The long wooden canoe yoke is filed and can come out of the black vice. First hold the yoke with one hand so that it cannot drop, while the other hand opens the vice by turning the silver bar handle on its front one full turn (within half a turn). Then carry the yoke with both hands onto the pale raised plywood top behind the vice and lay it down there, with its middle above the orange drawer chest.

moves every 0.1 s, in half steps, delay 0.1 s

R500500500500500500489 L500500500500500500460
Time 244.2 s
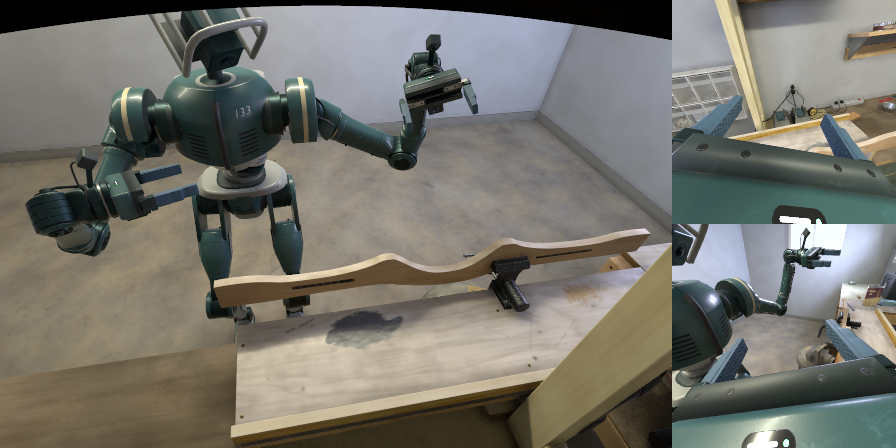C544 R429607391583508556556480420110e351657401 L550583407499506400405533503110e551651484

R502508498496502499500 L504504499499498506460
R507518495490506497500 L508512497498496514460
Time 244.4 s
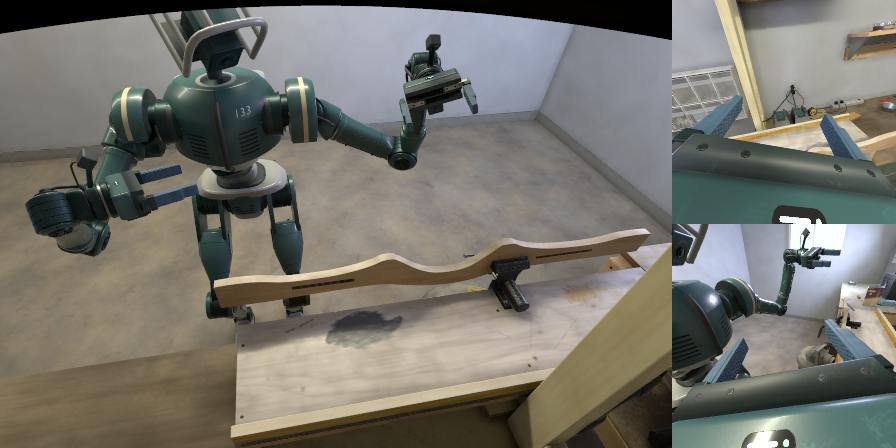C544 R429607391583508556556479420103e351657401 L550583408499506400405532503105e551651484

R511532490485512496500 L513520492497494523460
R514542486479516497500 L521530489496492531460
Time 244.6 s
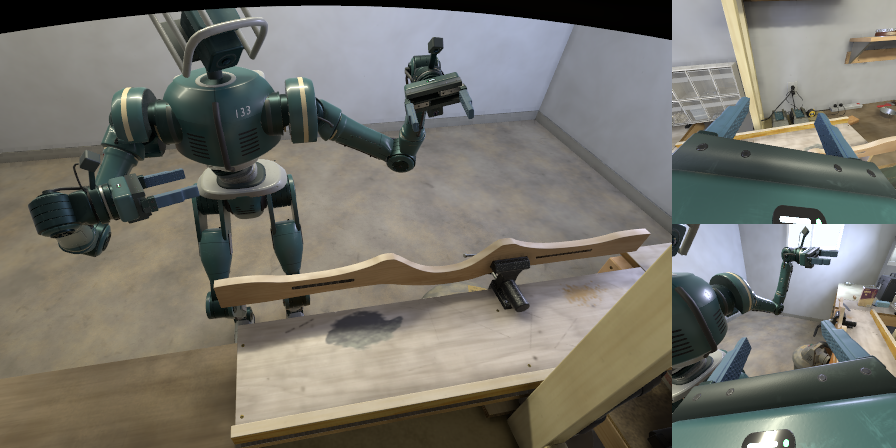C544 R429609391584509554554476419099e351658402 L551584407500506400404528501092e550653483

R516546484475518495500 L523536489497492535460
R516548484473518495500 L525540489495492537460
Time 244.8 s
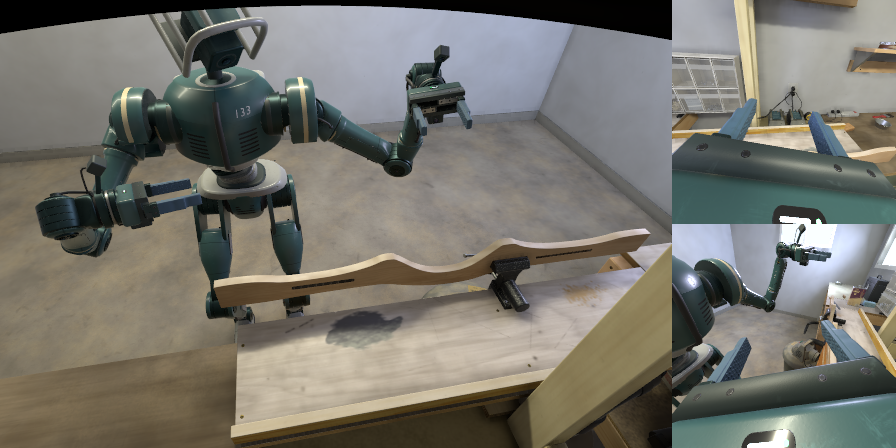C544 R431615389588512546548467418099e350660403 L553588406503504400401513497069e548657482

R514550484473518495500 L525544489495492537460
R512550484473516497500 L525550489497492537460
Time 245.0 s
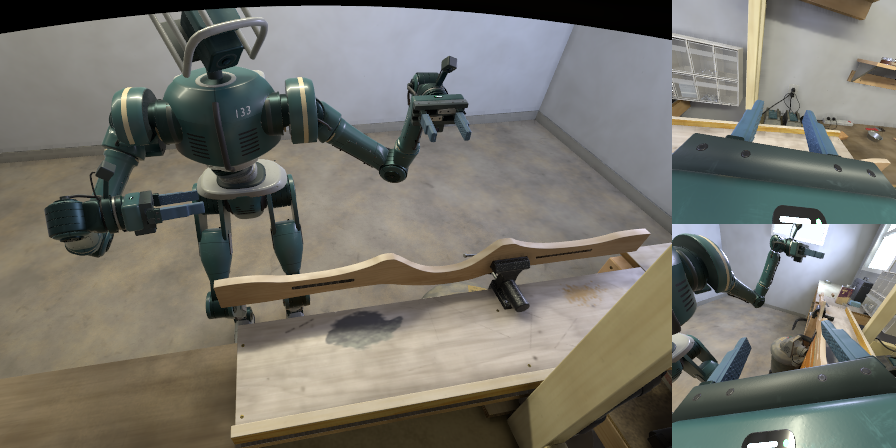C544 R433620387591515539542458419099e348663406 L556592405506502400400499494051e545661481

R512548484473516497500 L527552490497492537460
R512548484471518498500 L527554490495492537462
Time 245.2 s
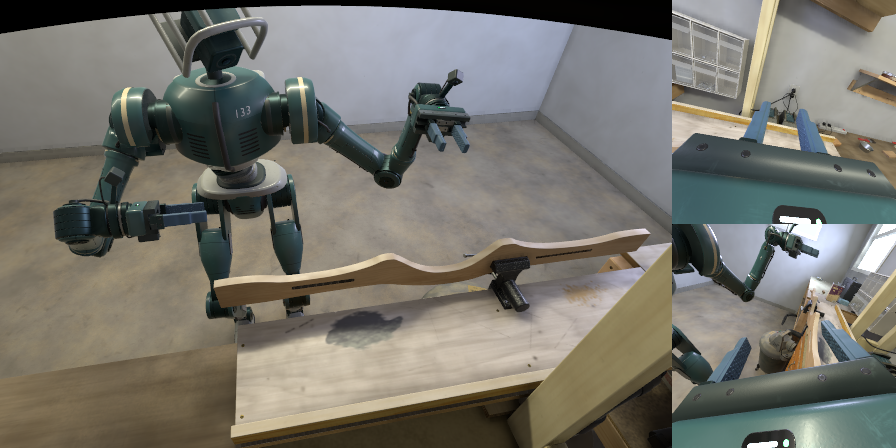C544 R434625385593517532536450422099e347666408 L559598403508502400401485492033e542666480

R510548485471518498500 L527560492495492537500
R510546485473516497500 L530562496497490537500
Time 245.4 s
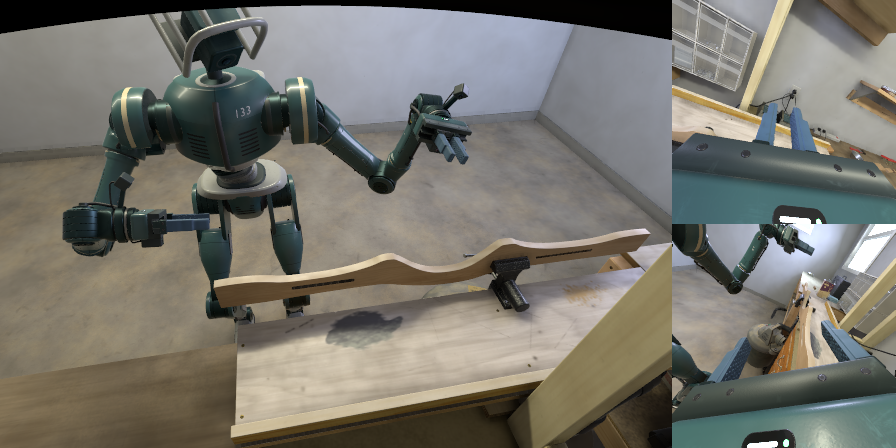C544 R435629384595519526532443424099e346669411 L561602403510501401404475490020e538671480

R510546485473516497500 L530564498497490537500
R508544485471516498500 L528566498497492537500
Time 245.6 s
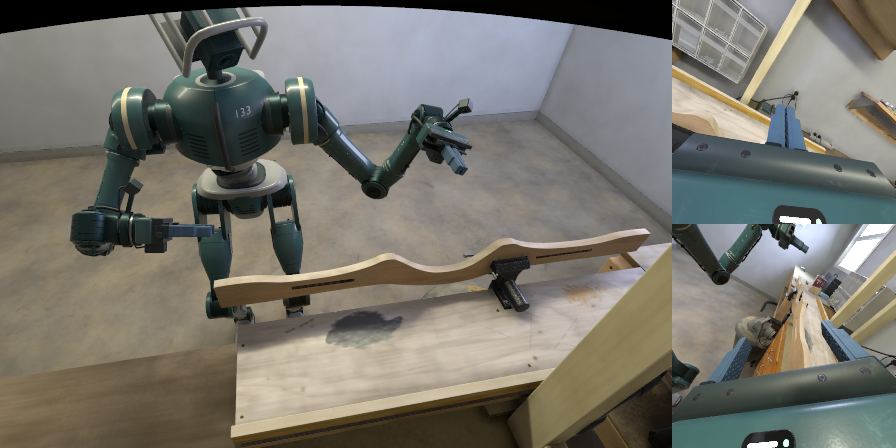C544 R437635382597520516525433430099e345672414 L565611402514502401410459486000e533676479

R506542485471516498500 L528570500495490537500
R508542485473518497500 L531572504495490537500
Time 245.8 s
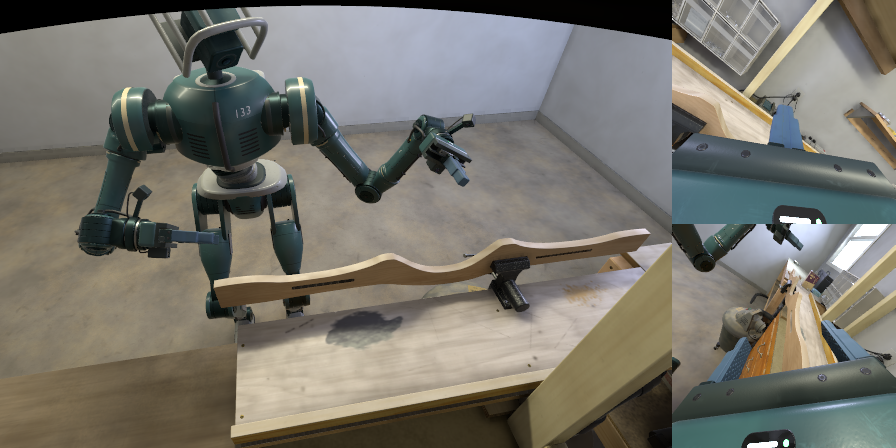C544 R437640380598520508521426436099e344675418 L568618402517502401417446485000e528680479

R508540487473518497500 L531574506497490537500e451532494
R508536487471518498500 L532576510497490537500
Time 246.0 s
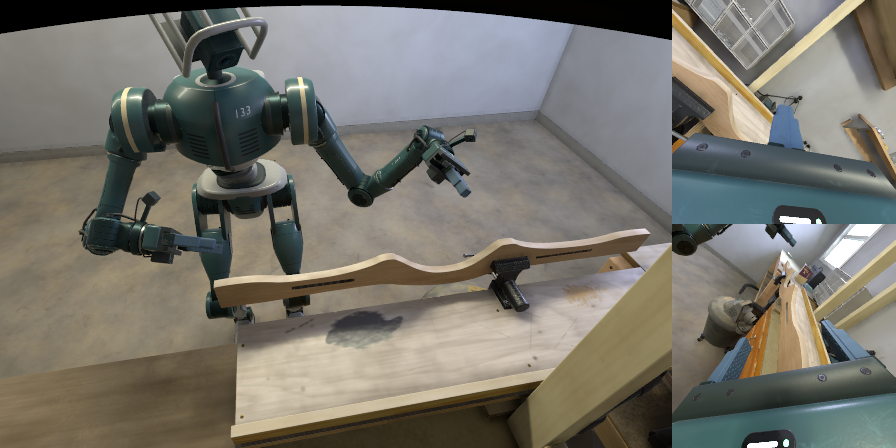C544 R438644379598519500516419443099e343677421 L572626403520502402426435483000e523684479

R506534487473516497500 L530578510497488537500
R507532489473516497500e505526540 L528580512497488535500
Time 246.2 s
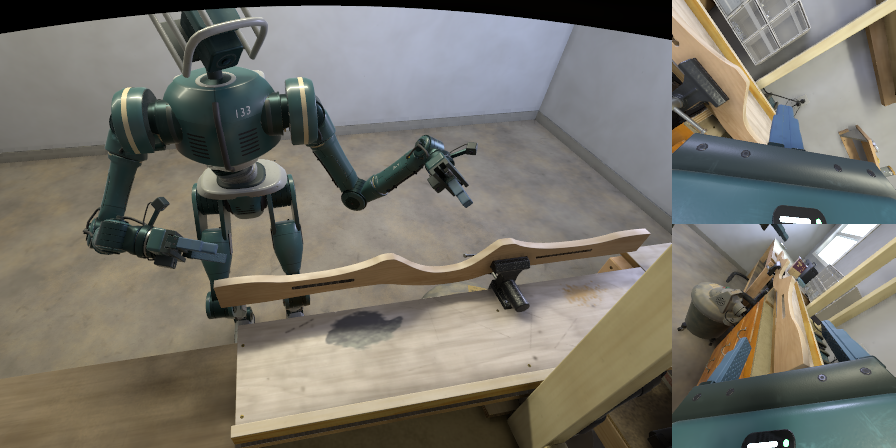C544 R439648377598518491512413451099e342680425 L575635404523504403437425482000e517687479

R507528489473518497500e507528541 L528580514495488535500
R507526489473518497500 L528582516495488537500
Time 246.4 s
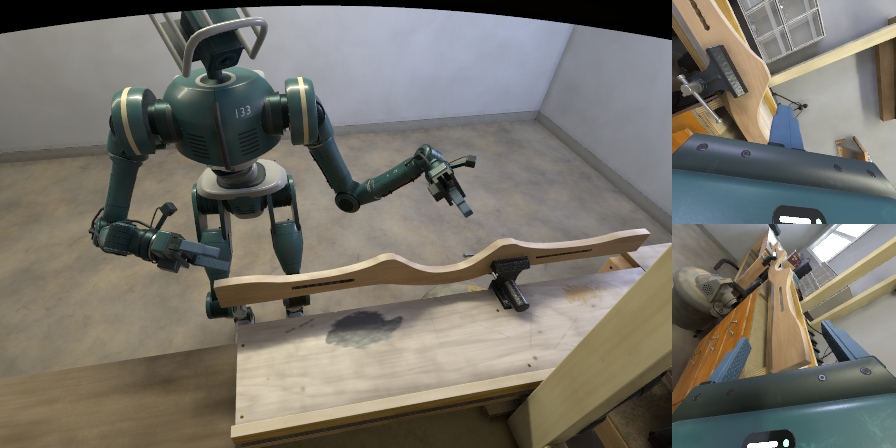C544 R440652376597515484508409460099e343683429 L578643405527506404448417480000e512690479

R505522489473518497500 L528584514497488537500
R503520490473518497500 L528584514497488535500
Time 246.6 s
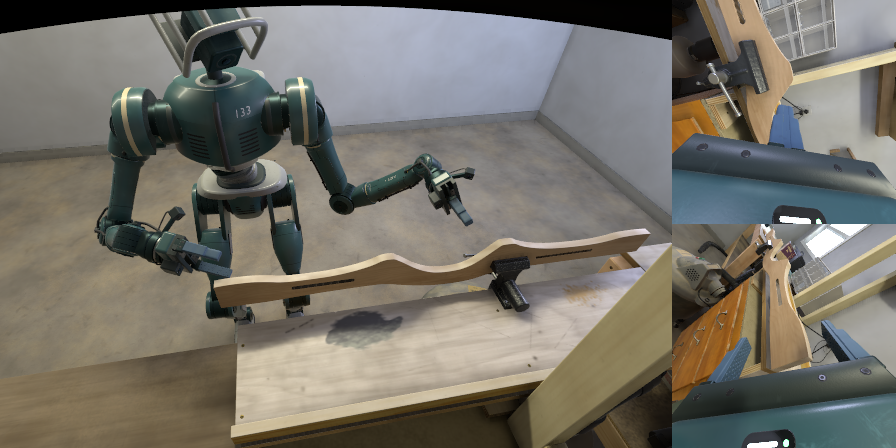C544 R441654375596512476505405469099e343686434 L581652407530508405461410480000e507692479

R503518492473518497500 L528586514495488535500e468510490
R503516492474516499500 L528586510495488537500e474506487
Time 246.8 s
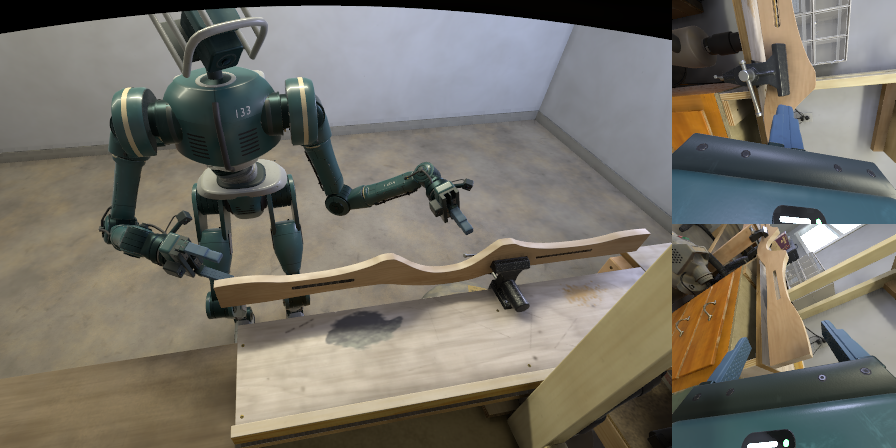C544 R441656374595509469502402478099e344688438 L584661408533510406474405481000e504693479

R501512492478516499500 L527580505497490535500e484502488
R499508492480514501500 L526568499498492531500
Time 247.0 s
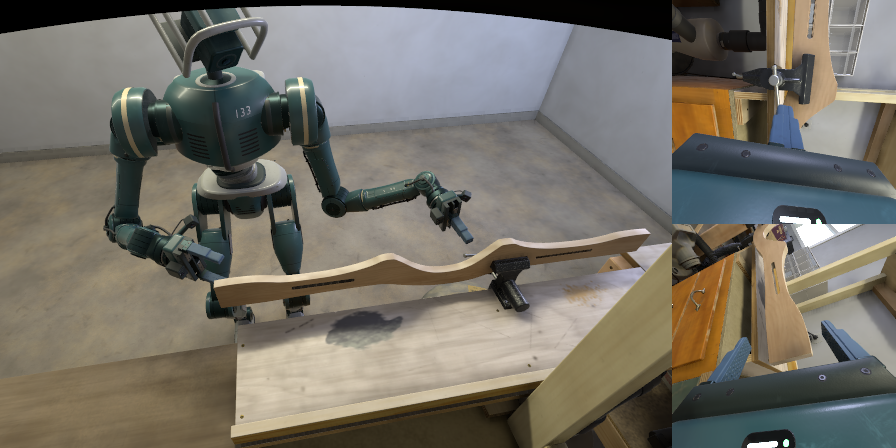C544 R441658373593505462500401488099e344689441 L587671409535513407488402482000e501694477

R499506496484512500500 L525554493497494525500
R499504496488510500500 L522536487498496518500
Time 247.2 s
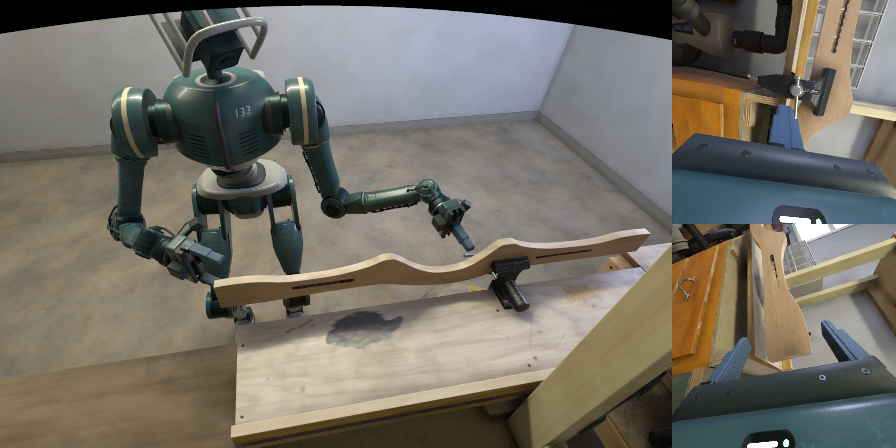C544 R441658372591502458500400495099e345690444 L590678409536516408499401483000e500694476

R500504498492506501500 L515520490500498512500
L505508495
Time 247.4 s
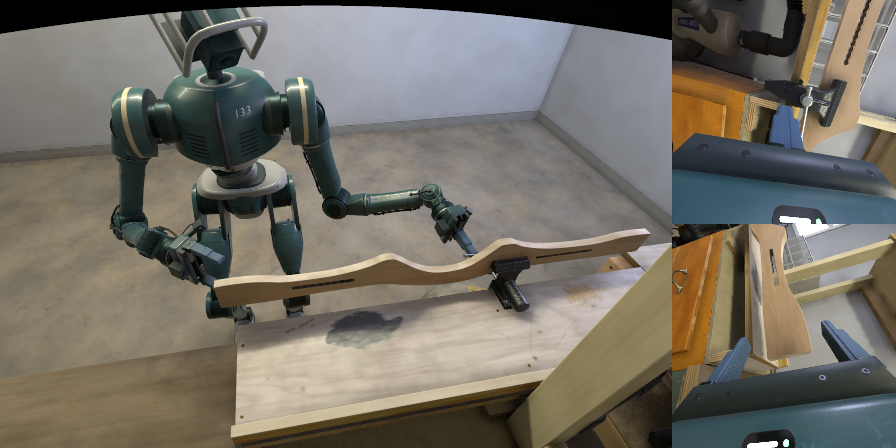C544 R441659372589500454500400499099e346691446 L592681408536517408505401484000e501693475

hold
hold
R511500490 L493494493
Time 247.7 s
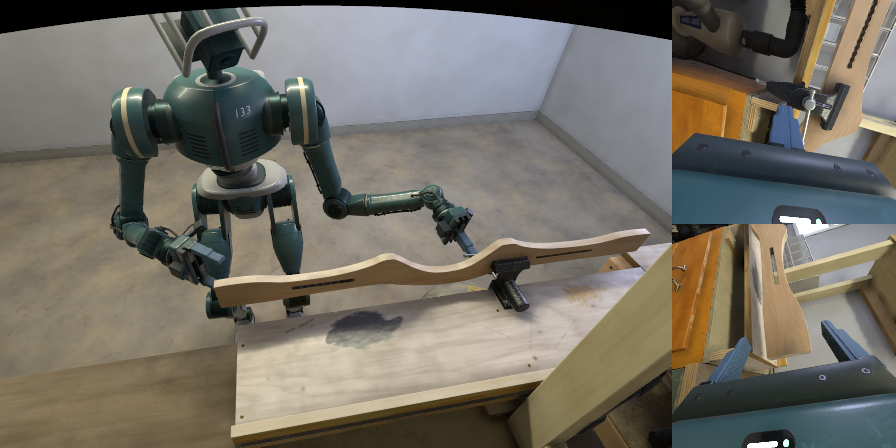C544 R441659372589500454500400500099e346691446 L592682407536517408507402484000e502693474

R523500479 L486490486
R532502470 L487492479
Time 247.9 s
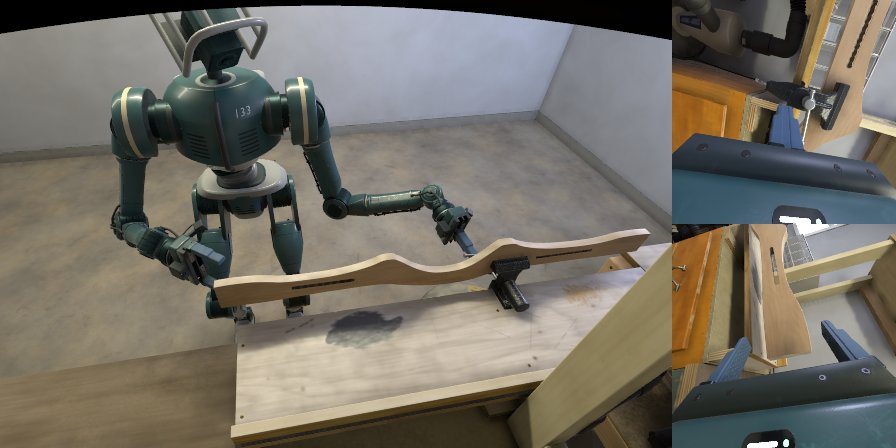C544 R442659371589500454500400500099e347691446 L592681407536518408507402484000e502693474

R534502465 L493494475
R528502468 L497496476
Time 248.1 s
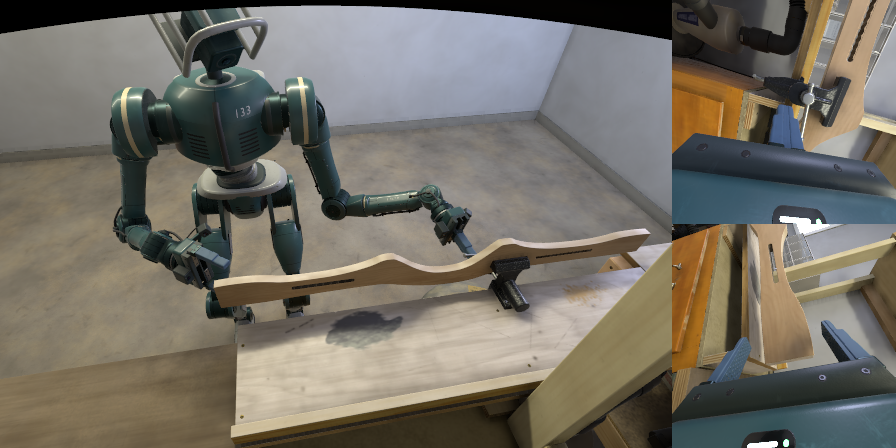C544 R445659368589500454500400500099e350691443 L590680405536518408507402484000e501693473

R519500473 L499500480
R514500480 L502500486
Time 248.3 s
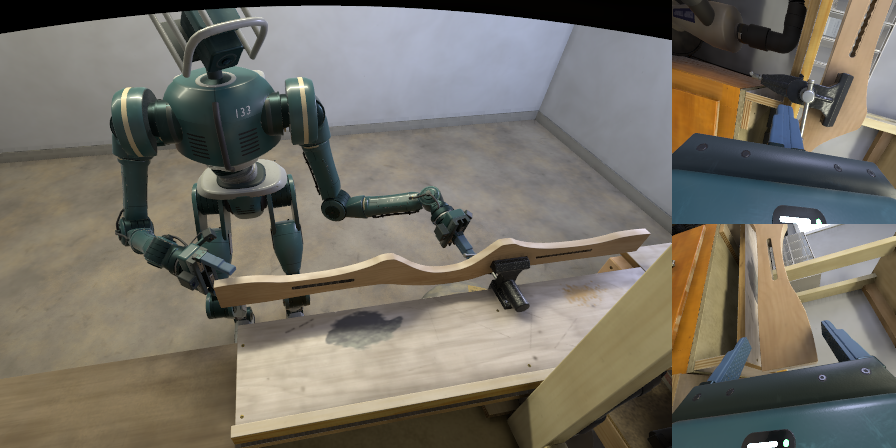C544 R449659365589500454500400500099e353691439 L590680402536518408507402484000e501693472

R510500487 L503500490
R505500493
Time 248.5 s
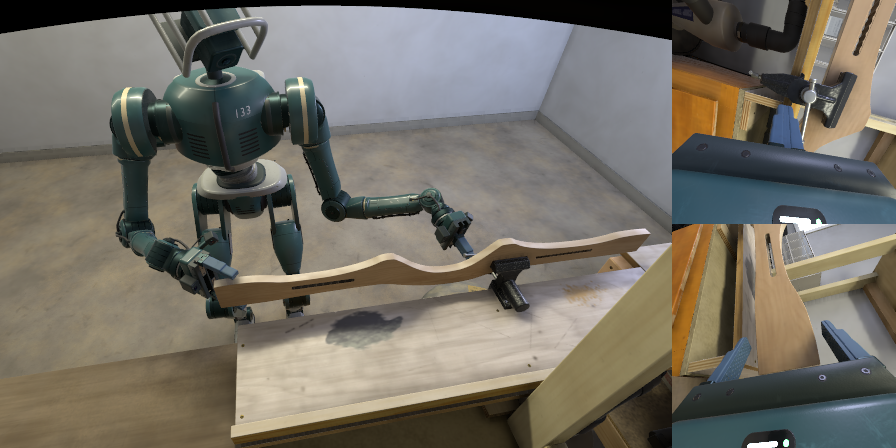C544 R450659362589500454500400500099e355690437 L590680400536518408507402484000e501693471

L500500498
hold
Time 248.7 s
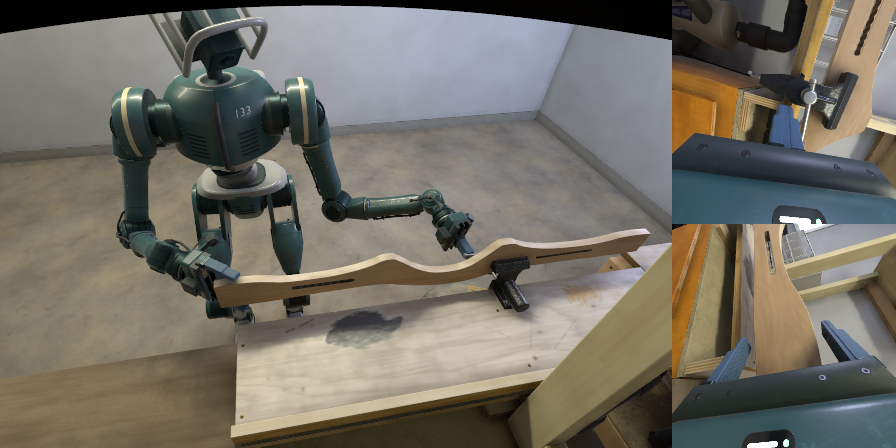C544 R451659361589500454500400500099e355690436 L590680400536518408507402484000e501692471

R500500500500500500460
R500500500500500500460
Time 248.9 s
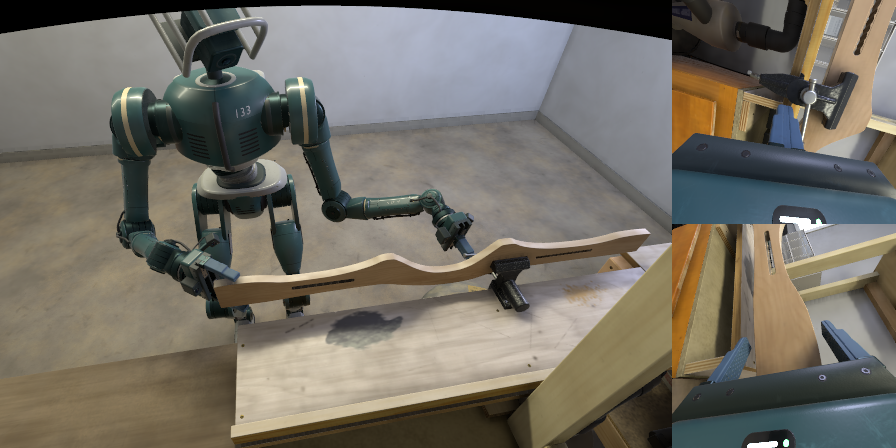C544 R451659361589500454500400500099e355690436 L590680399536518408507402484000e501692470

R500500500500500500460
R500500500500500500460
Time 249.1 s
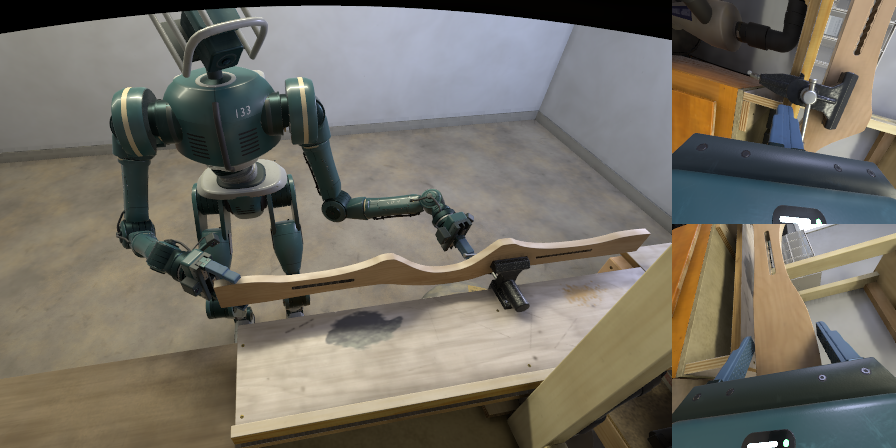C544 R451659361589500454500400500081e355690436 L590680399536518408507402484000e501692470

R500500500500500500460
R500502500500500500490
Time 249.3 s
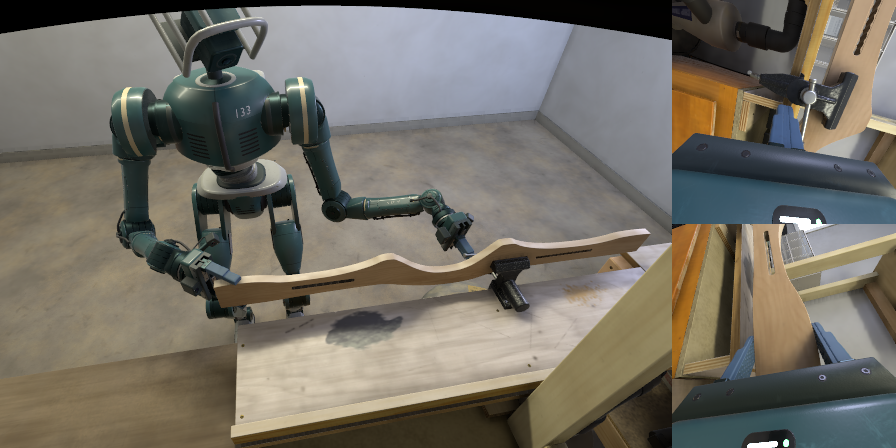C544 R451659361589500454500400500074e355690436 L590680399536518408507402484000e501692470

R500502500500500500490
R500502500500500500490
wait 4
L494486499
L488472498
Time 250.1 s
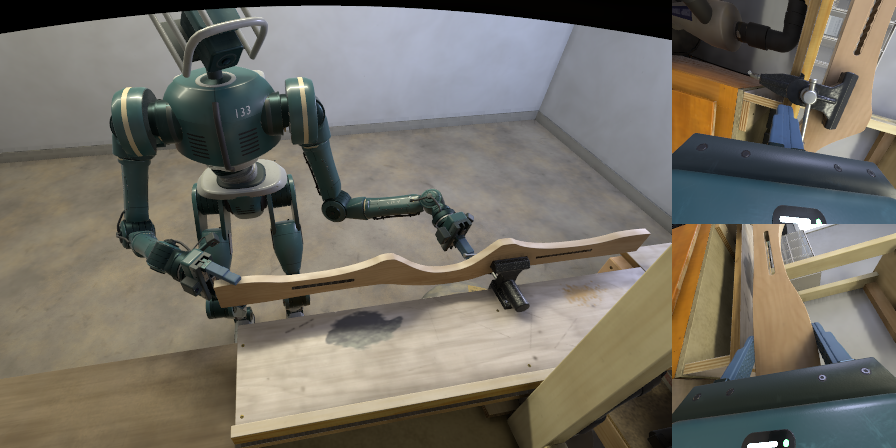C544 R451659361589500454500400500074e355690436 L590680399536518408507402484000e501692470

L488464498e496498488
L496460499
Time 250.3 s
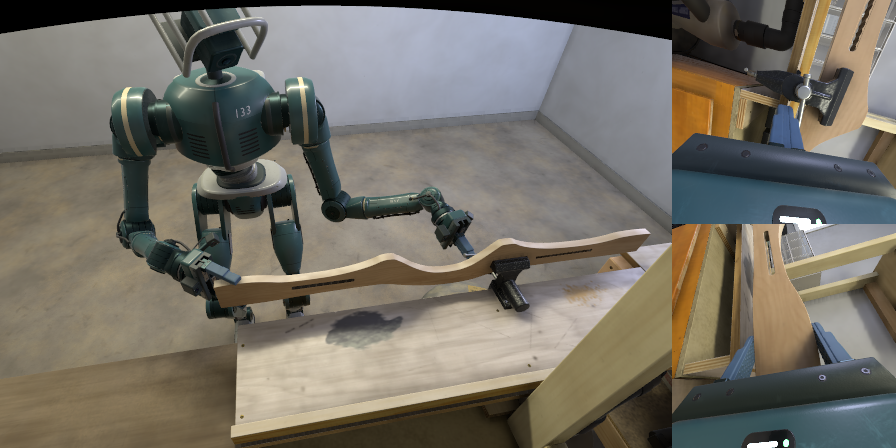C544 R451659361589500454500400500074e355690436 L589677399536518408507402484000e501693470

L508450501
L519432504
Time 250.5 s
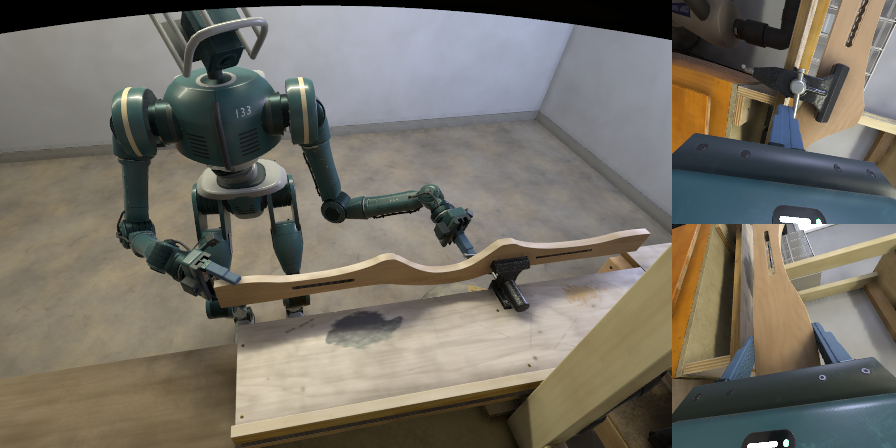C544 R451659361589500454500400500074e355690436 L588675399536520409508402482000e501692469

L535426505
L545442506
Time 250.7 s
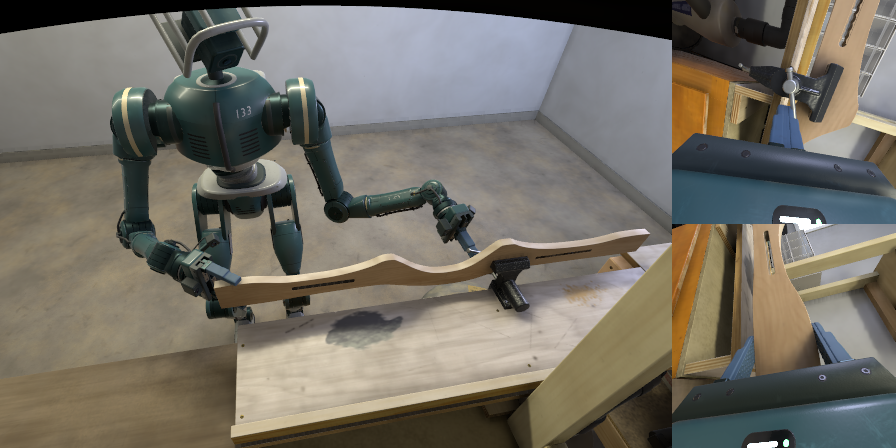C544 R451660361589500454500400500074e355690437 L590671400535521409509402481000e504691469

L550470512
L554494513
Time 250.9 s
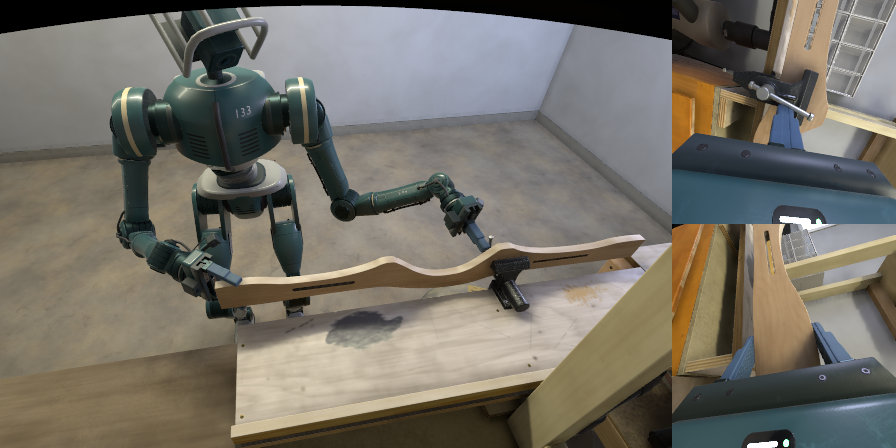C544 R451660361589502454502400500074e355690436 L594665400535519408507402483000e510689468

L554514513
L548526512
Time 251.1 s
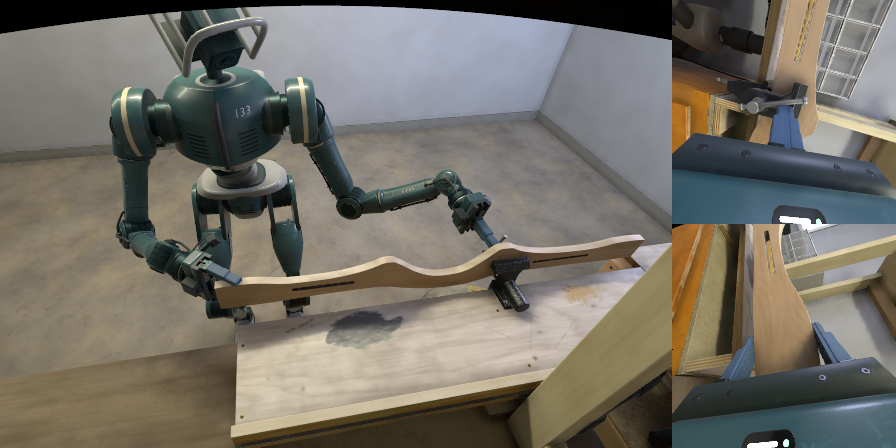C544 R451660361589502454502400500074e355690436 L599664401535518408507402483000e514687468

L536540511
L523552509e500500498
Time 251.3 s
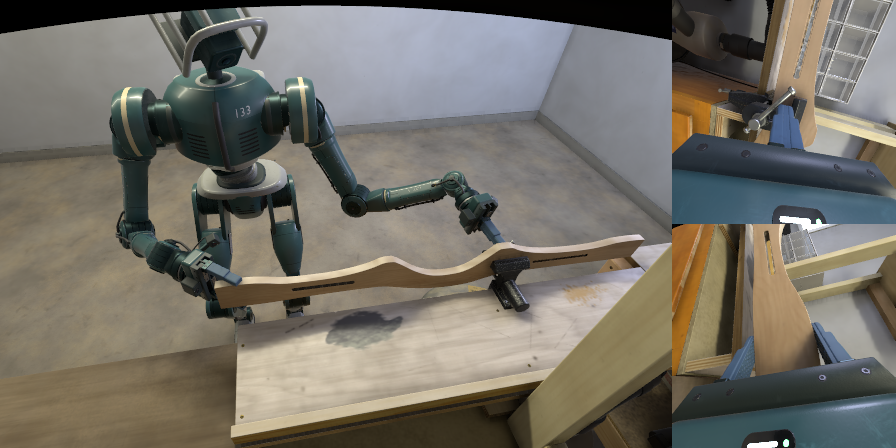C544 R451660361589502454502400500074e355690436 L603665402535517408507402484000e517685469

L509556505
L494554499
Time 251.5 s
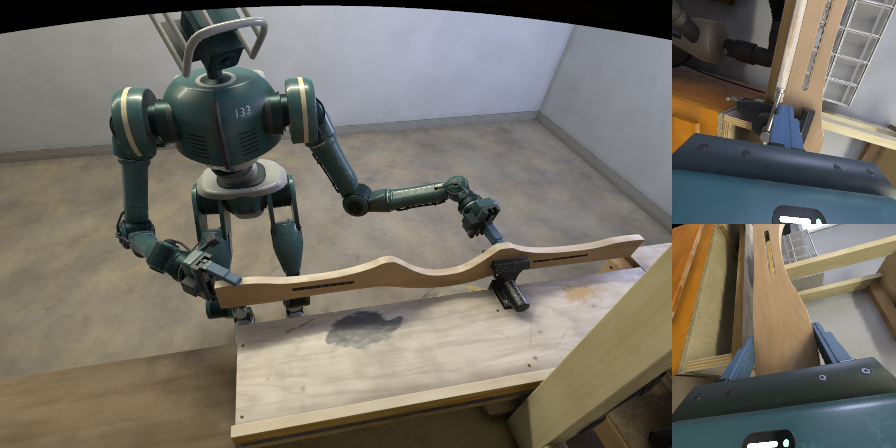C544 R451660361589502454502400500074e355690436 L607671403536517408506401484000e517685469

L477550497502498500500
L465542495
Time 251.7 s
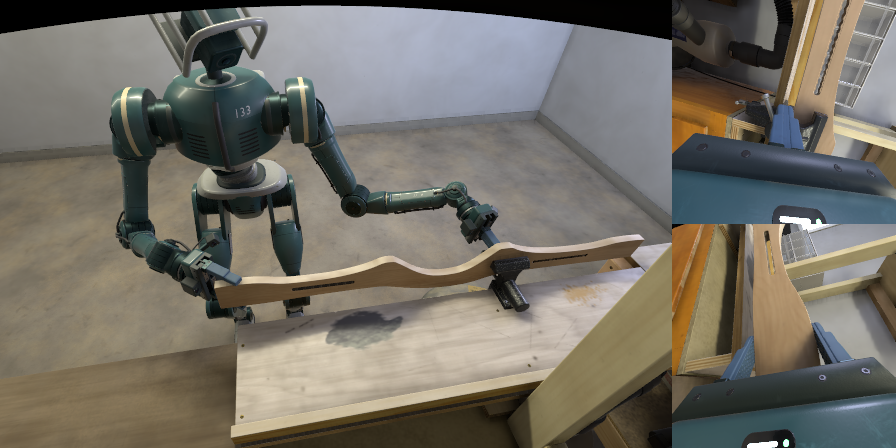C544 R451660361589502454502400500074e355690436 L607677403536517408506401484000e516686469

L455528494
L451514492
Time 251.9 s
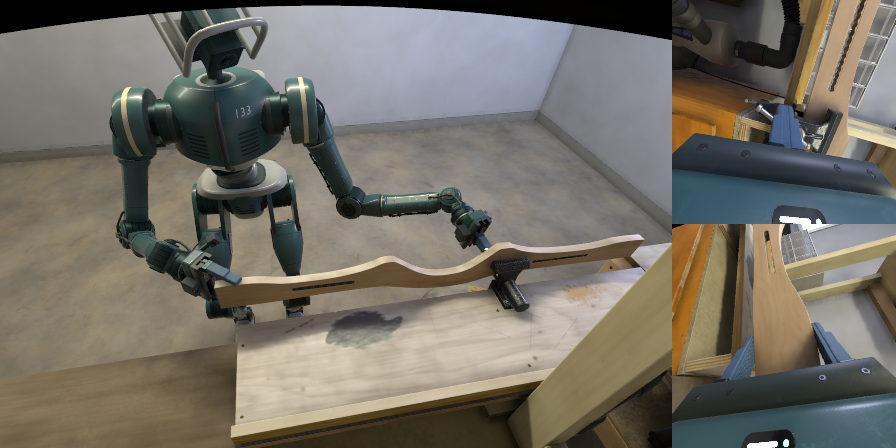C544 R451660361589502454502400500074e355690436 L603681402537517409506402484000e511688469

L448498491
L448486491e461512495
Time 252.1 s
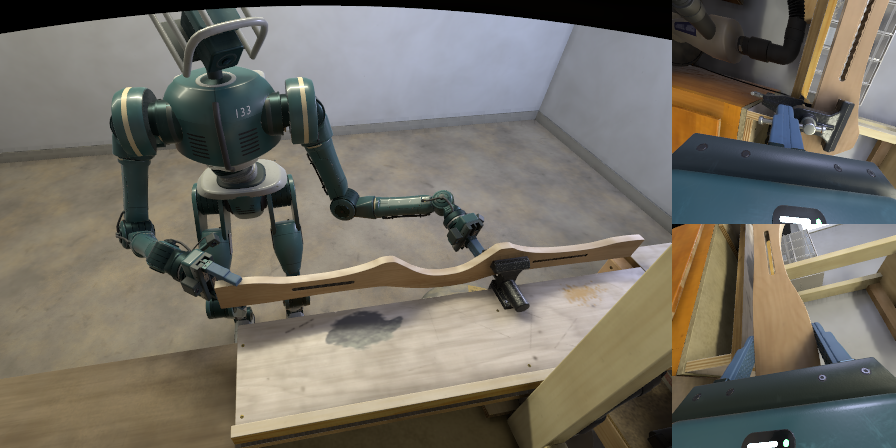C544 R451660361589502454502400500074e355690436 L598683402537517409506402484000e507691470

L457472492e471508492
L467464492498502500500
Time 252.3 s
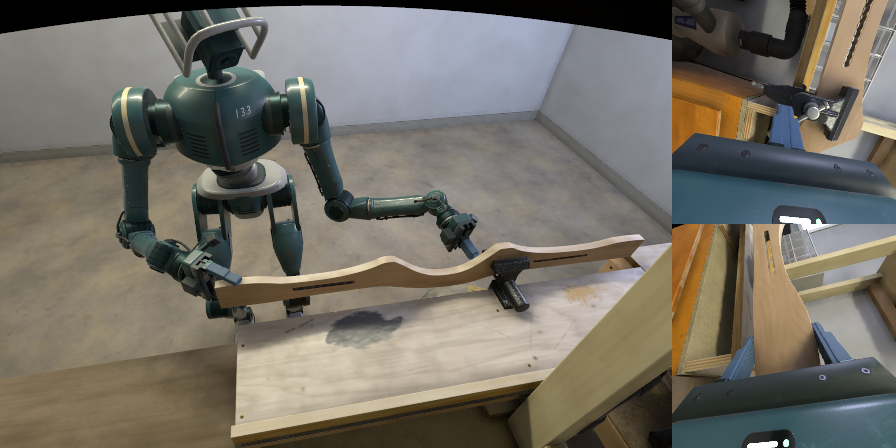C544 R451660361589502454502400500074e355690436 L594682401537518409506402483000e502692470

L479466495
L490474497
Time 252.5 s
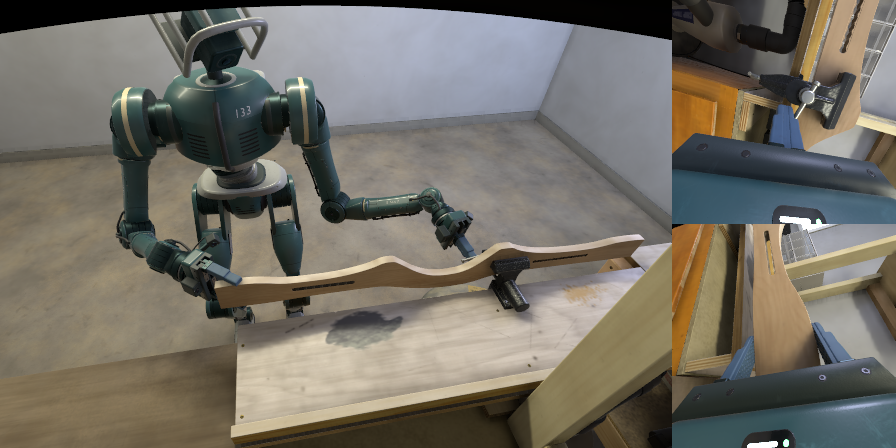C544 R451660361589502454502400500074e355690436 L589678400537518409507402483000e500693469

L496484499
hold
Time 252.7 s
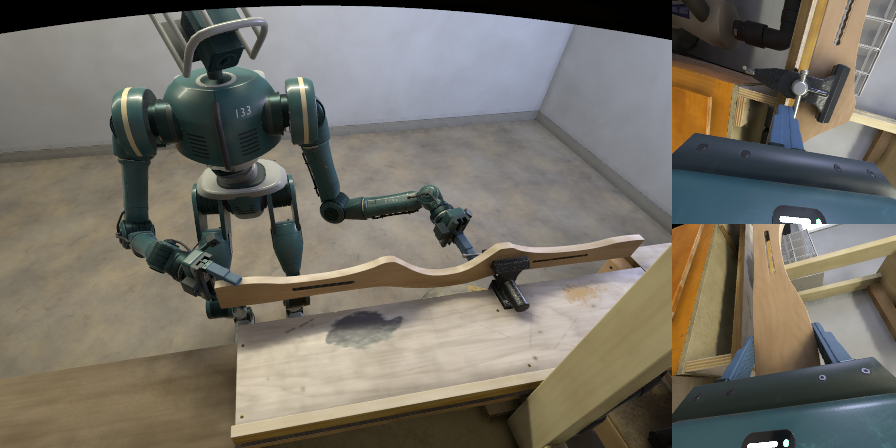C544 R451660361589502454502400500074e355690436 L588676400537518409507402484000e500693469

hold
hold
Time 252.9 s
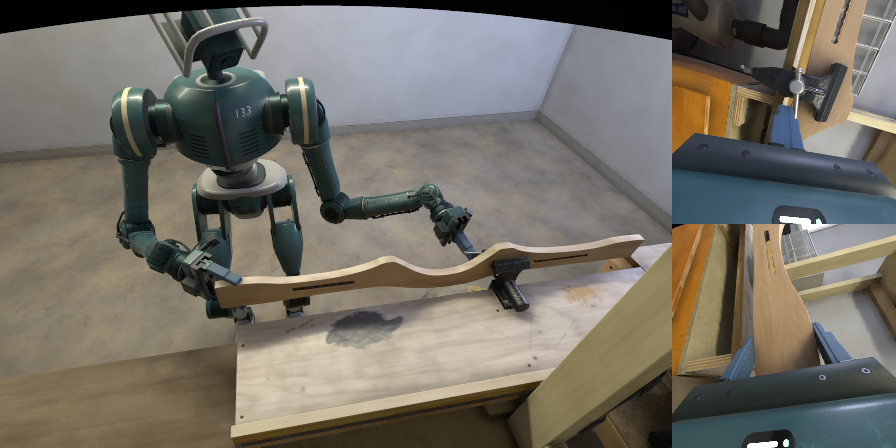C544 R451660361589502454502400500074e355690436 L588675400536518409507402484000e500692469

L495500511
L493502525498504498514
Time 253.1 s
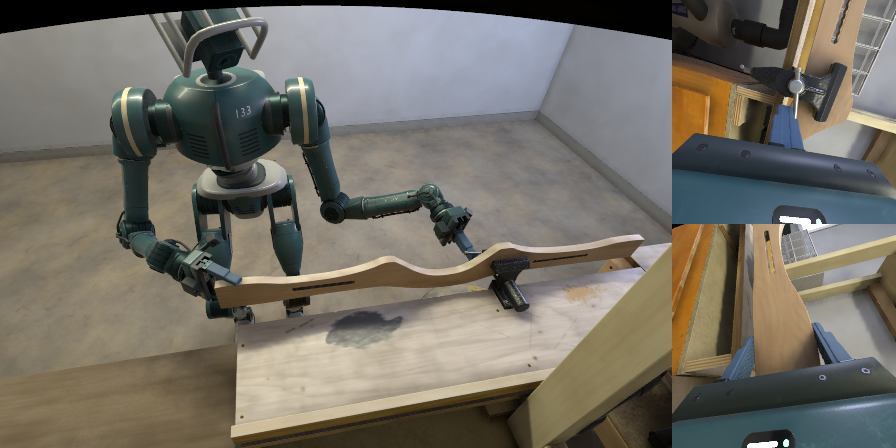C544 R451660361589502454502400500074e355690436 L588675400536518409507402484000e500692469

L483502537496508499500
L470500536494512499540
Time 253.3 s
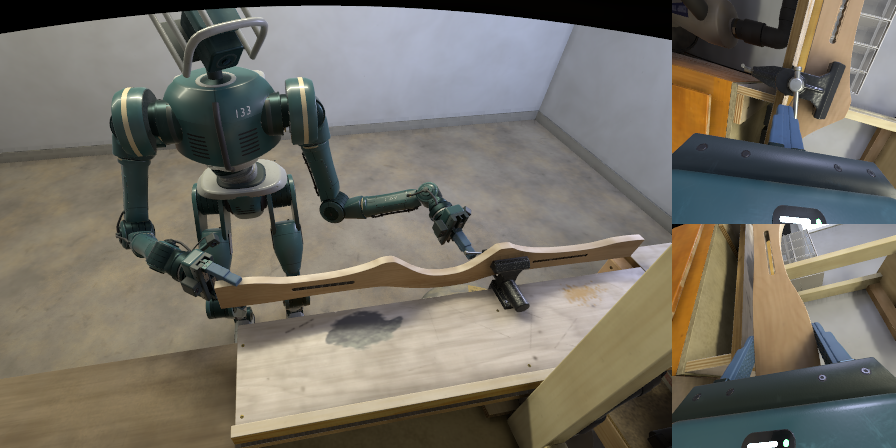C544 R451660361589502454502400501074e355690436 L587675402535517408506401484000e500693470

L448490517490518497540
L433480497486524498540e475506507
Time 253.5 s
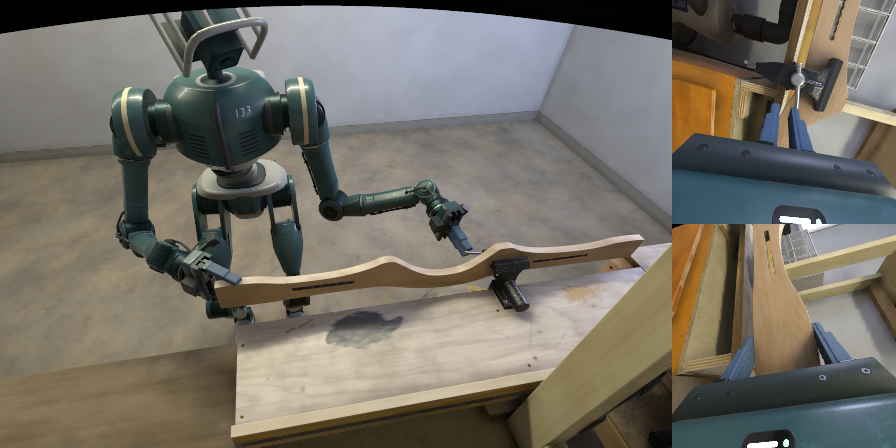C544 R451660361589502454502400500074e355690436 L584675406532515406505401486018e498694474

L426480475486524498540e473504493
L431486463488520498534e470504486
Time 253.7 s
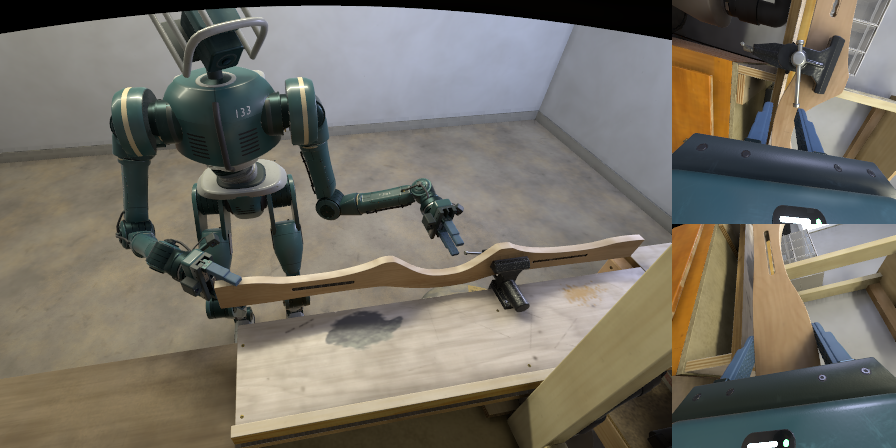C544 R451660361589502454502400500074e355690436 L577673406524509403503400491036e495695475

L440494456492516497500
L450498456494514499500
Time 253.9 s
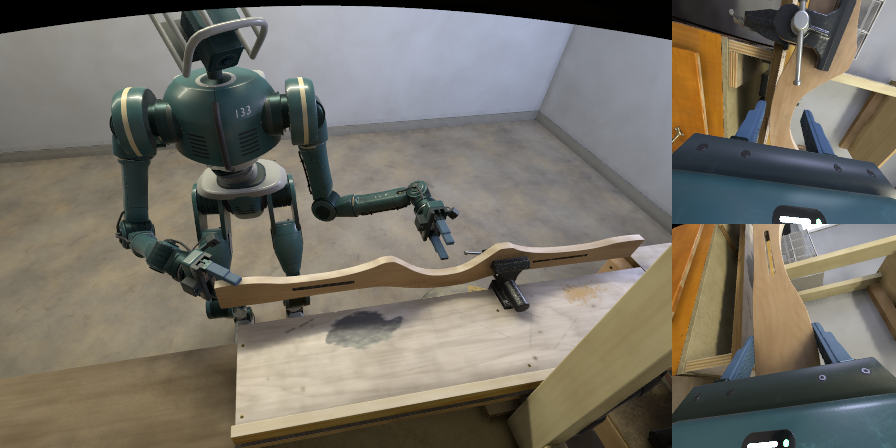C544 R451660361589502454502400500074e355690436 L569672402516505401501400495054e492695474

L461500463494510499500
L472500473496506499500
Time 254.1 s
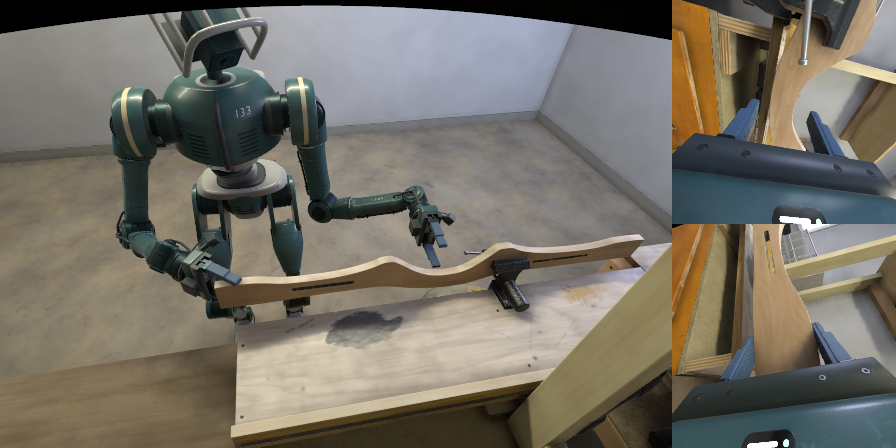C544 R451660361589502454502400500074e355690436 L564671397511502401500400498070e490695472

L484500486498504500500
hold
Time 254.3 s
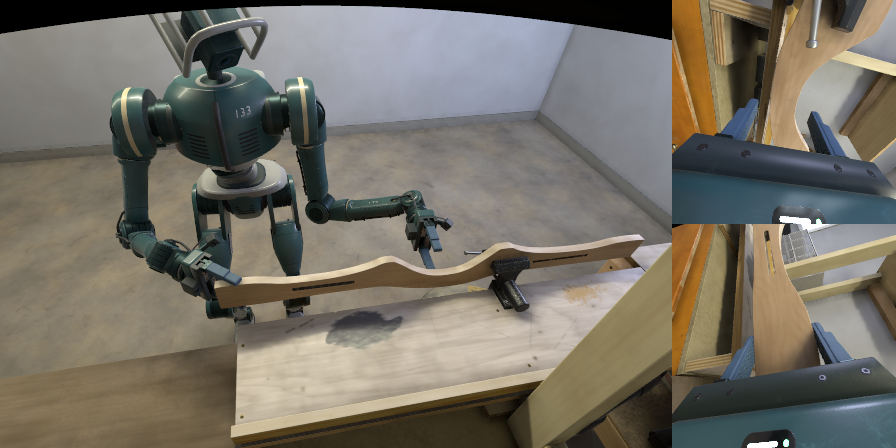C544 R451660361589502454502400500074e355690436 L561671394509500400500400500070e488695471

hold
hold
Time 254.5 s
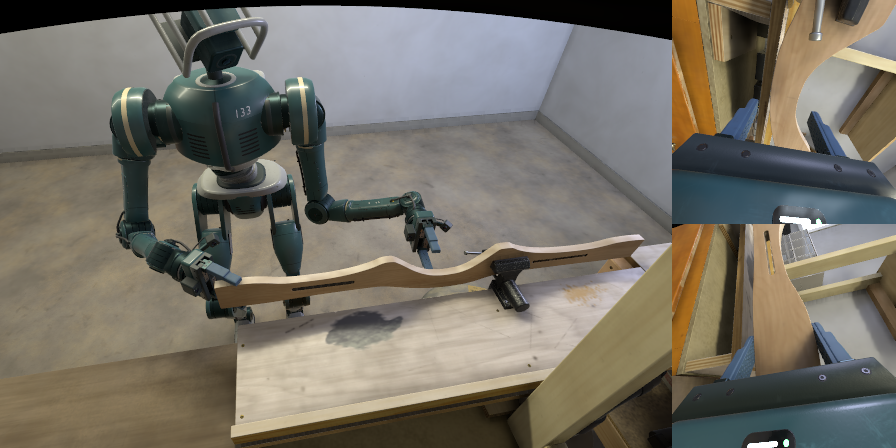C544 R451660361589502454502400500074e355690436 L560671393508500400500400500070e488695471

L502500488
L503500473
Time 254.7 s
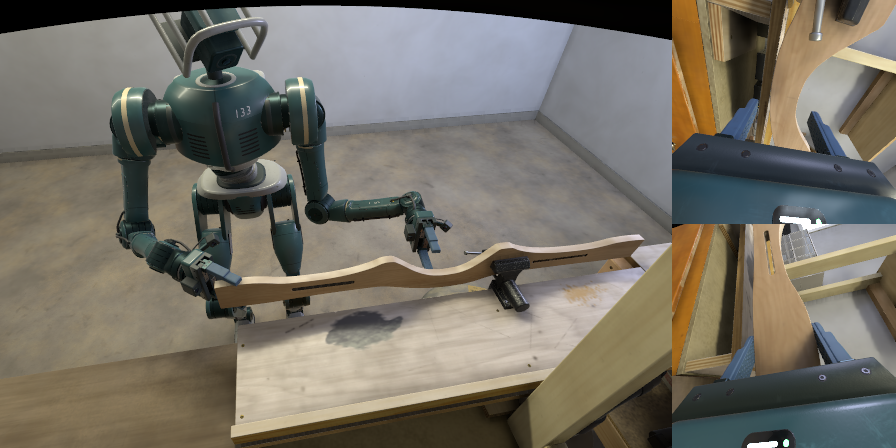C544 R451660361589502454502400500074e355690436 L560671393508500400500400500070e488695471

L501500462
L500500458e502492469
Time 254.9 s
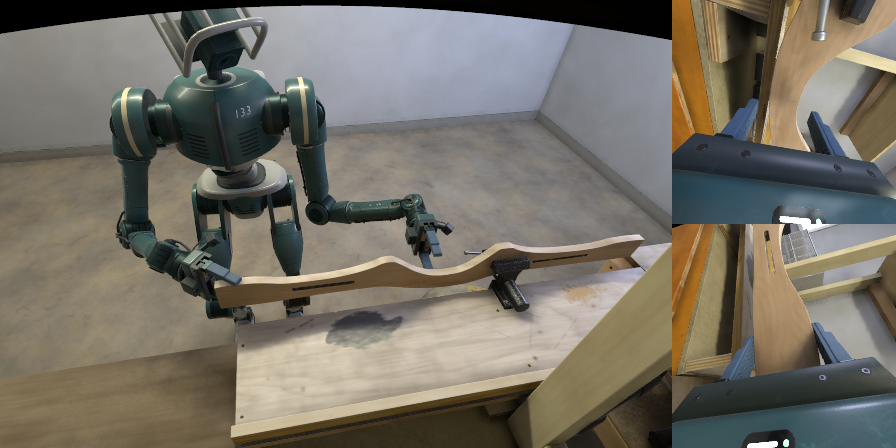C544 R451660361589502454502400500074e355690436 L560672390508500400500400500070e489695469

L501498462
L502500469
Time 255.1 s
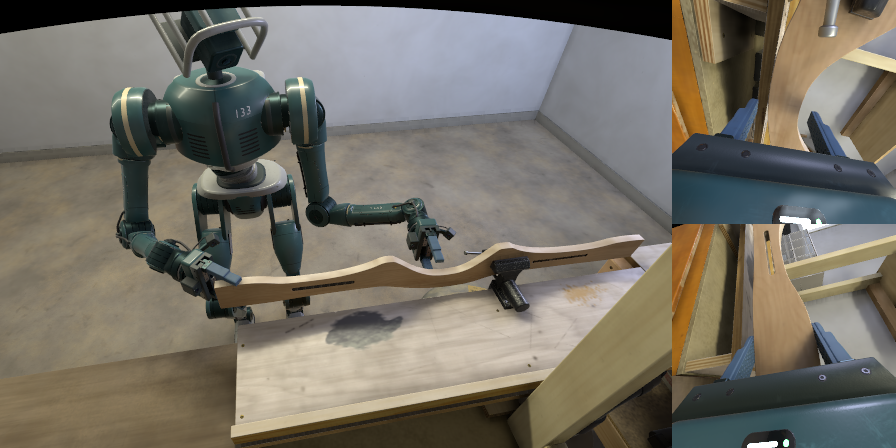C544 R451660361589502454502400500074e355690436 L561671385508500400500400500070e489694466

L501500478
L502500486
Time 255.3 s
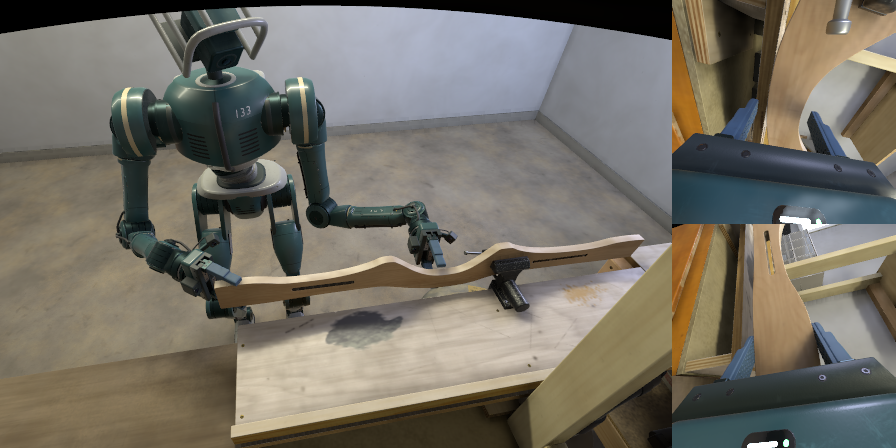C544 R451660361589502454502400500074e355690436 L561672382508500400500400500070e490693464

L501500492
L500500498
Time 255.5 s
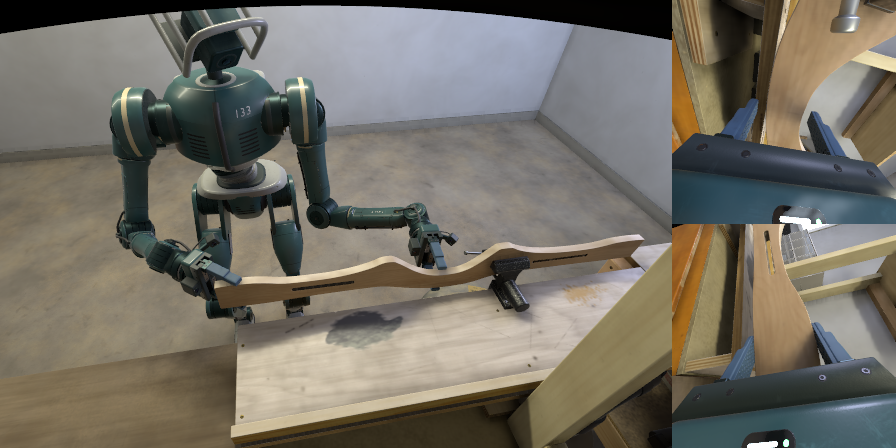C544 R451660361589502454502400500074e355690436 L561672381508500400500400500070e490693463

hold
L500500502500500500460
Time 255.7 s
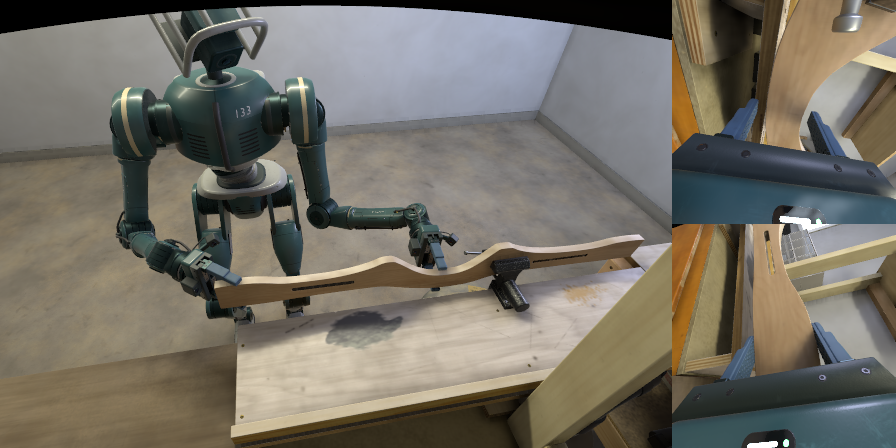C544 R451660361589502454502400500074e355690436 L561671380508500400500400500070e490693463

L500500500500500500460
L500500500500500500460
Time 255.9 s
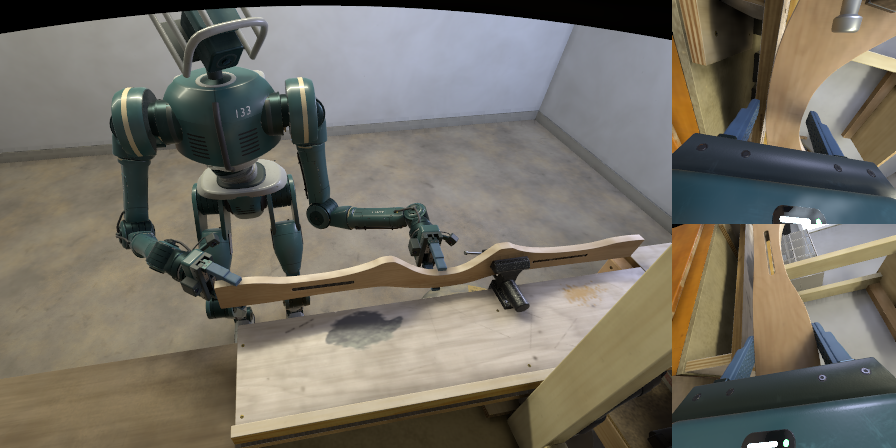C544 R451660361589502454502400500074e355690436 L561672380508500400500400500062e490693463

L500500500500500500460
L500502500500500500460
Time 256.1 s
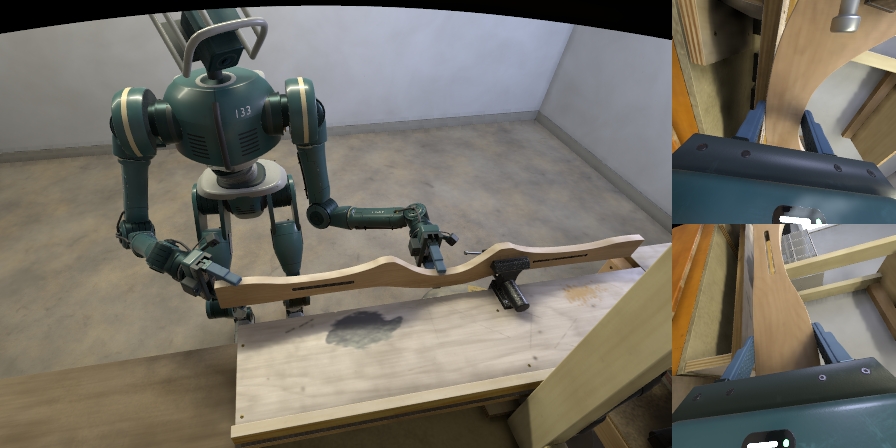C544 R451660361589502454502400500074e355690436 L561671380508500400500400500049e490693463

L498502500500500500490
L498502500502500500490
L498502500502500498490
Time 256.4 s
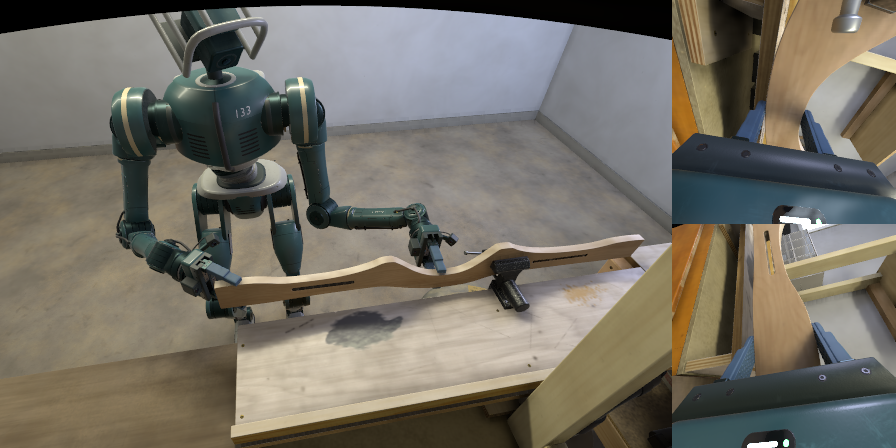C544 R451660361589502454502400500074e355690436 L561671380508500400501400500049e490693463

hold
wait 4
R500480500 L500482500
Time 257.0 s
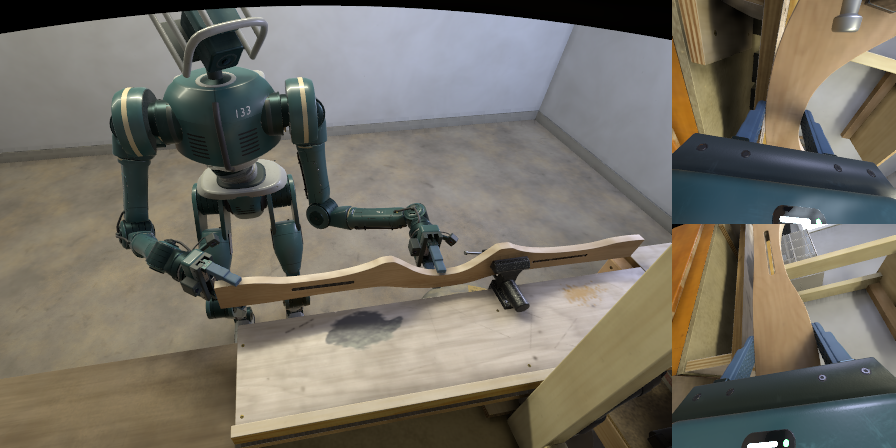C544 R451660361589502454502400500074e355690436 L561671380508500400501400500049e490693463

R500462500 L500462500
R500444502e521498491 L500434502
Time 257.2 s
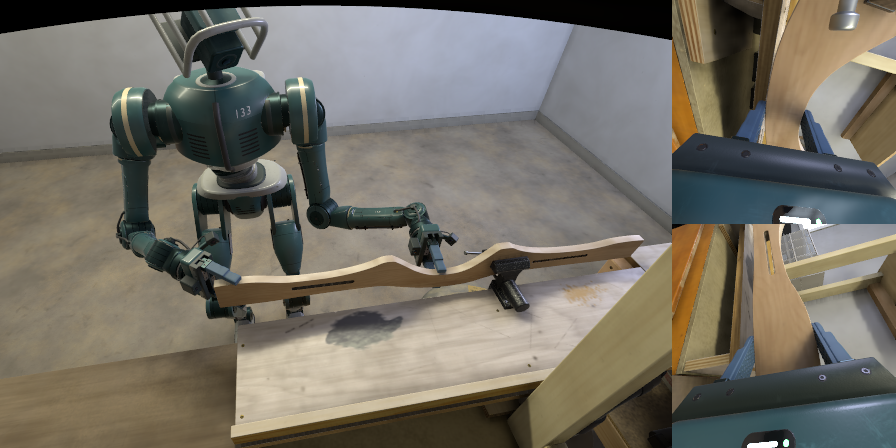C544 R451657361589503454503400500074e356690436 L561670380508500400502400500049e490693463

R499438504e525498489 L498422502499500496500
R500440502499500492500 L500422500
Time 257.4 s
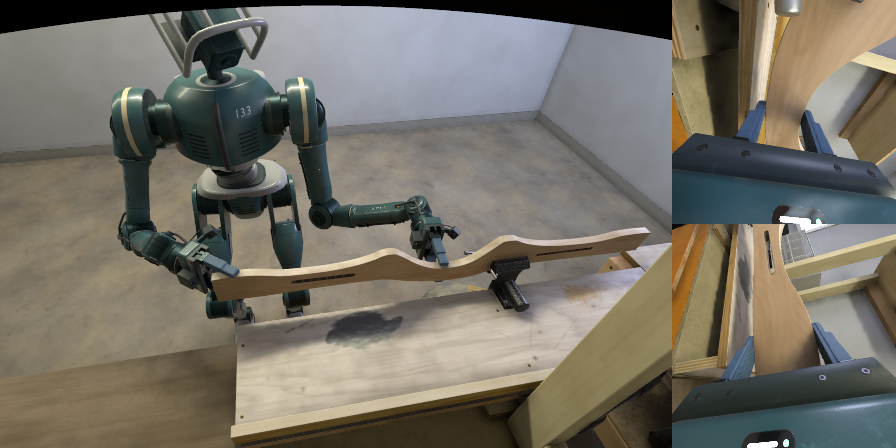C544 R451651361589502454502400500074e358689434 L561663380508501400501400499049e492692462

R500450502 L500436500
R500470502 L498462500
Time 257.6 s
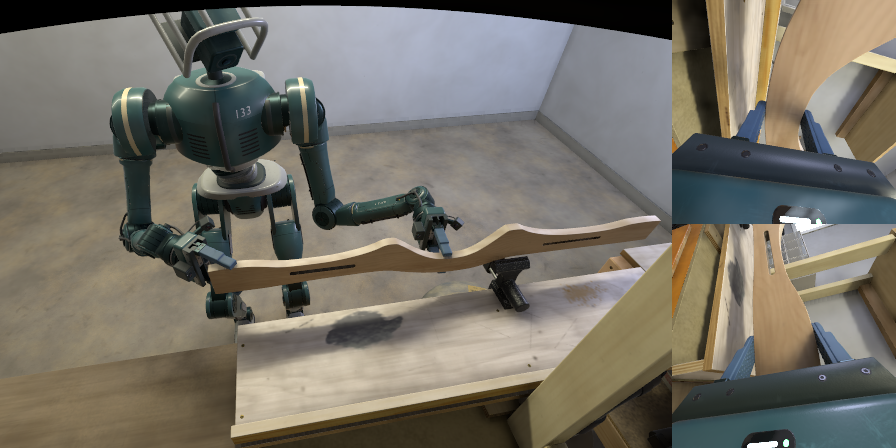C544 R451645361589501454501400499074e360688432 L561655380508501400501400499048e495691460

L498484500
hold
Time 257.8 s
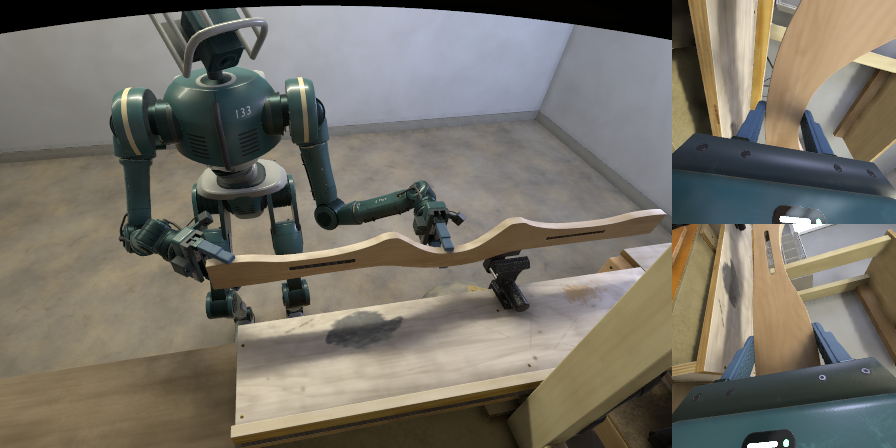C544 R450643361589501454500400500074e361688430 L561653380508501400500400500048e496691459

hold
R489496489504500497500 L484492488504500499500
R473490475510502499500 L470488472512502500500e493492481
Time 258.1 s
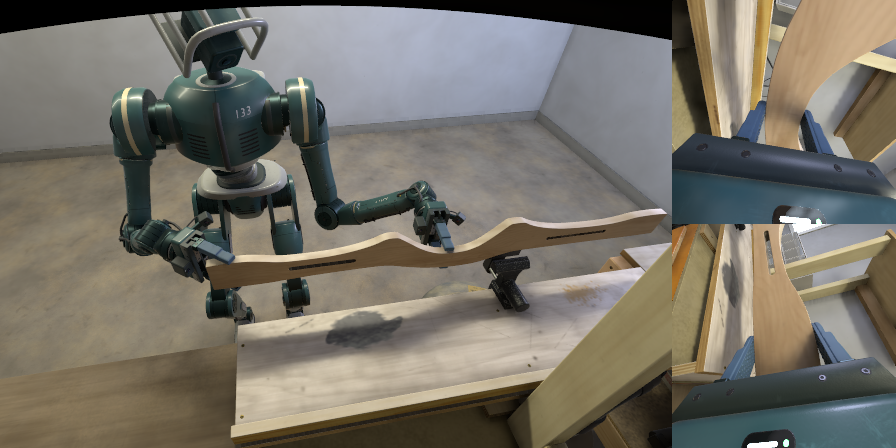C544 R451643361589500454500400500074e361688430 L561652380508500400500400500048e497691459

R457486461518502500500 L454484456518504502500
R447484452522504501500 L445482449522504501500
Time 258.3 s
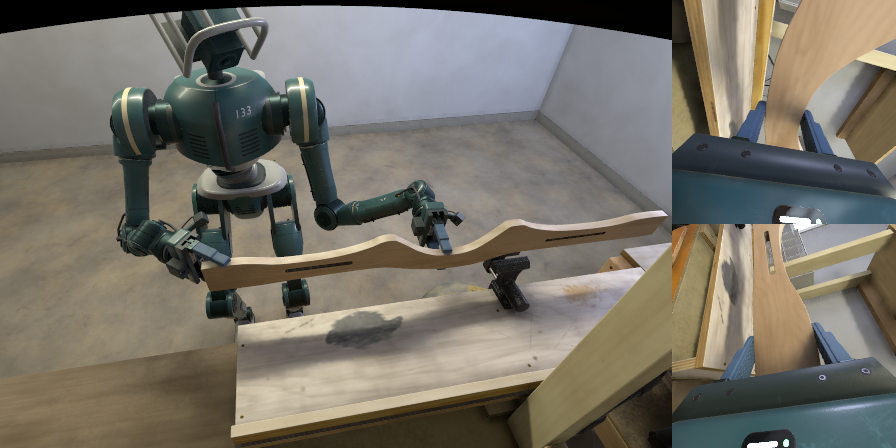C544 R448642359589503454501400496074e359686428 L559652378508504400501400496048e496690457

R447488450524504501500e485474464 L443484449526504501500
R449492452528504500500e487474465 L445486453528504500500
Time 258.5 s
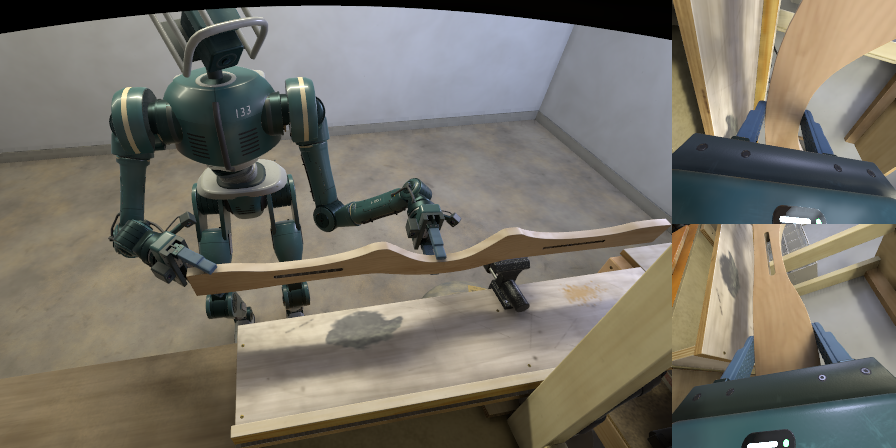C544 R442641354588508453502401487074e357683424 L553650372507513401503401487048e496688454

R454498458531504502500e490472467 L448492458531506502500
R457502461533504502500e490472469 L451494464533506502500
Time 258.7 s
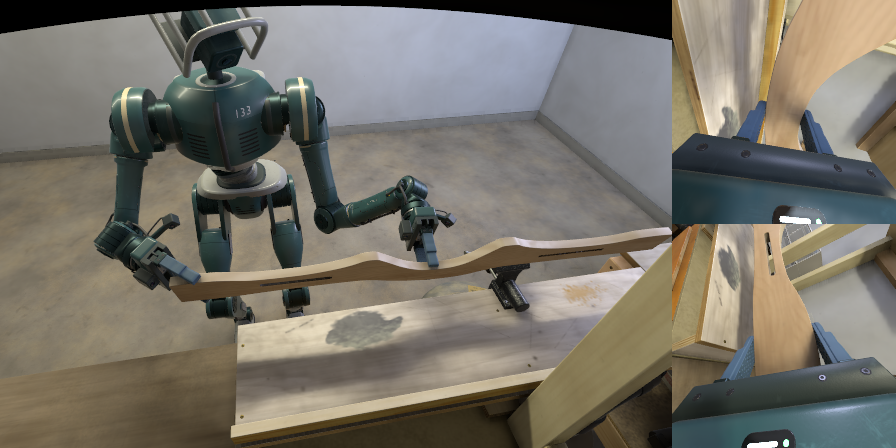C544 R437640349588514454504403476074e355681421 L548649367506524403504403476048e497686450

R459506465534504502500e490472469 L453496466534506502500e530470468
R459508465535504503500e490470469 L453498468534506502500e543468474
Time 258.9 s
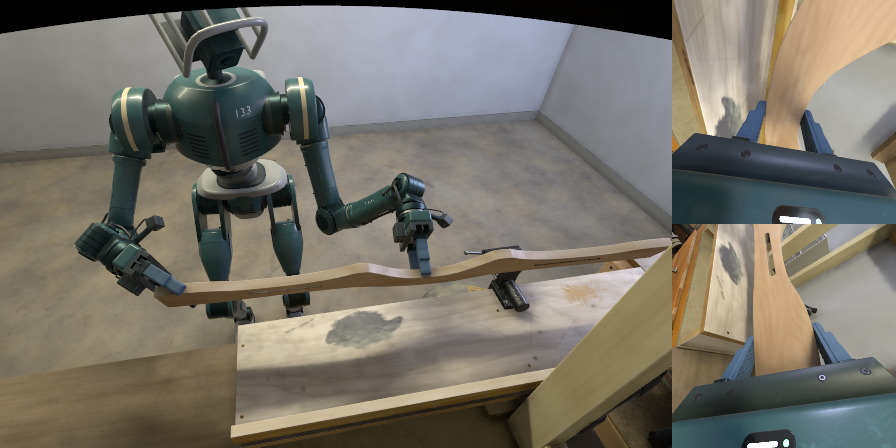C544 R432641344587521455505407465074e354677417 L543649362504536407506407464048e498683446

R458510469535504503500e488470473 L452500470534506502500e545466478
R456514474535504503500e489472477 L450502476534506502500e544464478
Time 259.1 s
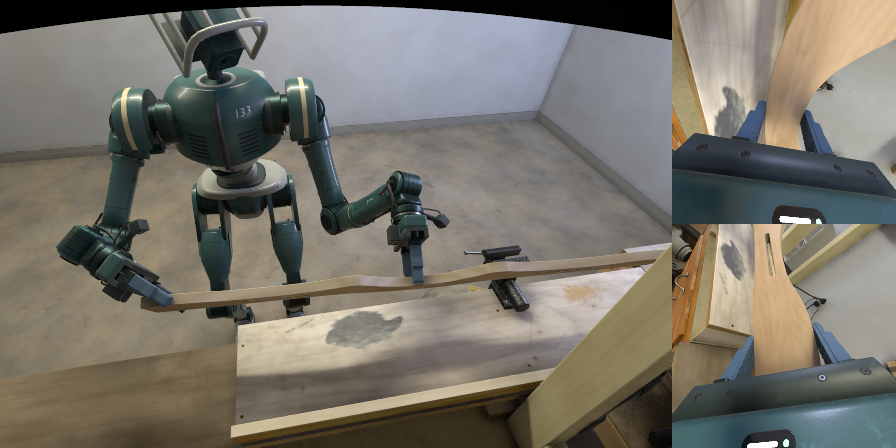C544 R427642341586529458506412452074e352674414 L539649359503548412507413452048e503680443

R459516481534504502500 L453504482534506502500e540462479
R462518487534504502500 L456508488534506502500e535460477
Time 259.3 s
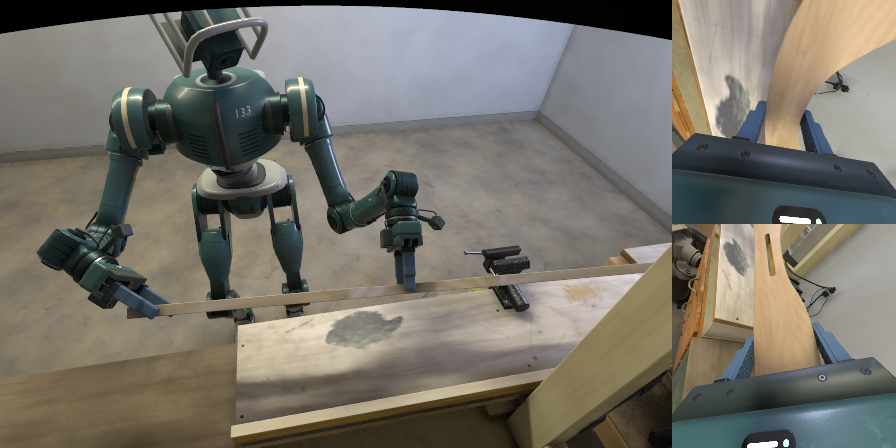C544 R423643338585535462507420441074e351671411 L534650356501559420508420441048e507676440

R462522491535504503500 L457510492534506502500e531460478
R460524491533502502500 L455510494534506502500e525460477
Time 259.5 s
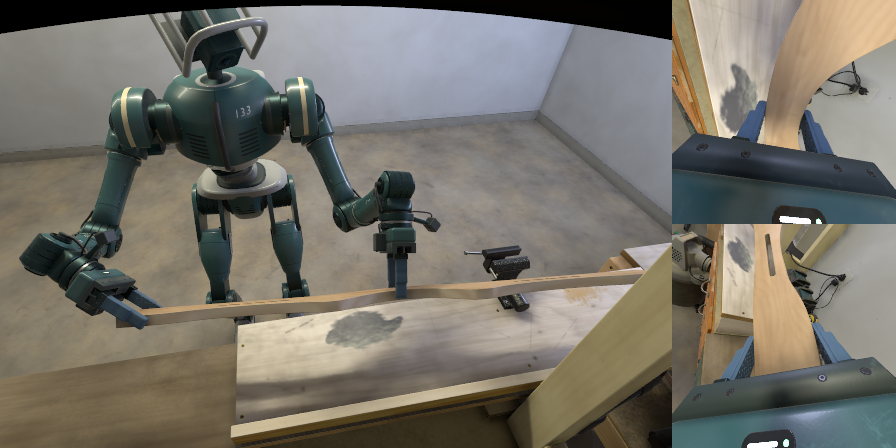C544 R418645336584542466507428431074e349668410 L530651354500570428509428431048e511671438

R461526493534502502500 L455510494534506502500e521456473
R461526493534502502500 L455510494534508502500e514454470
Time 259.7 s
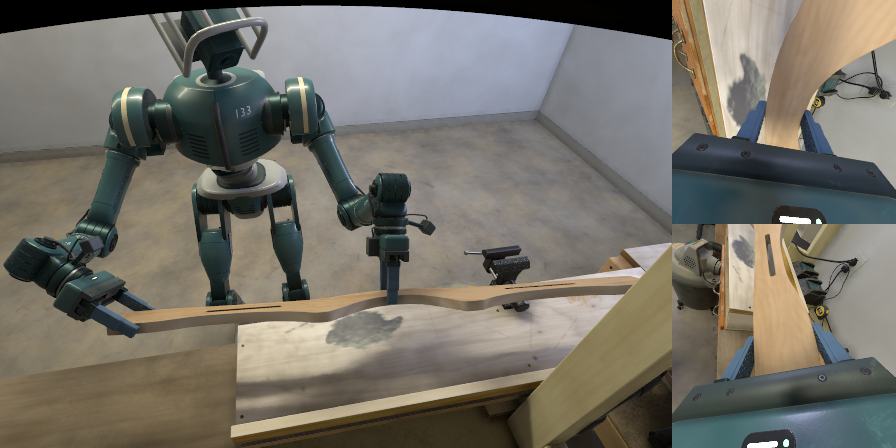C544 R414648335584547471508438422074e348666408 L525653353498578438509438422048e514667435

R463526495535502503500 L459510493535508503500e510452470
R463530497535502503500 L459512493534506502500e506452471
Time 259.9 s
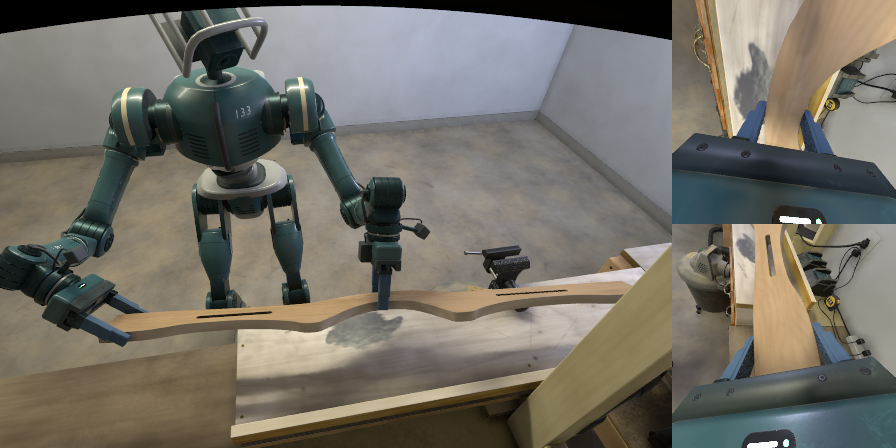C544 R409650334583551477508449414074e347664407 L521655352497586449510449414048e515662432

R466536498533502504500 L461518495534506502500e500454472
R466544500533502504500 L461524497534506502500e497458474
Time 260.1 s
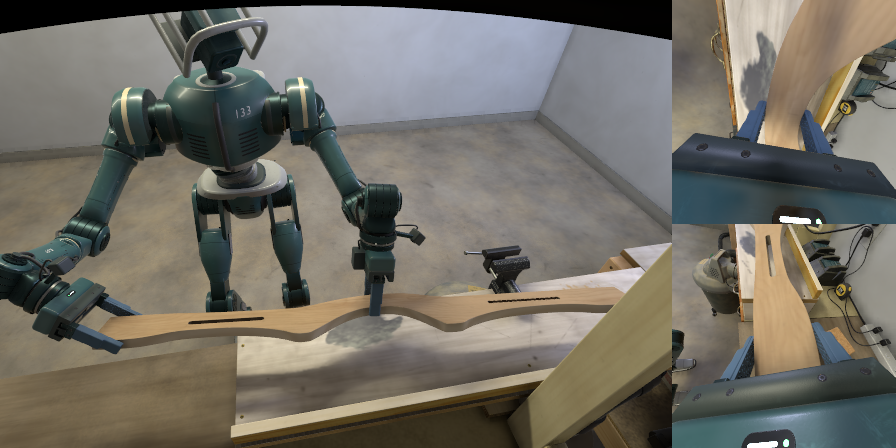C544 R405653334582555484508461408074e346662406 L517657352495592461509462408048e516657429

R468548500535502503500 L464530499535506503500e497458478
R470552502533502504500 L466532498535506503500e495454476
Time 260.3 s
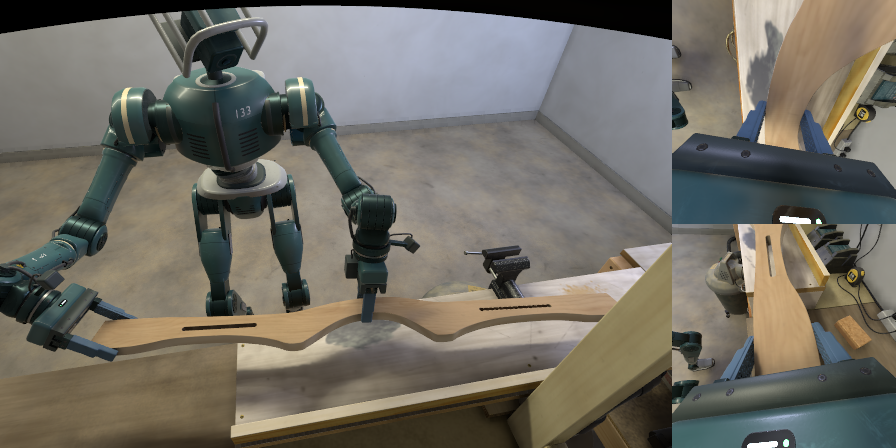C544 R402658334582557490507474404074e345661405 L513660351494596473509474404048e516653426

R474550503531502502500 L471530498531504502500e491458479
R478550505527500503500 L476530499527504503500e487464479
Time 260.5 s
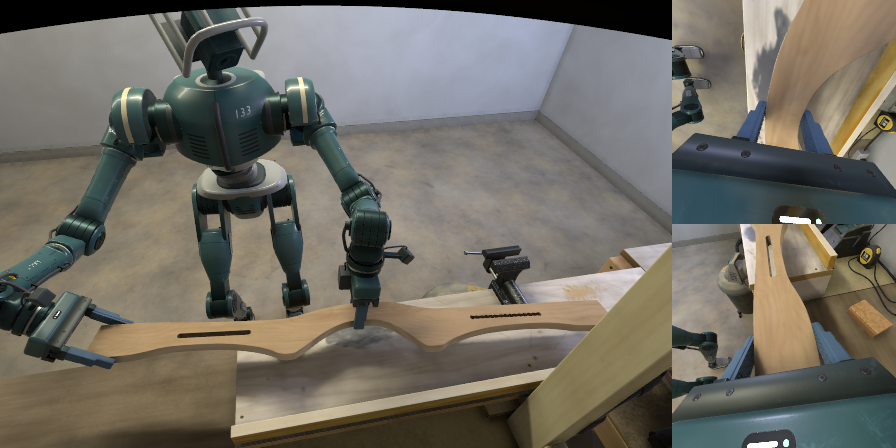C544 R399662334581559496507484402074e345659404 L511663351493598483508484402048e515648423

R486550502516500502500 L484534500516504502500e493484491
R494550503 L492538501e504504503
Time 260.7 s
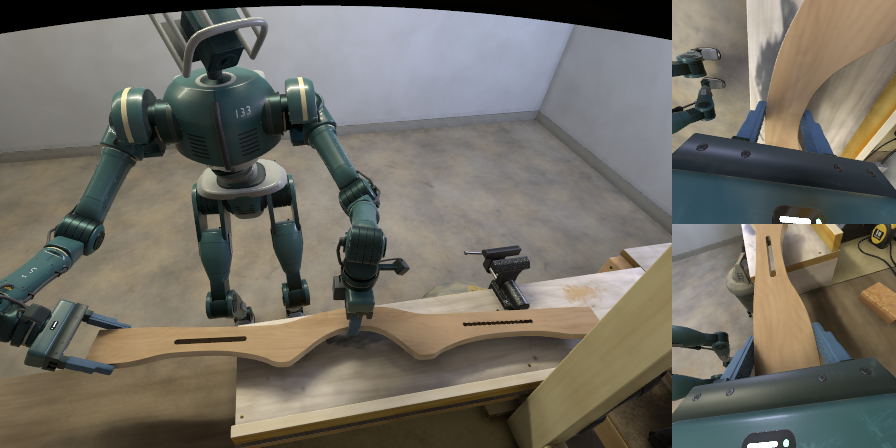C544 R396668334581559504506498400074e345658403 L507668350492600497508498400048e514644421

R498540502 L496532503e511510511
R500528502 L496520503e511506509
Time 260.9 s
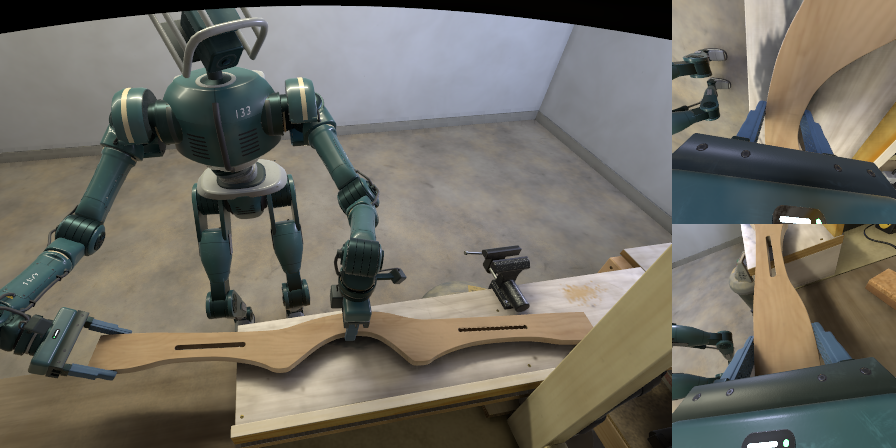C544 R395674334581559505506501400074e346659404 L506673350492600500508501400048e514644421

R500518500 L498512500e507502505
R502512500 L498510500e506500503
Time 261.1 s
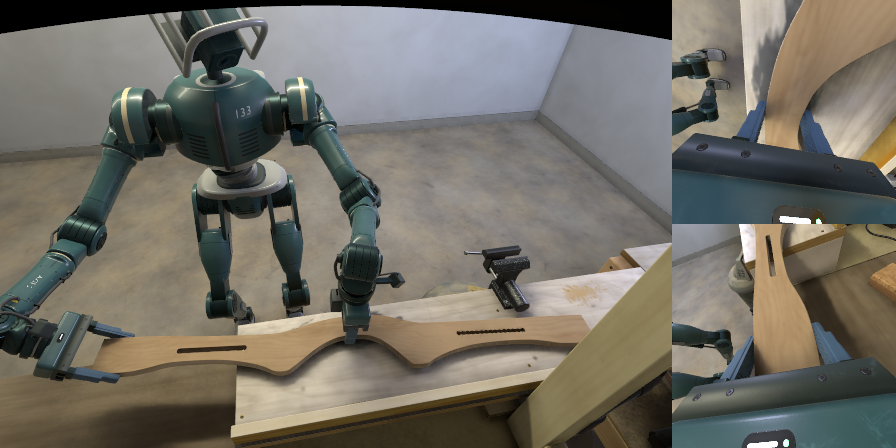C544 R395677334580559505506500400074e346660405 L506675350492600500508500400048e515645422

R502506500 Le504500503
L498506502
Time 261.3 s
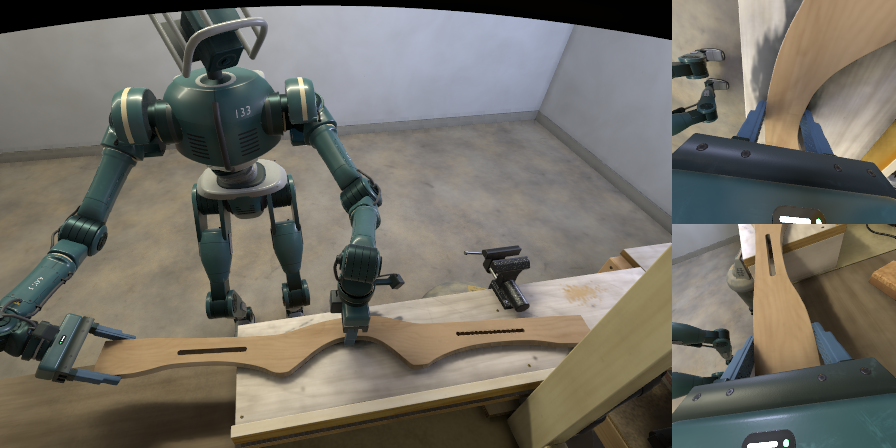C544 R395678334580559505506500400074e346661405 L506676350492600499508500400048e516645422

hold
hold
R502504502500500502518 L498506502500504502518
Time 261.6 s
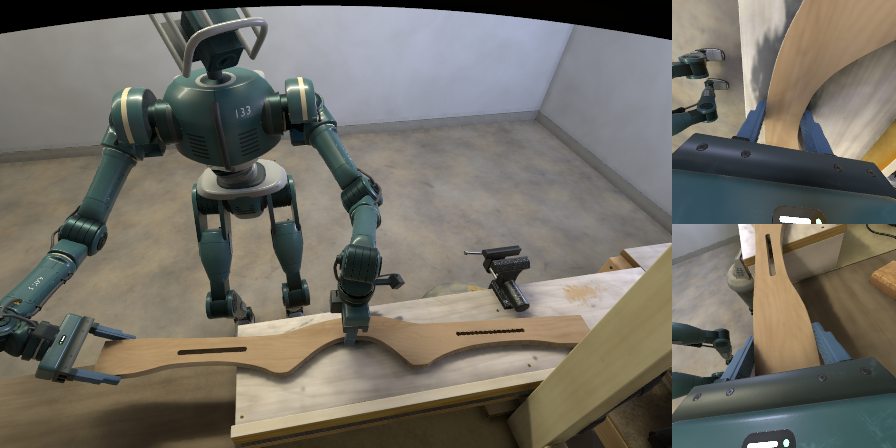C544 R395678334580559505506500400074e346661405 L506676350492600499508500400048e516645422

R500500502 L498500502e508494503
R496484501 L498486502e512482500
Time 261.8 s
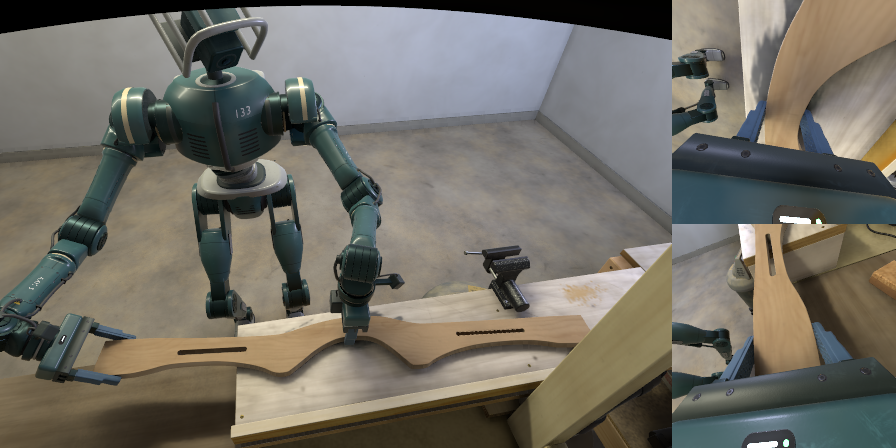C544 R395678334580560505506500400080e346661405 L506676350492600499508500400048e516645422

R490468499 L502468502e516470498
R486454504 L503452504500500500500e518462498
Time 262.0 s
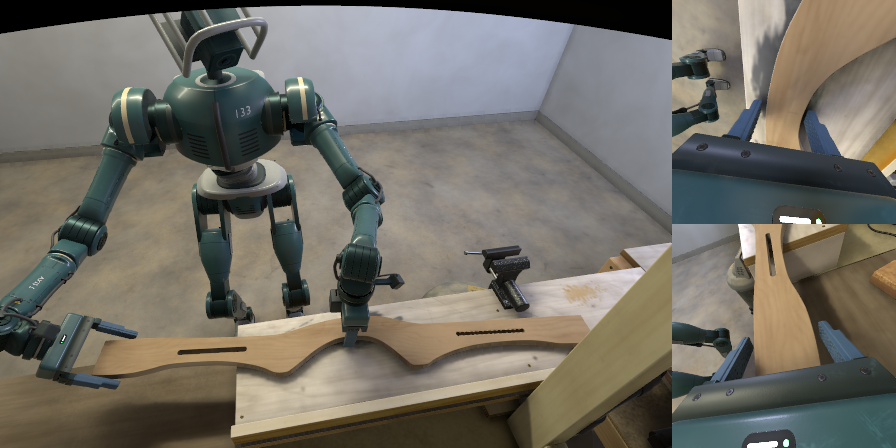C544 R395677334580560505506500400092e346660405 L506675350491600499506500400065e517643422

R479446509496500501507 L503442508498498500507e525460503
R468444520486500498500 L500432518486500498500e547468522
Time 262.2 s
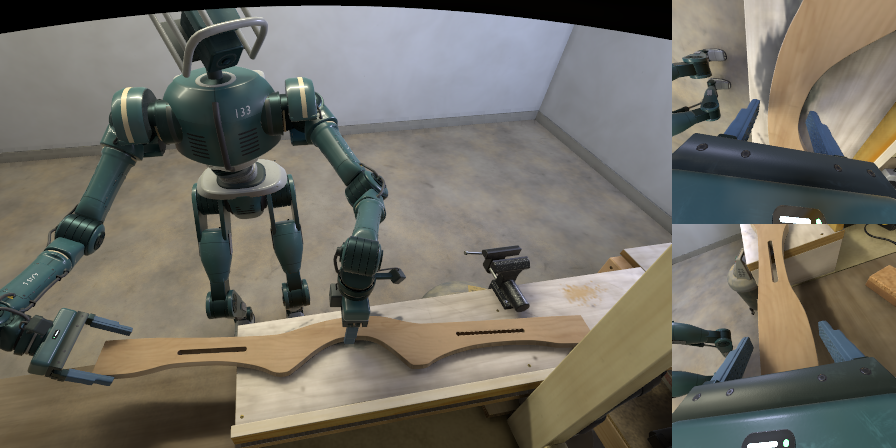C544 R393672335580560505506500400092e345659404 L506670351492600499506500400066e519639422

R460448532475500495505 L500430530475500497505e568476543
R461454537471500496500 L497436537471500496500e572478553
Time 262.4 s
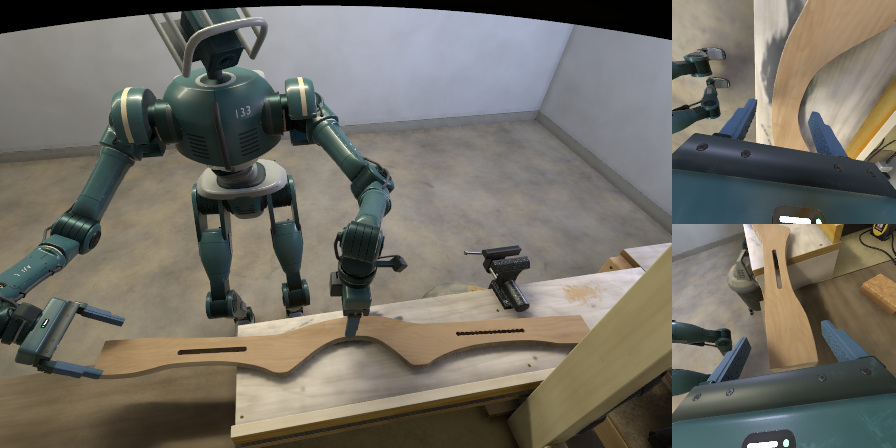C544 R390666336580560502506495400099e341659406 L506663352492600495506495400073e524635424

R464462533473500495503 L497446535473500497503e557484547
R471470526479498495500 L498458529480500499500e537492533
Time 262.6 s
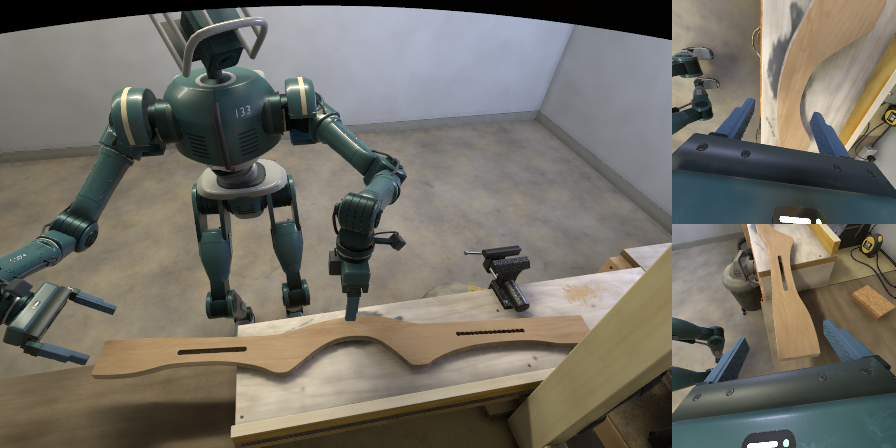C544 R386661340581558495506484401104e336662410 L506655356495598484506484402078e531633430

R478478519486498498500 L499470520486500498500
R489490510494500499500 L499484510
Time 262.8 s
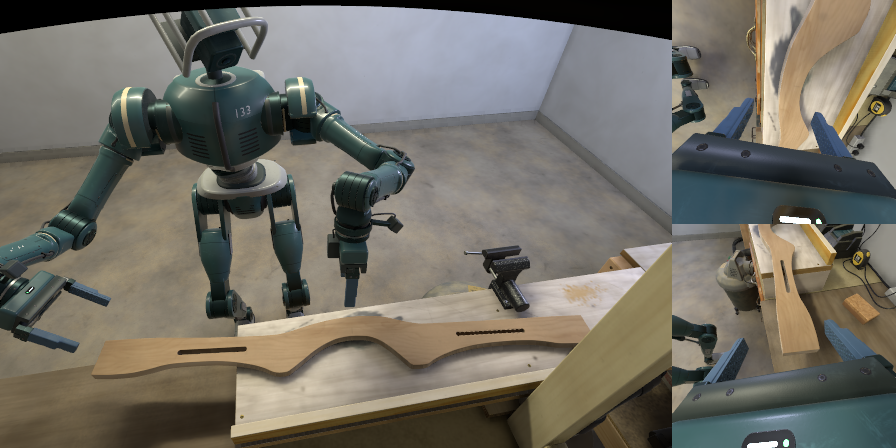C544 R382658343582556491506475403107e333664413 L506651360496597475506476403081e536632434

R496498503
hold
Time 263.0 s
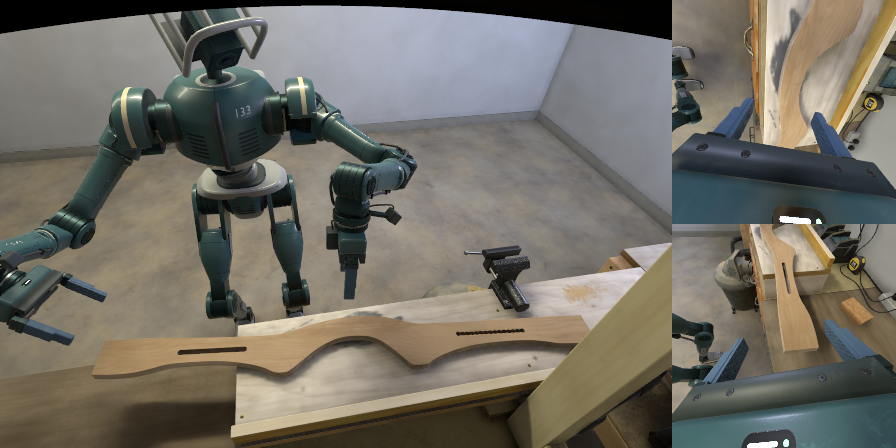C544 R381656345582556489506472404107e332664415 L506649361496596472506472404081e537632435

hold
hold
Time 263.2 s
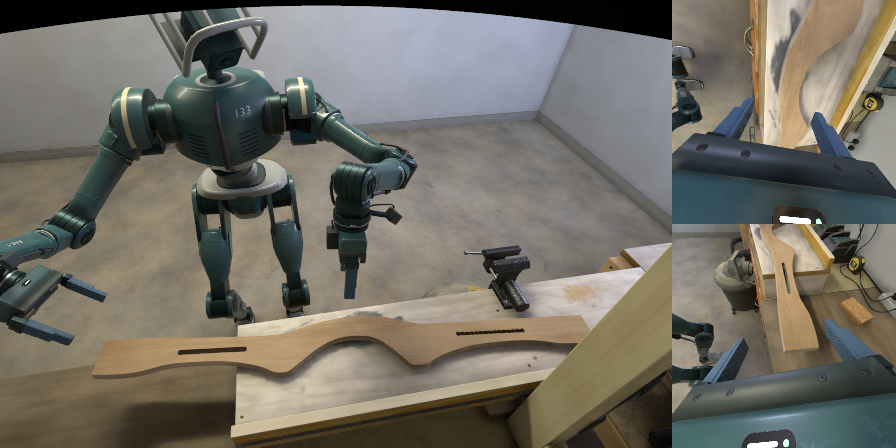C544 R381656345582556489505473404107e332665415 L506649361496596472506473404081e537632435

hold
hold
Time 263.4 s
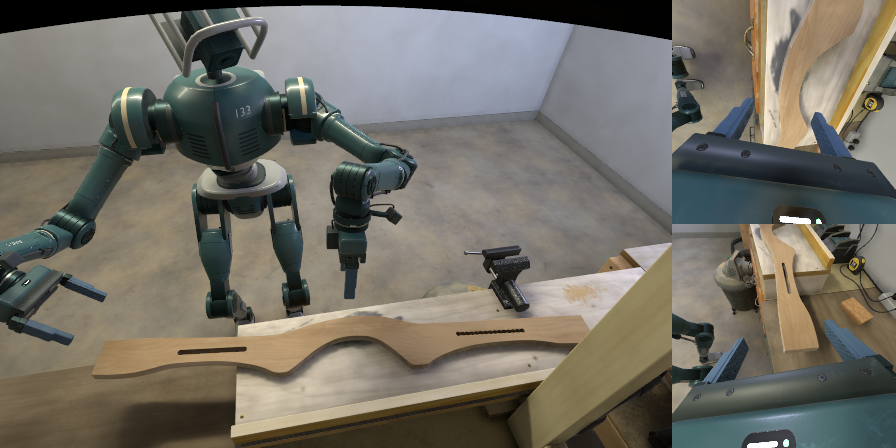C544 R381656345582556489506473404107e332664415 L506649361496596473506473404081e537632435

hold
hold
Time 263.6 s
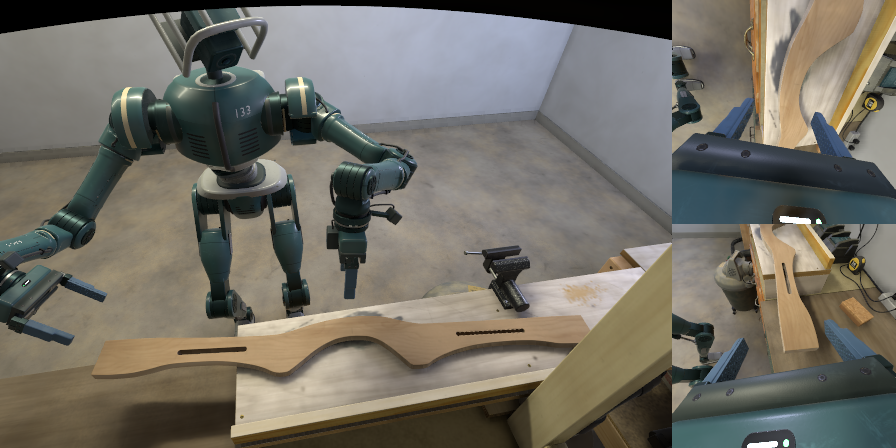C544 R381656345582556489506473404107e332664415 L506649361496596473506473404081e537632435

hold
hold
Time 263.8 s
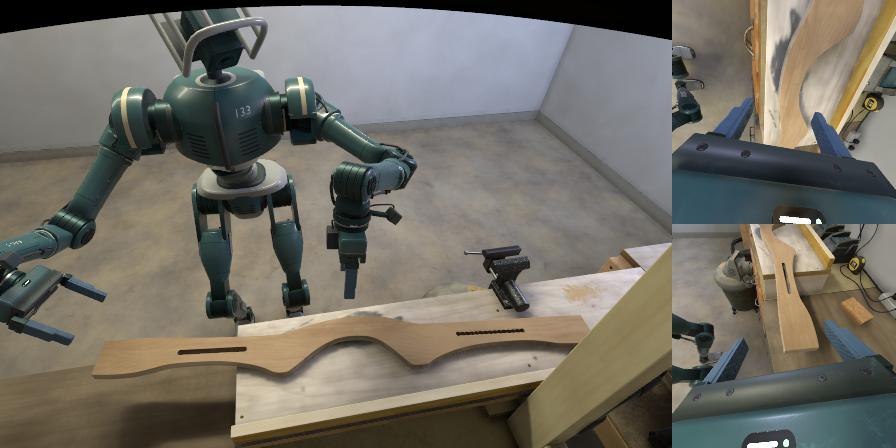C544 R381656345582556489506473404107e332664415 L506649361496596473506473404081e537632435

hold
hold
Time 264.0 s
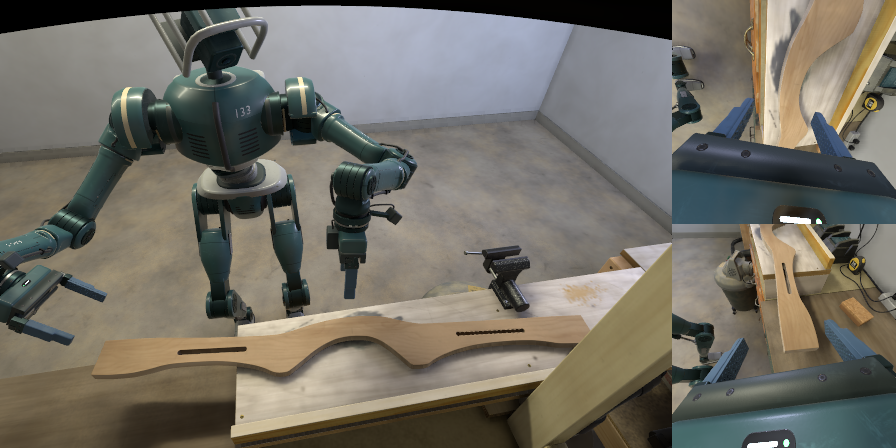C544 R381656345582556489506473404107e332664415 L506649361496596473506473404081e537632435

done
